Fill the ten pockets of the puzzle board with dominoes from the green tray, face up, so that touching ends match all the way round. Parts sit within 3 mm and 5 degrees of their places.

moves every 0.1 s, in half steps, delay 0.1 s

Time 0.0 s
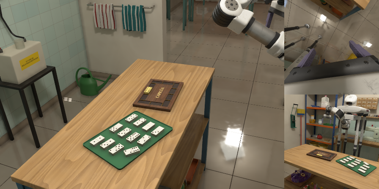C530 R650612572489599505471492595110e578573526

hold
B505501500
B516505500
B531510500
B544514500
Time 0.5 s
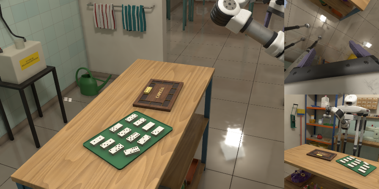C530 R646612573489599505471492595110e576573527

B552515500
B553515501
B548514501
B537511500
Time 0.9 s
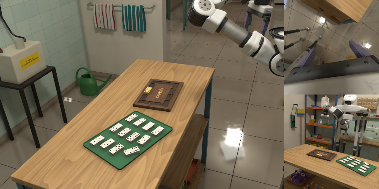C530 R621612579489599505471492595110e550573533

B522507500
hold
hold
hold
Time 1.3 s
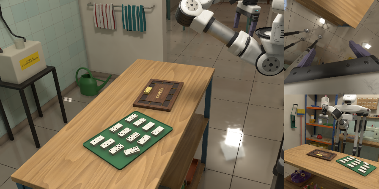C530 R615612581489599505471492595110e544573535

hold
hold
hold
hold
R499500502
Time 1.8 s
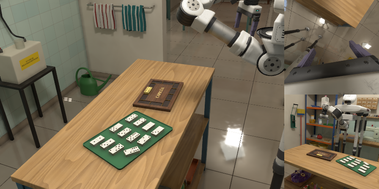C530 R616612580489599505471492595110e544573534

R491502506
R480504516499496497500e493502486
R461508527499494497500e490500472
R437514537499492497500e487500458
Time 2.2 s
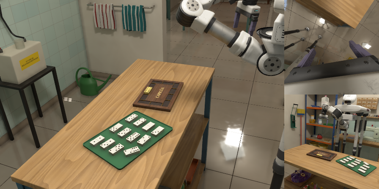C530 R614612582490599505470492595110e544574533

R411520547499490497500e484502448
R383524549502486497500e483504436
R353532544503484499500e482506423
R319540530503482502500e486506413
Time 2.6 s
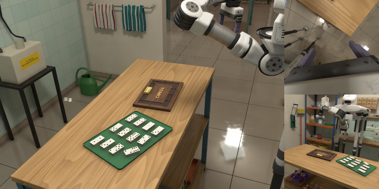C530 R596616591492600504463494593110e540574523

R288546508501482506500e488506406
R264554475502480508500e494506397
R246560434498480513500e501506390
R237564390494480516500e509508389
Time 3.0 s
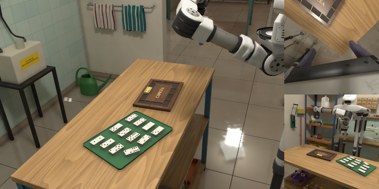C530 R553626593489599503451492587110e538576504

R225574353492476523500e511520394
R220588318488472533500e508538402
R237594281483472537500e508548409
R273592253474476535500e512552414
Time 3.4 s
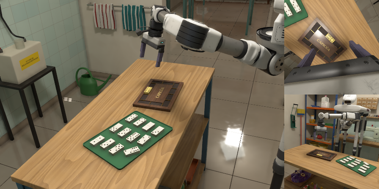C530 R496641565474596494438488577110e539581482

R321584239467480531500e516548422
R367574245464486524500e518544430
R407560265463490519500
R440546299467492514500
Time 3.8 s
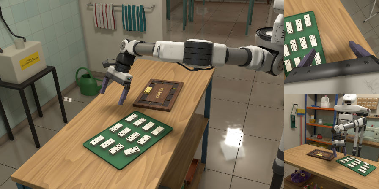C530 R456659512458585470429490570110e542591465

R464534341473494508500
R481522388481498504500
R492514440489500502500
R498504477
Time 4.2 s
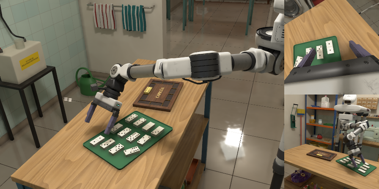C530 R446667477455575452427499568110e545597457

hold
hold
R499500502
R499502502499498502460
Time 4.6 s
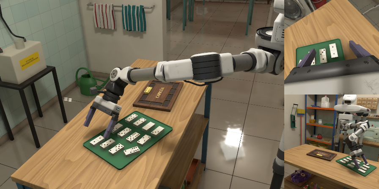C530 R446667474454574451427500568110e546597456

R500506500499498502460
R499510497500500500460
R498512496500500500500
R499512497500500500460
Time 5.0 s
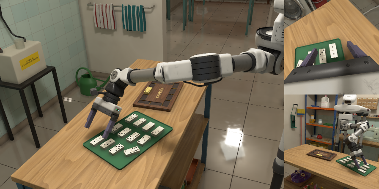C530 R446669473454573450427500568090e546598456

R500512500500500500460
R498512499500500500466
R498514499
R498514499
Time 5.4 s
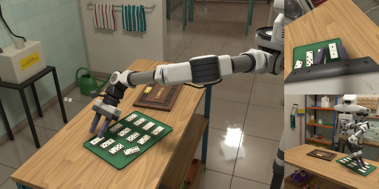C530 R446671473454573450426500568036e545600456

R500512500
R500510500
R500512500
R500512500
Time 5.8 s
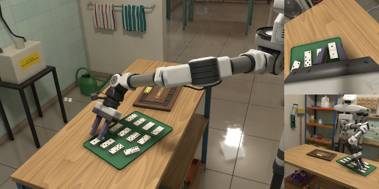C530 R446674473454573450426500568035e545601456

R500516500
R500516500
R500514500
R500508500
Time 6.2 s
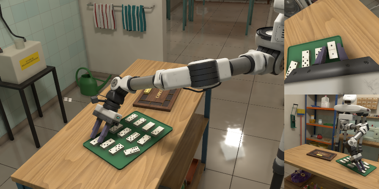C530 R446677473454573450426500568035e544603457

hold
hold
R500500500500500500486
hold
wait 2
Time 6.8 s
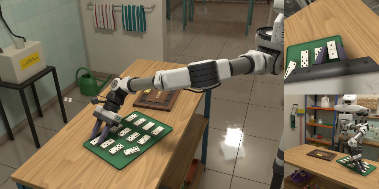C530 R446678473454573450426500568032e544604457

hold
hold
R502496501500500500494
R502484504e501486503
R505470511e503476502
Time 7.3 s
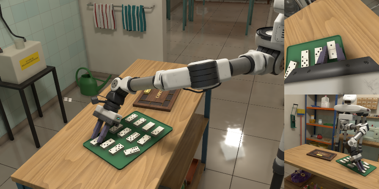C530 R446677473454573450426500568026e544604457

R514458526500502500500e506466502
R523452544500506500500
R534454564500514500500
R542458581500520500500
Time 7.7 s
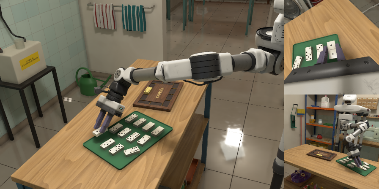C530 R449668480452573452429500570026e545597457

R548464590500526500500
R549470595500530500500e511464502
R550478598501530498500e508474503
R552480602501530498500e501506496
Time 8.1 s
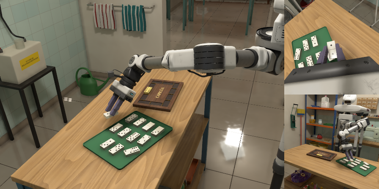C530 R460661499443573462444500583026e548590456

R553484600500530500500e497510498
R552488599502530501500e494498508
R552490602500532500500e491488521
R552492602500532500500e488490526
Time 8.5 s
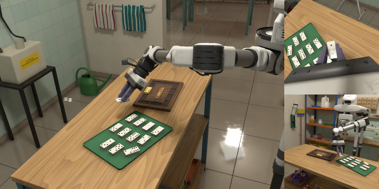C530 R471658521436573476464500593026e548590457

R553494600501532498500
R555496602501532498500
R555498602500530500500
R554502603500530500500e478498540
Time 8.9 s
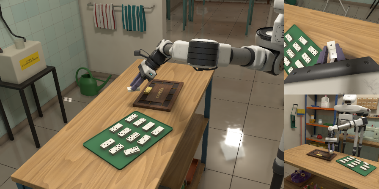C530 R483657542433573491487500599026e544588463

R554504603500532500500e477500545
R555506602500532500500e476506547
R555508602503532499500e477508549
R555512602503532499500
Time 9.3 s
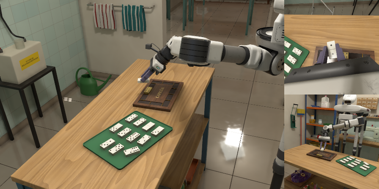C530 R494658564432573506509500600026e539589473

R554518599500530500500
R552524592500526500500
R545528580500520500500
R536532565500512500500
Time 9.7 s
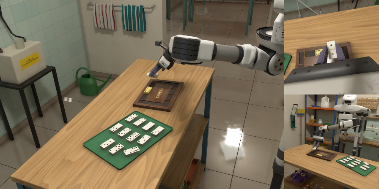C530 R505662584435573520530500596026e534592485

R523532542500506500500
R513530523e493518529
R506518509e497508515
Re499500504
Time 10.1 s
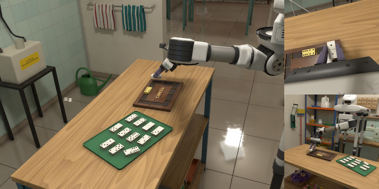C530 R510669593436573523533500594026e531597495

R500500500
hold
hold
R500512500
R501522498
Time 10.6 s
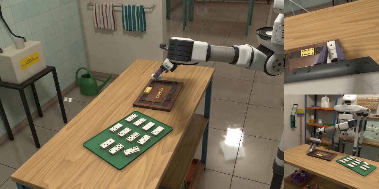C530 R510669593436573523533500594026e531597495

R503524499
R502520501
R500516500
R500514500
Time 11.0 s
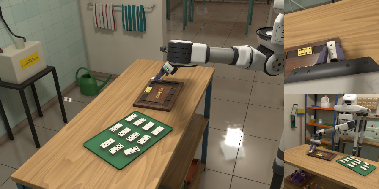C530 R510674593436573523533500594026e530600496

R500512500
R500510500
R500506500
hold
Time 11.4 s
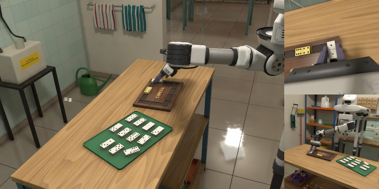C530 R510676593436573523533500594026e530602496

hold
R500502500500500500510
R500502500500500500509
hold
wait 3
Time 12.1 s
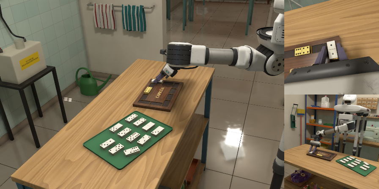C530 R510677593436573523533500594036e530602496

R499492497
R498478496
R493464486
R485454468500498500500
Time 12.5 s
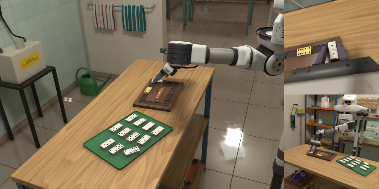C530 R510674592436573523533500594035e530601496

R473452446500488500500
R462454427501478498500e521462444
R455460410499468497500e523464443
R451470400499462497500e522474445
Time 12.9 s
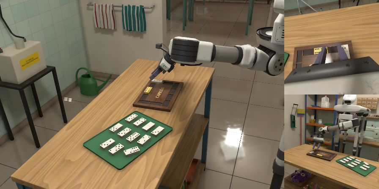C530 R504664579434574516523499597035e534594486

R451478397498460499500e521482451
R449484396498460499500e521486454
R449488396499458497500e520490456
R450492395501458498500e521494458
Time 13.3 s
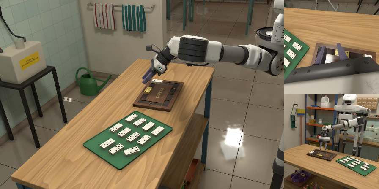C530 R493659557434575496494500600035e538589475

R452498396500460500500e518498462
R452502396498460499500e516502465
R451504397499460497500e513502473
R452508396499460497500
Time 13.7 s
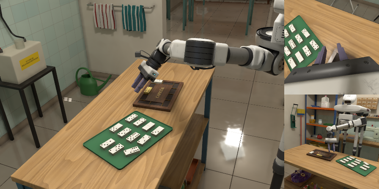C530 R483659535439576477465500593035e542589466

R452510396501460498500
R452514398501460498500
R454518400500460500500e503514488
R456524403500462500500
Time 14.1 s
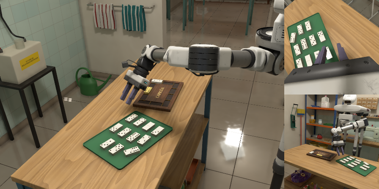C530 R472661513449577461439500579035e545592460

R461530411500470500500
R466536425500480500500
R475536447500488500500
R485536468
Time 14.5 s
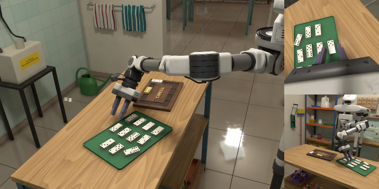C530 R464669495459577452424500565035e545598457

R493528486
R497514493
hold
hold
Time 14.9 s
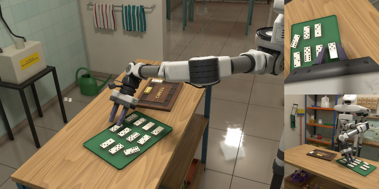C530 R463673493459577452424499564035e545600457

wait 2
R501510503
R501520503
R500524500e493508507
R500520500
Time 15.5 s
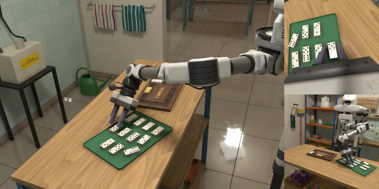C530 R463675493459577451424500564035e544602457

R502514501
R502510501
R500504500
hold
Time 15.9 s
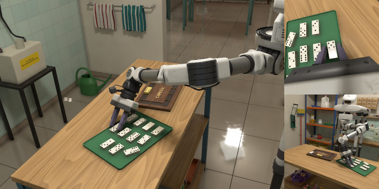C530 R463678493459577452424499564035e544603457

R500500500500500500487
hold
hold
hold
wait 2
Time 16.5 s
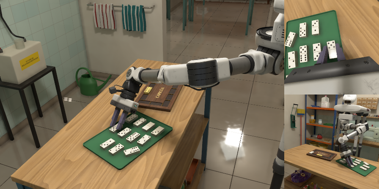C530 R463678493459577452424499564026e544603457

R500498500500500500494
R502484501
R505468503
R516452513
R529444524500496500500
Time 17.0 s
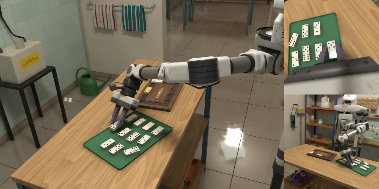C530 R464674493459577452424499564026e544601457

R551444539498492499500e502462511
R567450552498486499500e498460521
R580460560500482500500
R585470567501482498500
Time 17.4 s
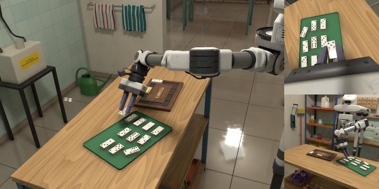C530 R475662502462577449419499559026e545593459

R589482569501482498500
R589490569498480499500e478496540
R590500570498480499500e476494551
R590508570498480499500e477478564
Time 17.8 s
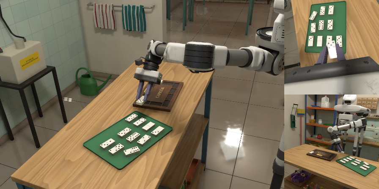C530 R494659517469577444412499548026e542591465

R590518567501480498500e477488564
R585526564501482498500e478490569
R573536556501486498500e481494569
R557542545500492500500e482506555
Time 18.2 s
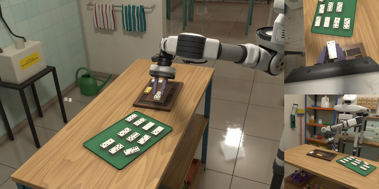C530 R512663531477577441407500536026e537589479

R537542527500496500500e485520533
R519538515
R507524507
hold
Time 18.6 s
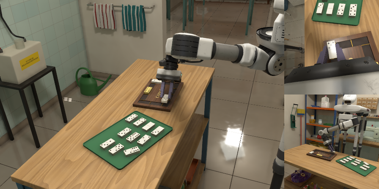C530 R519671536478577440406500534026e534591487

hold
hold
hold
R501508498
R502516497
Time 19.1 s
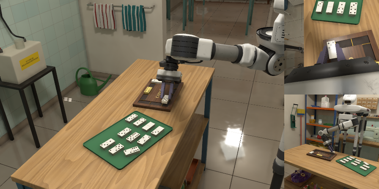C530 R519672536478577440406499534026e534592488

R502518497
R500516500
R500512500
R500510500
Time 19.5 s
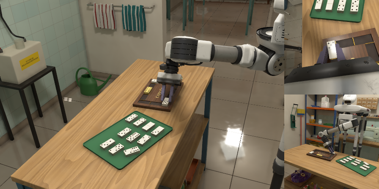C530 R519675536478577440406500534026e533594488

R500506500
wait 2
R500502500500500500510
R500502500500500500508
hold
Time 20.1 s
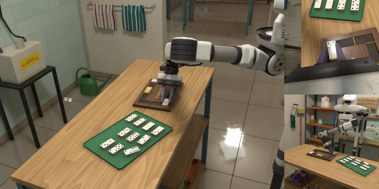C530 R519676536478577440406499534026e533595488

hold
R498492499
R498476496
R494460487
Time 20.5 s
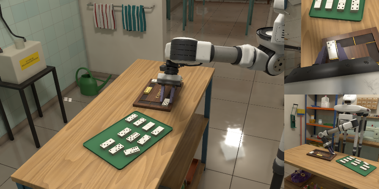C530 R519676536478577440406499534034e533595488

R489448473e518460469
R479446452500504500500e529452450
R470448430500510500500e541452428
R463458411500514500500e549458415
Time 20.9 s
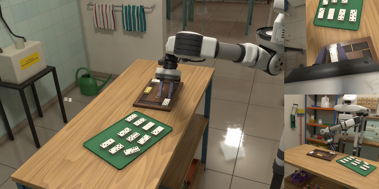C530 R517666530477577440406499535034e537587481

R459468403500516500500e556464412
R457480399500516500500e558478413
R457490399500516500500e556510405
R455498398500516500500e557520408
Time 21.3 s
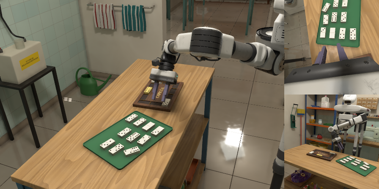C530 R509659510471577443411500545034e548580462

R455508398500516500500e559532412
R458516400499516502500e559538419
R460524401499516502500
R463532411499514502500
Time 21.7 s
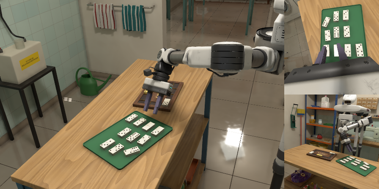C530 R499661488465577447417500555034e561587444

R470542427499510502500
R478544450
R487542472
R495532489
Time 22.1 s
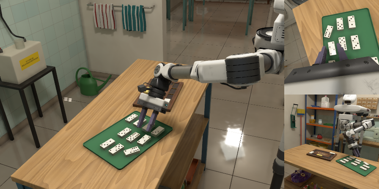C530 R493669472461577449421500561034e568592435

R499516497
hold
hold
hold
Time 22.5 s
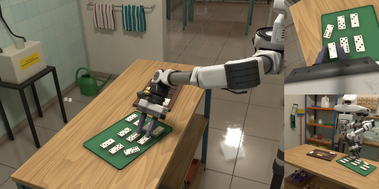C530 R492673471461577449421500561034e568594435

hold
R500510500
R501522498
R501526498
R500522500
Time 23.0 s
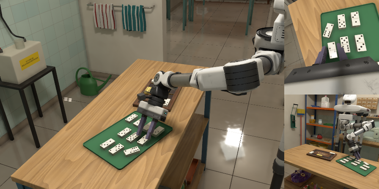C530 R492675470461577449421500561034e567596435

R500514500
R500508500500500500488
hold
hold
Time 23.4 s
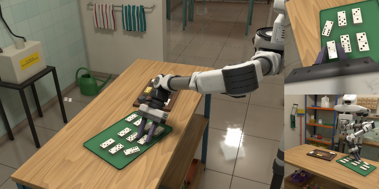C530 R492678470461577449421500561033e567598435

hold
R500498500
R501486503500500500494
R500470507500502500500
R499452519500504500500
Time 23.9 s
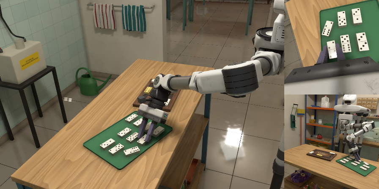C530 R492676471461577449421500561026e567596435

R499444538500510500500e499462512
R499442567500528500500e500456514
R499448588500546500500e501472510
R499458603500556500500e499508497
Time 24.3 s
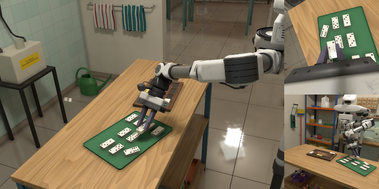C530 R492666479456577454428500569026e567590437

R499470610500562500500e495520497
R498482614502564501500e491512503
R499488617502564501500e486502510
R499498617500566500500e481506514
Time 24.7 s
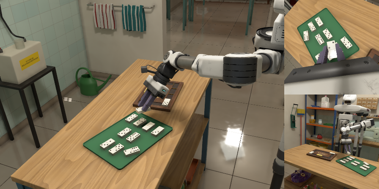C530 R492659502440577477464500593026e566591437

R499506617500566500500e476508518
R500516615503564499500e473514518
R502524609503558499500e468526519
R503534593502544501500e463534523
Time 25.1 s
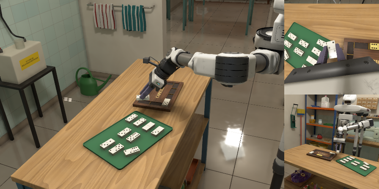C530 R492660526437577506510500599026e561592441

R502542573500528500500e460530531
R502544547500514500500
R501538524
R502524508
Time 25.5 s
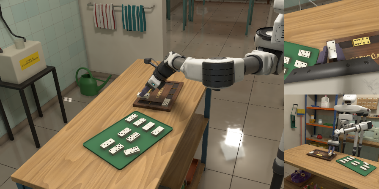C530 R492668542440577521533500594026e553599447

hold
hold
hold
hold
R499510497
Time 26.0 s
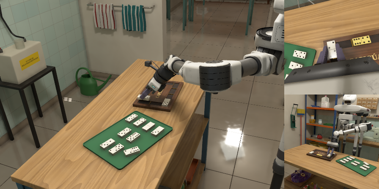C530 R492671543440577521533500594026e552601447

R499520497500502500500
R501522498
R500516500
R500512500
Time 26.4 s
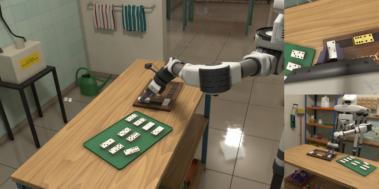C530 R492675543440577522534500594026e552603447

R500510500
R500506500
hold
R500502500
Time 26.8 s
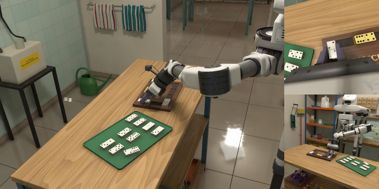C530 R492677543440577522534500594026e551605447

hold
R500502500500500500510
R500502500498500499509
hold
R500500500500500500500
R500498500
R498486499
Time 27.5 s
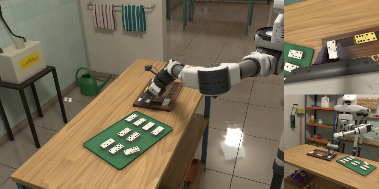C530 R492677543440577521534500594035e551605447

R496470495
R493456481500496500500
R488446468500490500500
R481446446501474498500
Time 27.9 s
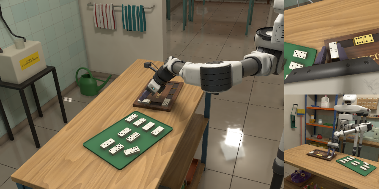C530 R492671541440577521533500594035e553601446

R474450427500458500500
R468462414500446500500
R466474410500442500500
R466488407500438500500
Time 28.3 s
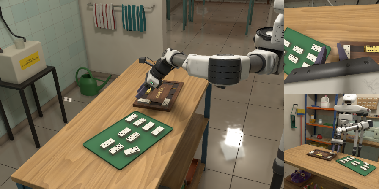C530 R487661527437577504506500600035e558594443

R468496404500438500500e496488509
R470504405498438499500e491496511
R470512405498438499500e485508512
R469522410498440499500e482516512
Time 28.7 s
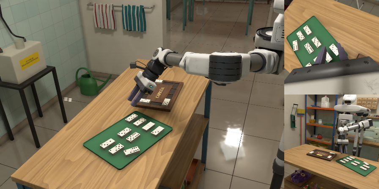C530 R480659507441577476462499592035e557593444

R471530413497444501500e482520512
R477540427499458502500e486528507
R483546443500474500500
R488544463500488500500
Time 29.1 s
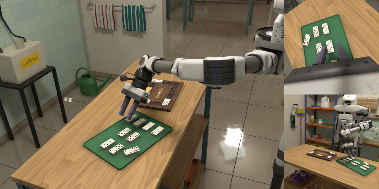C530 R474665489455577455429500571035e554597446

R495538482
R498522496
hold
hold
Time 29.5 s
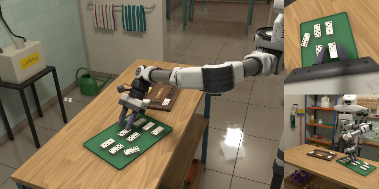C530 R472673484457577453426500567035e553602445

hold
hold
R500510500
R499520502
R499524502
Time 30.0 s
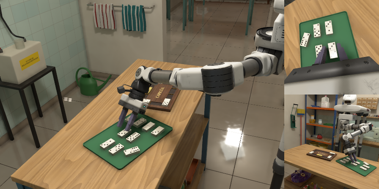C530 R472674484457577453426499567035e553602445

R500520500
R500516500
R500510500
hold
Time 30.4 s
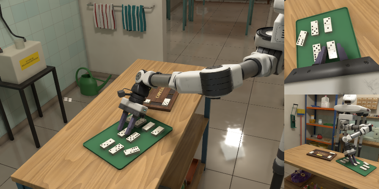C530 R472678484457577453426500567035e552605446

hold
R502500501500500500487
hold
hold
hold
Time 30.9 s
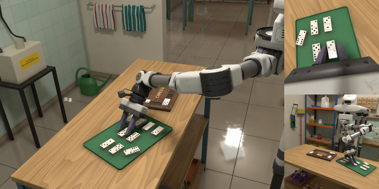C530 R472678484457577453426500567034e552605446

hold
hold
R500498500
R501484503500500500494
R504468508
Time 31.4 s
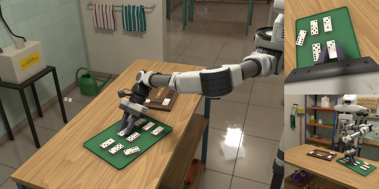C530 R472677485457577453426500567026e552605446

R515456524e501468506
R527452542500498500500
R540450563500494500500
R552456578498490499500
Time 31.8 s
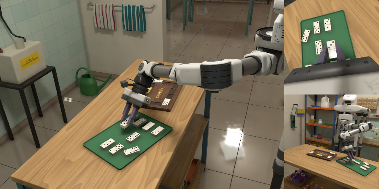C530 R476669491457577453425499566026e552600447

R558464587498488499500
R562472592500486500500e463486555
R563480593500486500500e462472568
R564484595499488497500e463464577
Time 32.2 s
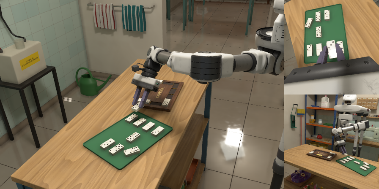C530 R489661510461577449420499560026e546597456

R564490595499488497500e463474584
R564492595500486500500e468470592
R564496595500486500500e470480595
R564498595500486500500e471494594
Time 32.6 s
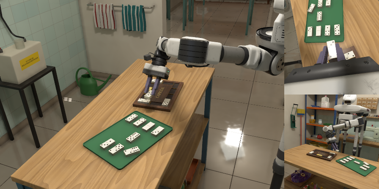C530 R502659530466577445414499552026e539590474

R564504595501486498500e479486599
R564506595501488498500e484488603
R564508595500488500500e487502602
R562514594498488499500e496498608
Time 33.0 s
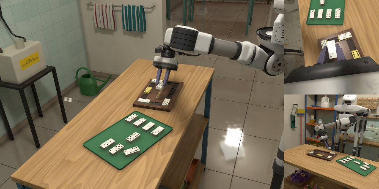C530 R516660550472577443410500543026e534587495

R560520593498488499500e501500607
R560524590500488500500e503516600
R554532577501490498500e509510590
R543536565e513508578
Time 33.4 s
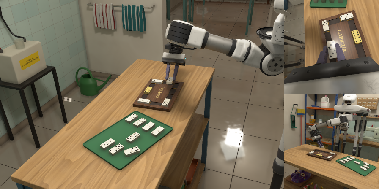C530 R529664570477577440406500535026e533589518

R529534543502498501500e508514553
R517534526e502522530
R506522509e499514512
hold
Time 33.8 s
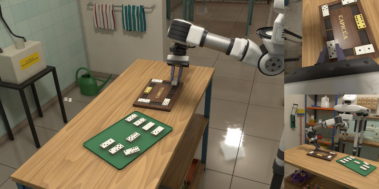C530 R535672578478577440406500533026e535592530

R500500500
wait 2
R502502501
R503504502
R501508503
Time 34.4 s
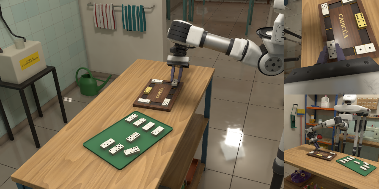C530 R535672578478577440406500534026e535593531

R499512502
R500514500
R503514499
R502512501
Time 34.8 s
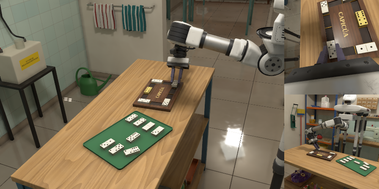C530 R535674578478577440406500534026e535594531

R500510500
R498506499
hold
R500502500
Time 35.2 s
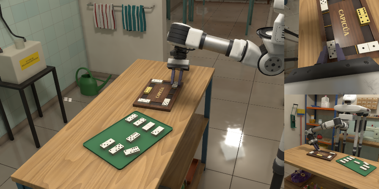C530 R535676579478577440406500534026e535596532

hold
R500502500500500500510
R500502500500502500509
hold
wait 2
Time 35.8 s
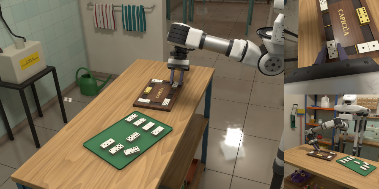C530 R535677579478577441406499534036e535596531

hold
R498498499
R498484496
R497468491500498500500
R493456474501492498500e501466467
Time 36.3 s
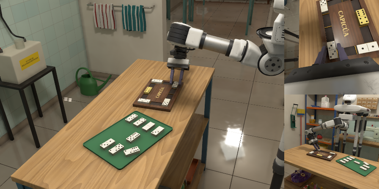C530 R535674578478577440406499534035e535595531

R487450455504482498500e498460446
R482454437508464498500e494466422
R483464428513446499500e494474405
R483474428516438498500e497482400
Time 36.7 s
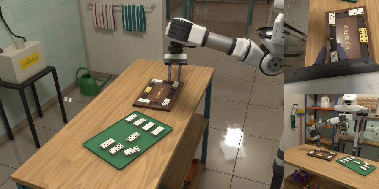C530 R532665567490580441401499516035e534588520

R483480431516436498500e503484401
R483486431514436500500e509486400
R483488431514436504500e516486400
R484490434514436507500e520492398
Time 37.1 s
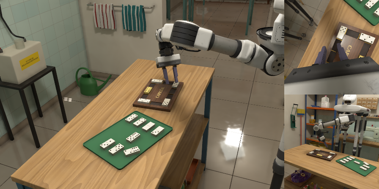C530 R528661551517587454407500464035e536583493

R484492434514436507500e522512392
R482496433512436508500e526518392
R482498433511436509500e536510399
R483500436509436511500e541520400
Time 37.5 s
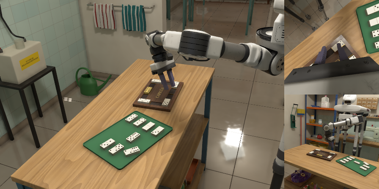C530 R525660538528592472430500429035e540585476

R482500437508436513500e544520405
R480502436507436514500e552504415
R480502436504438515500e554512418
R480504436504438515500e555522424
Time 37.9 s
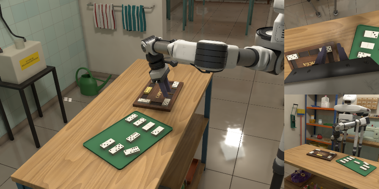C530 R521660525527596491470500405035e549587456

R480508436503436514500
R480508436500436514500
R479510438497436515500
R476512438496436517500e552482465
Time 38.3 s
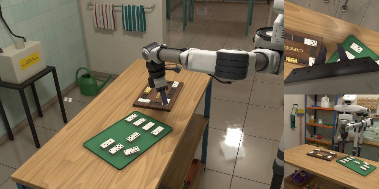C530 R516661511518598503517500401035e561590441

R477516437494438516500e547498466
R477518437493438514500e539516466
R476522436492438512500
R476530436492448509500
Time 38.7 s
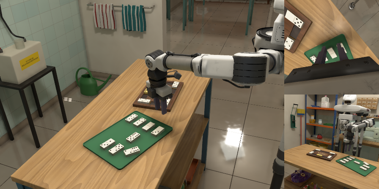C530 R512665498505600504559500419035e572590434

R477538437493462507500
R485540454495480504500
R492536473
R497522491
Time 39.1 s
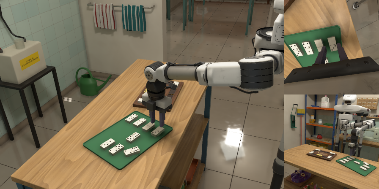C530 R507673486500600500577500436035e575592430

R499508497500500500500
hold
R500500500
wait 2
R500512500
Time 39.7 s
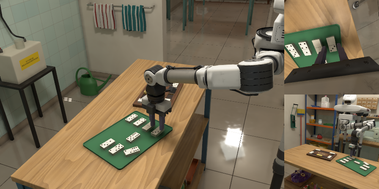C530 R507675486501600500577500436035e575594430

R501522498e497504501
R501524498
R500520500
R500514500
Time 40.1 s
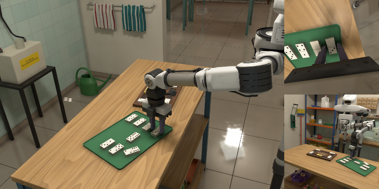C530 R507679485501600500577500436035e575595430

R500510500500500500487
hold
hold
hold
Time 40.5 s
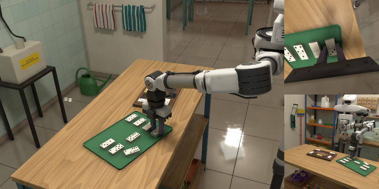C530 R507680485501600500577500436026e574596430

R500496500
R501484503500500500494
R503470507
R507456522500508500500
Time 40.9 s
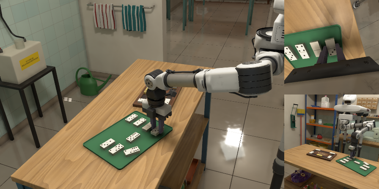C530 R507678486500600500577500436026e574595430

R513448538500518500500
R517452550500536500500e491472513
R520460557500552500500e486482514
R522468558500560500500e484490513
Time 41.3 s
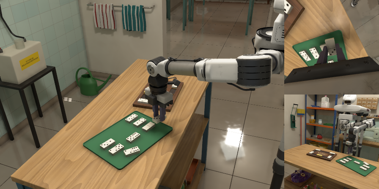C530 R510668494500600500563500422026e574591432

R521476555500564500500e481498514
R519482554500564500500e478500514
R519486554500564500500e476504515
R518488553500562500500e474504517
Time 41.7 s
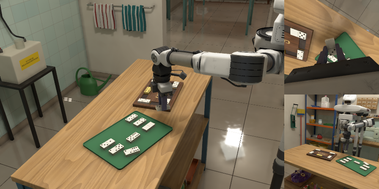C530 R515663506500600500521500402026e570589435

R517488554501562498500e472508517
R517492554501564498500e469508521
R517494554500564500500e468508522
R517494554502562501500e468508527
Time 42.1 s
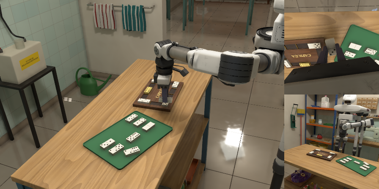C530 R518661517501600500474500403026e564591439

R516496556502562501500
R516498556500564500500
R514500558500564500500
R513500557500562500500e463508538
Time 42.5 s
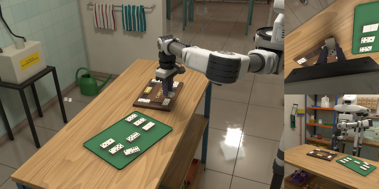C530 R522661529501600500433500426026e557593445

R513502557500562500500e464506539
R514504558502564501500e465510542
R514506558502564501500
R513508557500564500500
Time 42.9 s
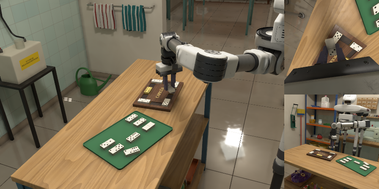C530 R525661542500600500407500464026e549595453

R512510558500562500500
R512514561500562500500e466512554
R514520565502562501500
R516528566502552501500
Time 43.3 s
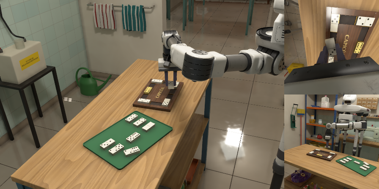C530 R527664554501600499400501510026e541599463

R515534560502538501500
R512538544500520500500
R508534524500508500500
R503522509
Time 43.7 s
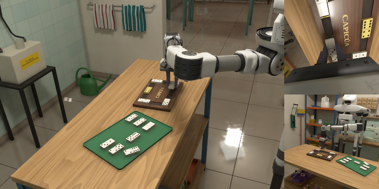C530 R530671565500600499406501533026e535604475

Re499496504
hold
hold
hold
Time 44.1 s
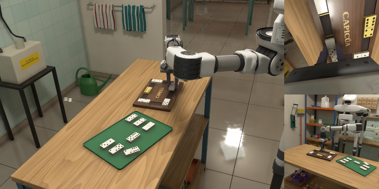C530 R530673566500600500406500534026e534604476

R499510497
R501522496
R501522498
R500516500
R500512500
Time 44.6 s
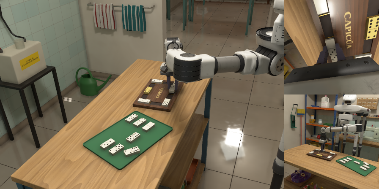C530 R530676565500600500406500533026e534606476

R500510500
R500506500
hold
hold
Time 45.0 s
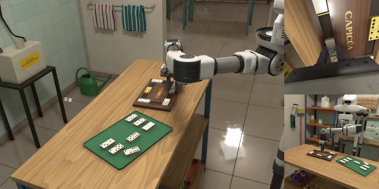C530 R530678565500600500406500533026e534608476

R500500500500500500510
R500500500500500500509
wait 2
R500498500
R499486497
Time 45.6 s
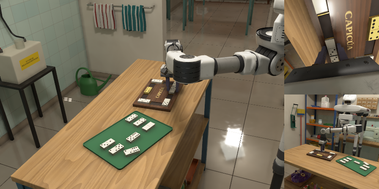C530 R530678565500600500406500533035e534608476

R497472493
R492458480497500501500
R483450467496502502500
R475450445491506503500e521456466
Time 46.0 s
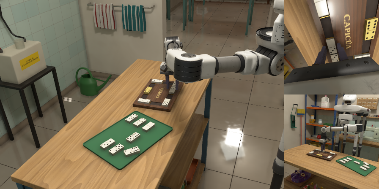C530 R530673564500600499406500533035e535605474

R465452426484510506500
R459460410477514509500
R455470402473516511500e529458464
R452480398472518513500e531458465
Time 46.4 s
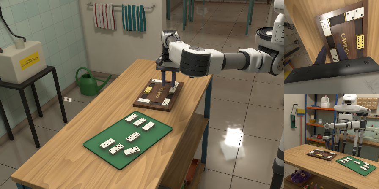C530 R523663549495599489408500540035e540596466

R452488398473518516500e533464462
R452494398473518516500e533468465
R452500398474516517500e534474463
R454506400474516517500e534480463
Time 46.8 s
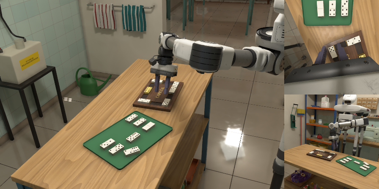C530 R513660527483594471414500551035e547589458

R454514400476518518500e533490465
R456522403477516516500e528522454
R461528411480514516500e526532455
R467536427487510513500
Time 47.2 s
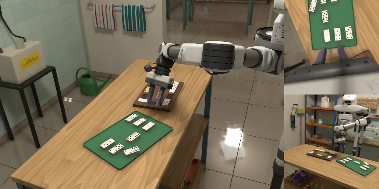C530 R503663506467585458421500561035e554588450

R475540445492506509500
R484538466495504504500
R493534481
R497522493
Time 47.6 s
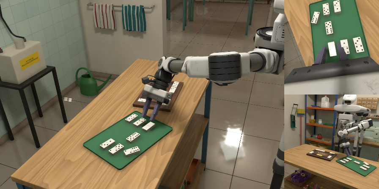C530 R497671493460579454425500566035e557593444

hold
R500500500
hold
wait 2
R500510500
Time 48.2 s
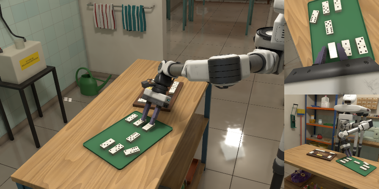C530 R497673492460579454425500566035e557594443

R503520499
R502522501
R500518500
R500514500
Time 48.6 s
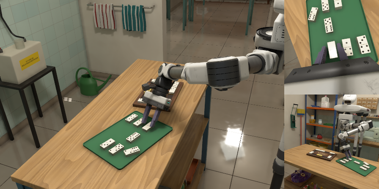C530 R497677492460579454425500566035e557596443

R500510500
hold
hold
R501500498500500500487
hold
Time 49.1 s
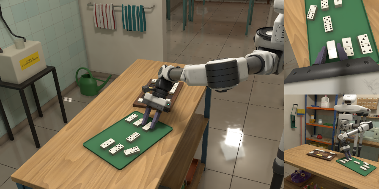C530 R497679492460579454425500566035e556598444

R500500500
hold
hold
hold
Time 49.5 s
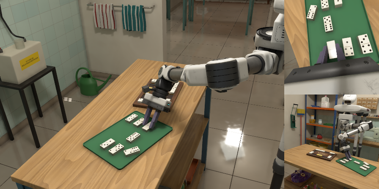C530 R497679492460579454425500566026e556598444

R500498500500500500494
R500486500
R502470504
R507456514500498500500e502470508
R513446531500496500500
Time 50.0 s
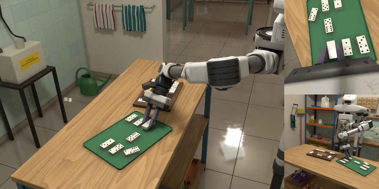C530 R497674493460579454425500566026e557596443

R523444549500492500500
R532448567500488500500
R538458580500484500500
R542468588498480499500e447492573
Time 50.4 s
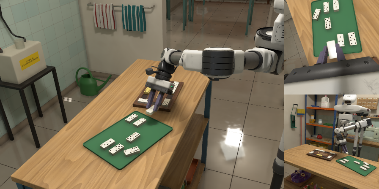C530 R503663505463579452421499561026e553591449

R544480592498478499500e443498585
R545490595498480499500e448486595
R545500595500480500500e457478601
R545506595500480500500e460492603
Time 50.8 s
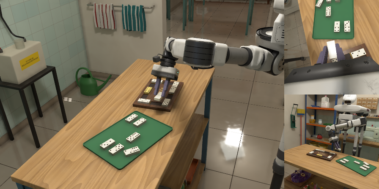C530 R512659524470579446412500548026e542589467

R544516592501480498500e467498603
R542526585501482498500e474498603
R534536571500488500500e479510585
R527542557500492500500e481528564
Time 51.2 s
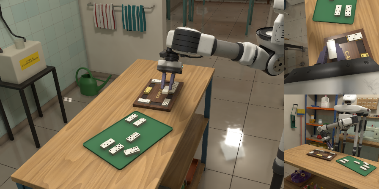C530 R521663543478579443407500536026e535587489

R517542536
R508536517
R504522505
hold
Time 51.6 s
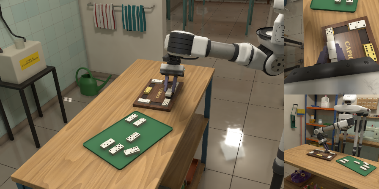C530 R525671550480579442406500533026e532593499

hold
hold
hold
R500502500492504504500e503482524
R500506500484506506500e506472549
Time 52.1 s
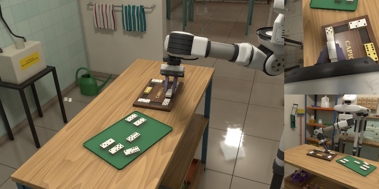C530 R525672550479579442406500533026e532594499

R500510500488506504500
R500512500
R500514500500500500500
R500514500
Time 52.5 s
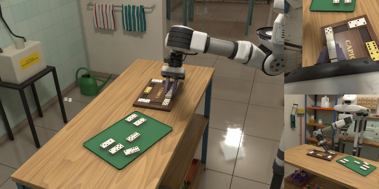C530 R525674550475574438407500537026e532591506

R500512500
R501512498
hold
hold
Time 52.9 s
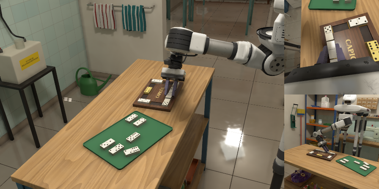C530 R525676550475574438407499536026e532592506

hold
hold
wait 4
R500498500e502492504
R500492500
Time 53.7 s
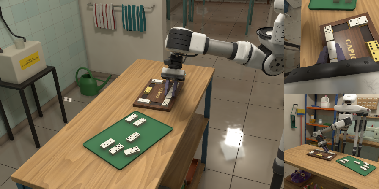C530 R525676550475574438407499536026e532593506

R500490500
R500492500
R500496500
hold
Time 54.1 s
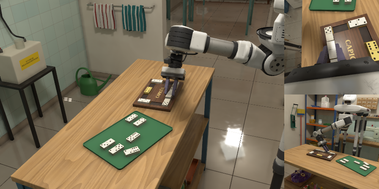C530 R525674550475574438407500536026e532591506

hold
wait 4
R500502500507496497500
R501504498513492494500
R501504498512494496500
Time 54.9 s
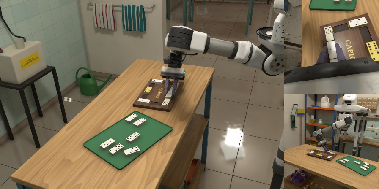C530 R525675550477576439406500535026e532591505

R500504500
R499506502
R500510500
hold
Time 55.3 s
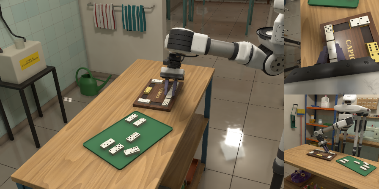C530 R525676550479579442406500533026e532592502

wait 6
R500502500500500500510
R500502500500500500509
hold
hold
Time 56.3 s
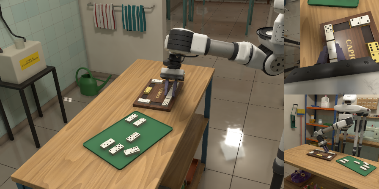C530 R525676550479578442406499533028e532592503

R500500500
R499486497
R496472492
R490460479500502500500
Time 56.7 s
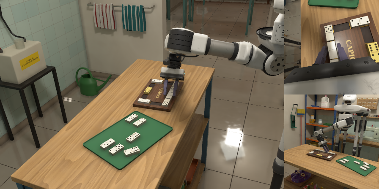C530 R524675549479579442406499533035e532592502

R482454462500504500500e517460456
R471452440500510500500e525452437
R463456422500516500500e533452418
R458466412498522499500e534472402
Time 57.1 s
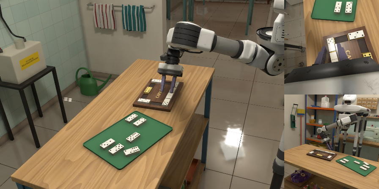C530 R519664537475579444408499540035e537581488

R455474405497526501500e536496392
R453480404499526502500e542510384
R453484404499526502500e549516384
R455490402499526502500e558510395
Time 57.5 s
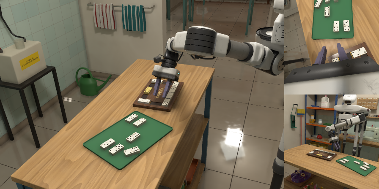C530 R510660520466578448416500555035e544581470

R455496402499528502500e563522398
R453498401498528503500e569526400
R453500401498526503500e574544400
R455504402499526502500e578536415
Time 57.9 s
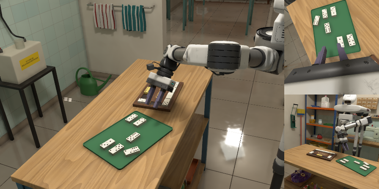C530 R499659496454577456430500572035e561588443

R453508404499526502500
R453512404498528503500
R455516405499528502500
R457522406499526502500
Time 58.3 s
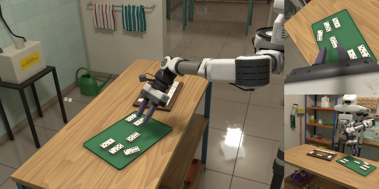C530 R491661478447576464444500583035e573591432

R459528410499524502500
R465534423501518503500
R471538435502512501500
R480540458
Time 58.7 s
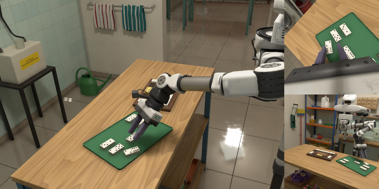C530 R482667460441576472457500590035e585596425

R489536476
R496522492
hold
hold
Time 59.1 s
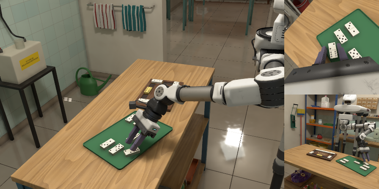C530 R480673455441576473459500591035e587601423

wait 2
R499510502
R499520502
R500524500
R501520498
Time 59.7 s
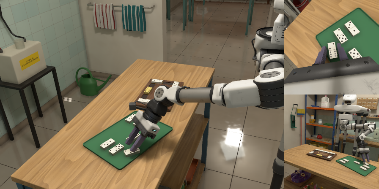C530 R480675456441576473459500591035e586602423

R500514500e497500501
R500510500e497502501
hold
hold
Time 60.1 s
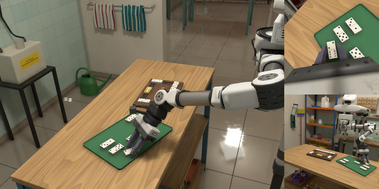C530 R480678455441576473458500591035e585603423

hold
R500500500500502500487
hold
hold
hold
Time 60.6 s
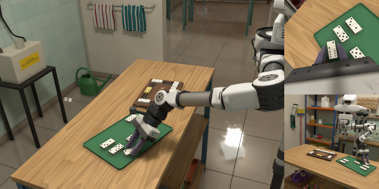C530 R480679455440576474459500591035e586604423

hold
hold
R501492503
R499480504500500500494
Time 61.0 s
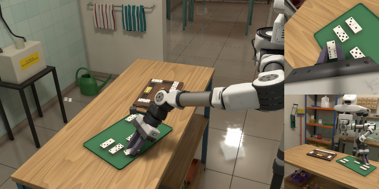C530 R480678455440576474459499591026e586604423

R501464513499498502500
R503454528
R506450549500492500500
R508452570501486498500
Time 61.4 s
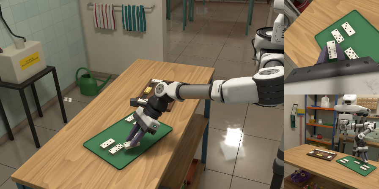C530 R481671460440575473458499591026e585600424

R511458584498480499500e440470537
R513466593498476499500e425476548
R512474597500474500500e416486557
R514480601500472500500e412496564
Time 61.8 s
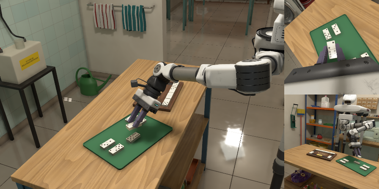C530 R483662478445576464445500583026e574594431

R514484601500472500500e412496574
R513490603498472499500
R512494602498474499500
R513496603500474500500
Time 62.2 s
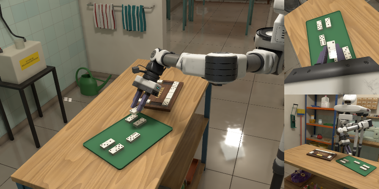C530 R486659500454575453429500570026e555594446

R514500601501472498500e432496601
R516504602500472500500e440482611
R516506602500474500500e450480618
R513510603500474500500e458490616
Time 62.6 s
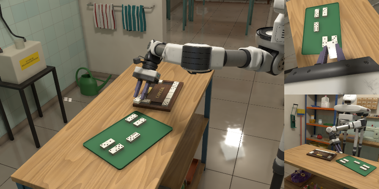C530 R489659522464575445416500554026e540593468

R513516600500474500500e466494619
R514522598500476500500e474500618
R513528588500480500500e482508606
R511532574500486500500e491506590
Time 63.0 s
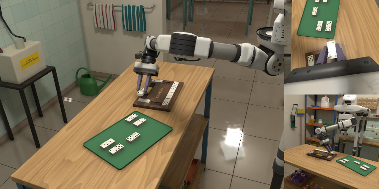C530 R492663543475575439407500538026e533592493

R508534553e494512563
R505534532e496518535
R502528516e496518517
R501514506
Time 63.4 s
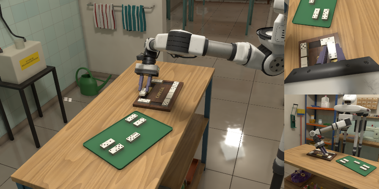C530 R494671553478575438406500534026e531596508

hold
hold
hold
R500500500500498500500
hold
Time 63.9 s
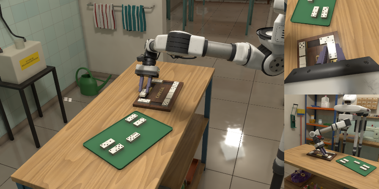C530 R494671553477576438406500534026e531596508

hold
R500510500
R500518500
R500520500
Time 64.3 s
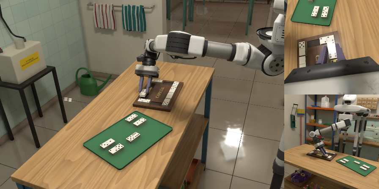C530 R494672553478576438406500533026e531597508

R500516500
R500512500
R500510500
hold
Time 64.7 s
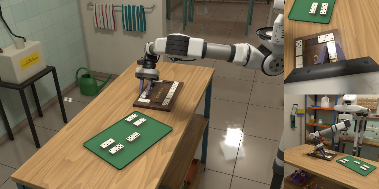C530 R494675553478575438406500533026e530599508

hold
hold
R500502500501502498510
R500502500501502498509
R500502500500500500500
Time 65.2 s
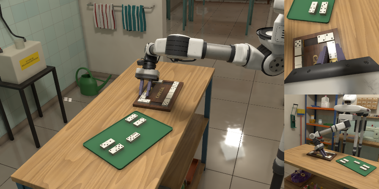C530 R494676553478576439406500534026e530599508

hold
hold
R500500500
R498490499
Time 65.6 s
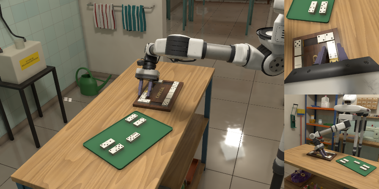C530 R494676553478576439406500534035e530599508

R498476496
R495462482e506470480
R490452464500502500500e509460465
R484448441500504500500e513456444
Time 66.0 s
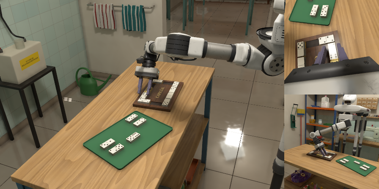C530 R493672552478576439406500534035e531596506

R475452418500508500500e518456426
R471462403500512500500e524456413
R469472395500516500500e529460409
R467480394500516500500e533470407
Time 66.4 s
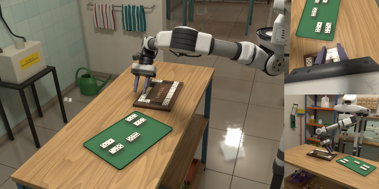C530 R489662536474576440408500539035e534587492

R468486392500516500500e532500398
R468492392500516500500
R467498391501516498500e539516401
R467500391500516500500e543522406
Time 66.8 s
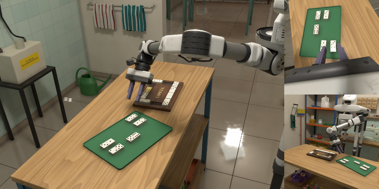C530 R482659513467576444413500550035e542585471

R470504391500514500500e547516416
R468508392500514500500e549504430
R468514392500516500500e549502437
R468520392499516502500e550506440
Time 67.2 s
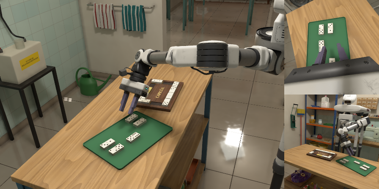C530 R475660490462576448420500559035e551587453

R469526395499516502500e546512446
R473532407500514500500e536520457
R478538421e528522466
R482540440502504501500
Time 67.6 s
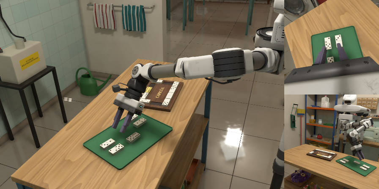C530 R468665468456576452427500568035e560590442

R490540464
R497530483
R499514494
hold
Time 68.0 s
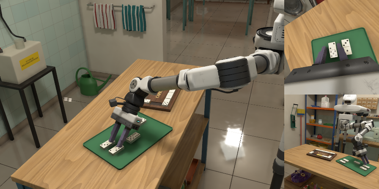C530 R466673459455576454428500570035e562595439

hold
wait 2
R499508502
R499518502
R499522502
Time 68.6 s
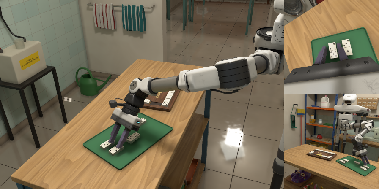C530 R466674459455576454428499569035e562596439

R499520502
R500514500
R502508501500502500487
hold
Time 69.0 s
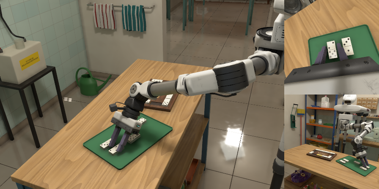C530 R466678459455576454428500569035e561598439

hold
hold
hold
hold
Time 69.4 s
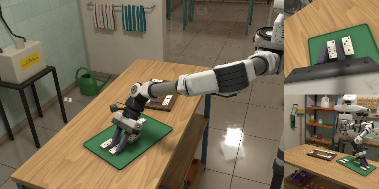C530 R466678459454576454429500570026e561599439

R500498500500500500494
R501484503
R503468507
R512454522500502500500
R519446539500508500500e511456505
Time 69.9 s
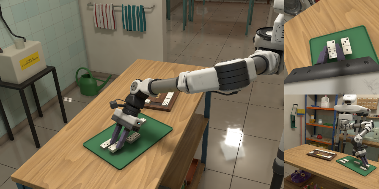C530 R466674460454576454429499570026e562597439

R530446563500522500500e520456499
R542450581500534500500e528486483
R548460594500542500500e533494476
R549470600500546500500
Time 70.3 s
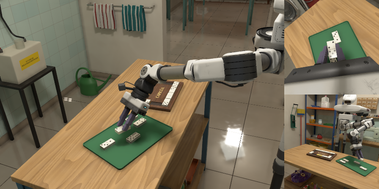C530 R475662477445576465446500584026e568590436

R553478605500548500500
R553484608500550500500e514520483
R553492608500550500500e507532483
R553498608502550501500e502518494
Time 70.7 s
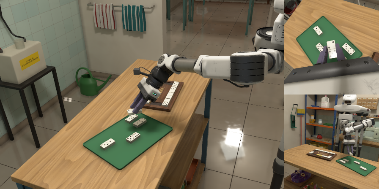C530 R485659497437576484475500597026e570589434

R555502609502550501500
R555508609501550498500
R554516606501548498500
R552524602500544500500
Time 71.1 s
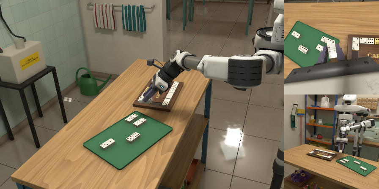C530 R497660520436576507511500599026e569592434

R547532589500534500500
R538538569501522498500
R524540543503512499500
R513538523
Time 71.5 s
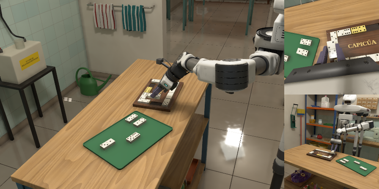C530 R505667537439576521533500595026e562597439

R505522511
R501508503
hold
hold
hold
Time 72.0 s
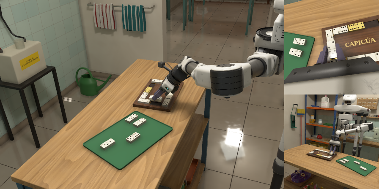C530 R506671539439576522534499594026e559601440

R502506497498500499500
R502514494
R501516496497500501500
R501516498
R502514501
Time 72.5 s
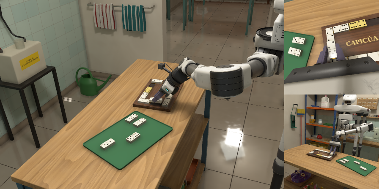C530 R507673538439576521534500594026e559602440

R500514500
R500512500
R500510500
R500506500
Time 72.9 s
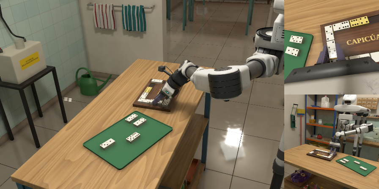C530 R507677538439576521534501594026e558605441

hold
hold
R500502500500500500510
R500502500500500500509
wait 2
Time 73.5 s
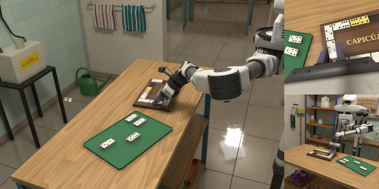C530 R507677538439576521534501594026e558605441

hold
hold
R499490497
R498476496501500498500
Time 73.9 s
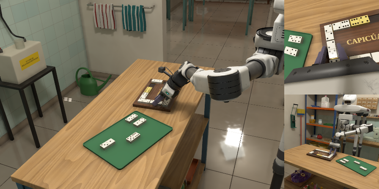C530 R507677538439576521534501594035e558605441

R490460486
R478450471501496496500
R463448451497484491500
R449452432495470482500
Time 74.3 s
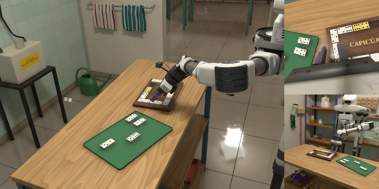C530 R504668533440578520531500595035e562598439

R439462418495460475500
R435474411497454472500
R434484408498450470500
R434492408501450469500e484492516
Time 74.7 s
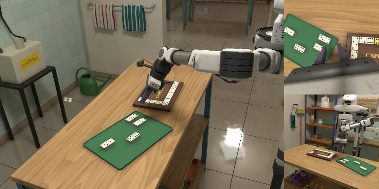C530 R491661516452588501501499600035e564588440

R435498406503452471500
R435504406504452472500
R438510408507452471500e472524517
R440516410509454472500e467530521
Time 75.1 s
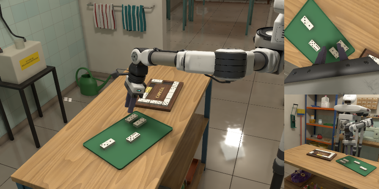C530 R475661494478597491462500592035e559591444

R440520410512454474500e466536523
R441528412513454477500
R445536420512460482500
R455542431511472488500
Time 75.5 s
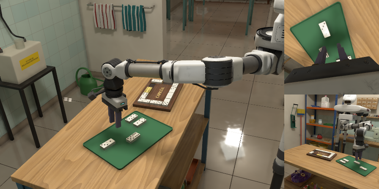C530 R464665478495600496437500577035e553597448

R465544448504484493500
R478542468
R490532486499498502500
R496516495
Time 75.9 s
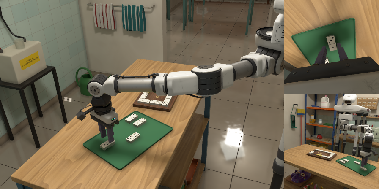C530 R458674469501600500429500570035e547607453

hold
hold
hold
hold
R498508503e497496505
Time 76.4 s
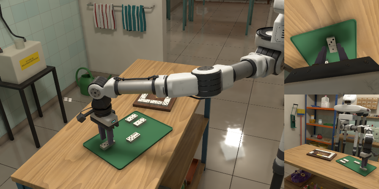C530 R458675468500600500429500570035e547609452

R498516506500502500500
R498518506
R500518500
R500514500
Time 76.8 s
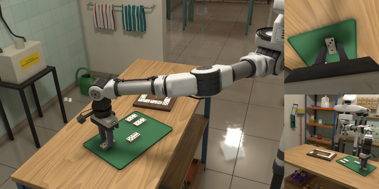C530 R457677469500600500429500571035e546609453

R500510500500500500487
hold
hold
hold
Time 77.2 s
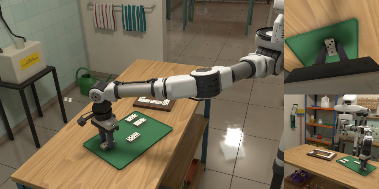C530 R457679469500600500429500571035e546610453

hold
hold
R502496501500500500494
R502484504
R505470511
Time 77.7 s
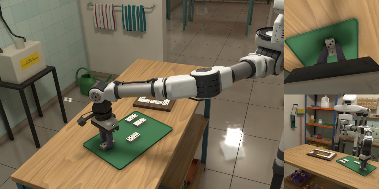C530 R457679469500600500429500571026e546609453

R514460526500496500500
R526454544500490500500
R536452565500476500500e518456488
R548458580501462498500e514452493
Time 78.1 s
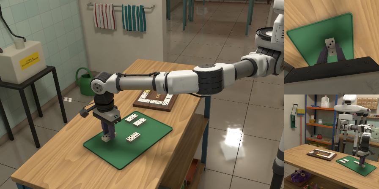C530 R460672475499600499427500568026e548605451

R554466589501452498500e512456496
R556474593501448498500e509462501
R557478595500446500500e504464508
R557482598500446500500e501466513
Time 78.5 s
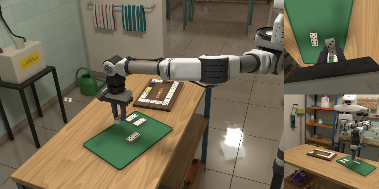C530 R471664493500600499409500541026e551596450

R559486599501446498500e498468518
R558490597501446498500e493468524
R557492598501446498500e487488523
R557494598500446500500e483502522
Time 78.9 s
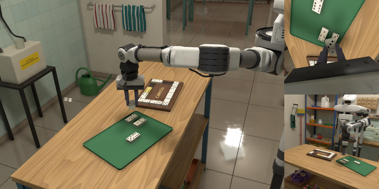C530 R484661513500600499400500503026e550588454

R557496598500448500500e480496530
R557500598501448498500e477500535
R557500598501446498500e472512539
R557504598500446500500e472506546
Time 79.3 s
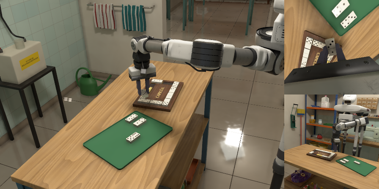C530 R496661534500600499406500465026e546588460

R557506598500448500500e474490557
R557508598500448500500
R554510599501448498500e468516563
R554514599501448498500e468522565
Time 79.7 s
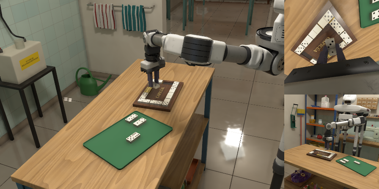C530 R510662558500600499430499429026e538589476

R554520596500448500500e473512576
R553522593500452500500e479502582
R545528583500464500500e483506573
R538532569502476501500e487510563
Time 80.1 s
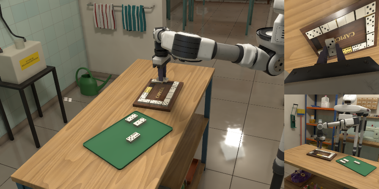C530 R520666576501600499456500410026e534590488

R527534547502488501500
R516532527
R505520511
R501508503
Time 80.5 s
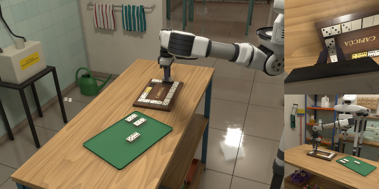C530 R526673586500600500466500406026e532593499

hold
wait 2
R502500501
R503504502
R502510504
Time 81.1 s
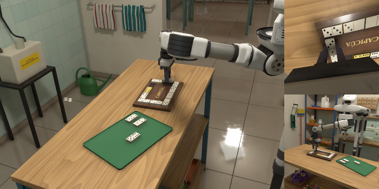C530 R526674587500600500466500406026e532594499

R501514503
R500514500
R501512498
R500512500
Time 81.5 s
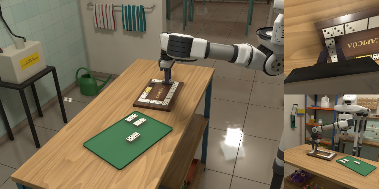C530 R526676587500600500466500406026e531595500

R500512500
hold
hold
R500502500498502499510
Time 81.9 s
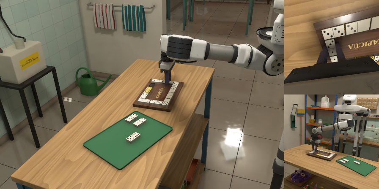C530 R526678587500600500466500406026e531597500

R500502500498500499509
R500502500500500500500
hold
hold
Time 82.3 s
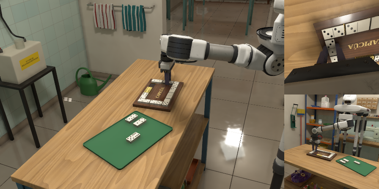C530 R526678587500600500466500406032e531597500

hold
R500498500
R499486497
R496470492e505480489
R490456479500498500500e509470475
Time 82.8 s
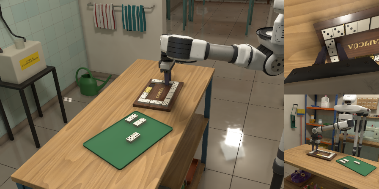C530 R526677587500600500466500406035e531596499

R484450463500492500500e512470460
R473452439500482500500e517470442
R466456422500472500500e523470426
R461464411500462500500e523490415
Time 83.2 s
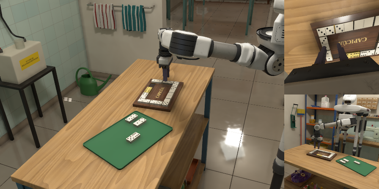C530 R523668579500600500472500404035e534590491

R460474406499458497500e523510412
R457482402499456497500
R456488401500456500500
R456492401499456502500e537490431
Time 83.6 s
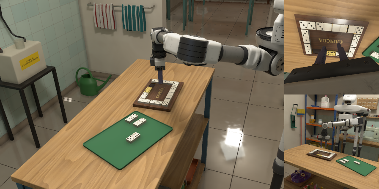C530 R514662559501600501501501400035e539589473

R456498401500456500500e537490438
R456502401498456499500e536494442
R454506400498456499500e536498447
R456512401500456500500e534502453
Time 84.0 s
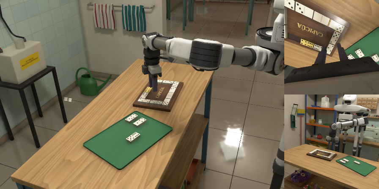C530 R505661538500600501533501406035e547588459

R456516401500456500500e531504458
R458522405500458500500e524512463
R459530410499462502500e521514468
R465536423499472502500e513520477
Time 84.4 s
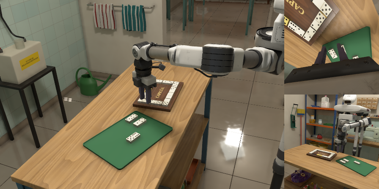C530 R495664517501600501561500421035e554589450

R472538438498484499500e509520482
R483538460500492500500
R491536477
R497522491
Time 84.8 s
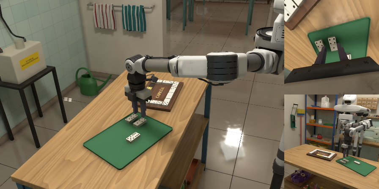C530 R489672504501600501572500431035e556594445

hold
hold
hold
hold
R500510500
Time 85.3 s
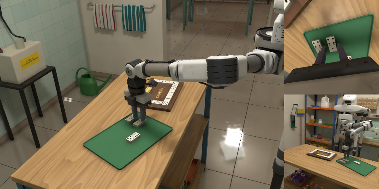C530 R489674503500600501573501431035e556595445

R502520501
R502524501
R500520500
R500514500
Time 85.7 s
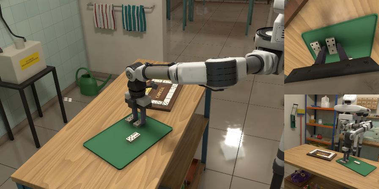C530 R489678503500600501572500431035e555597445

R500508500500500500487
R500504500
hold
hold
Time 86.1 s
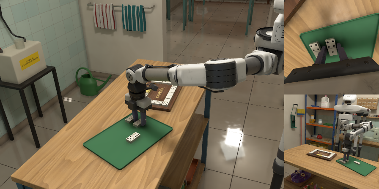C530 R489680503500600501572501431033e555598445

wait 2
R500498500500500500494
R502486501
R503470507500502500500e501478506
R506456521500508500500
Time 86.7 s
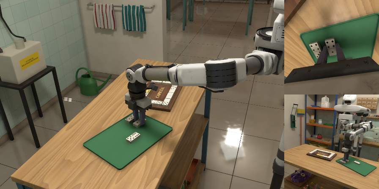C530 R489679503500600501572501431026e555598445

R507448536500516500500
R512452551500534500500
R514458558500550500500
R516470559500558500500e481492526
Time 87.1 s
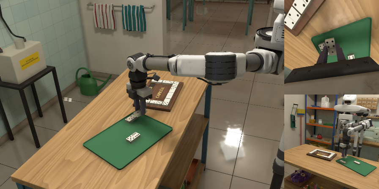C530 R491669510500600501562501422026e554593447

R516478556500562500500e482494524
R513482552500562500500e482498524
R513484552500562500500e479506524
R512488554500562500500e478506526
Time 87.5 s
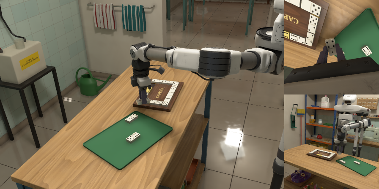C530 R494664522500600500523500403026e551592452

R512490554500562500500e478504529
R512492554500562500500e477506531
R511494555500562500500e477508531
R511494555500562500500e477512531
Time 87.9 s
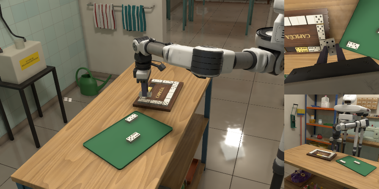C530 R497661533500600500477500403026e546593458

R511496555500562500500e477512535
R510498557500562500500e477510538
R508500556500562500500e477508542
R508502556500562500500e478512540
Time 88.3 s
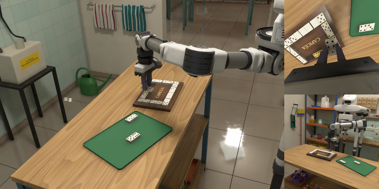C530 R499660545500600500436500423026e541595465

R508504556502562501500e478516540
R509506559502562501500e479514542
R509506559500562500500e480514544
R507508558500562500500e482514545
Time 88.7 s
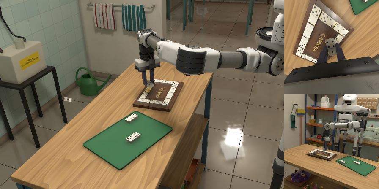C530 R501661557500600500408500460026e536598474

R507512558500562500500e482516548
R508516560500562500500e484516549
R510520564502560501500e484518552
R509528566502550501500e486522553
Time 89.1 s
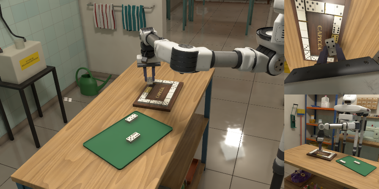C530 R502664570500600499400500505026e532601485

R509536562500536500500e488524554
R508538542500520500500e491520542
R504534522
R502520508
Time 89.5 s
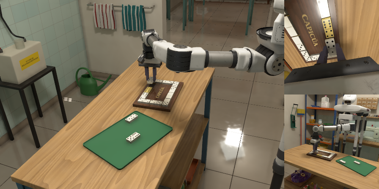C530 R504671582500600499405501533026e530606496

hold
hold
R500500500
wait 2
R503508499500502500500
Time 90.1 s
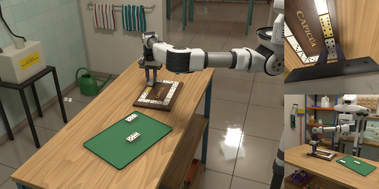C530 R504673583500600500406500533026e530607496

R503516499500504500500
R503518499
R500514500
R500512500
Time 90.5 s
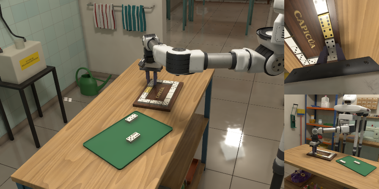C530 R505676583500600500406500535026e529609496

R500510500
R500506500
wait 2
R500502500500500500510
R500502500500500500509
hold
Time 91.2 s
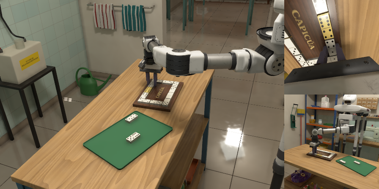C530 R505678583500600500406500534026e529610497

hold
hold
hold
R502492501
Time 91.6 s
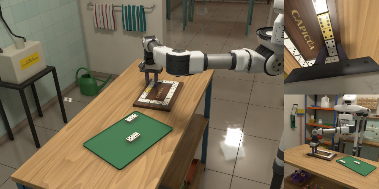C530 R505678583500600499406500534035e529610496

R503478499
R505458496500500500535
R512442489e504468486
R525430481e508454477
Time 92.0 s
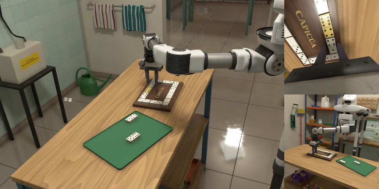C530 R505673583500600500406500535035e529608496

R539422471
R549420466
R554426462
R554438462e519462457
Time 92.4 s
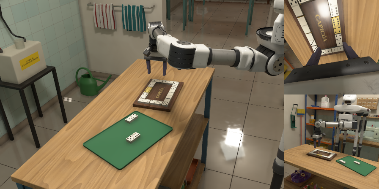C530 R513658577499600500406500535070e532599489

R547452466e518466462
R537466474
R527478482
R517490489
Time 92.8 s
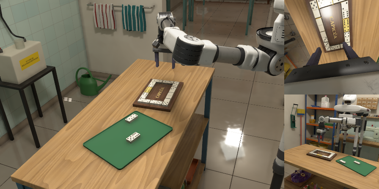C530 R523647570499600499406500535070e536592481

R506496494
hold
hold
hold
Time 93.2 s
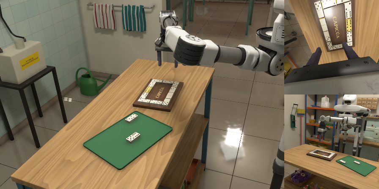C530 R525646569500600499406500535070e536591479

hold
hold
hold
hold
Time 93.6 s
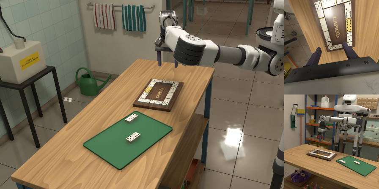C530 R525646569500600499406500535070e536591479

hold
hold
hold
hold
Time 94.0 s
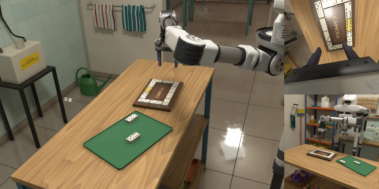C530 R525646569500600499406500535070e536591479

done
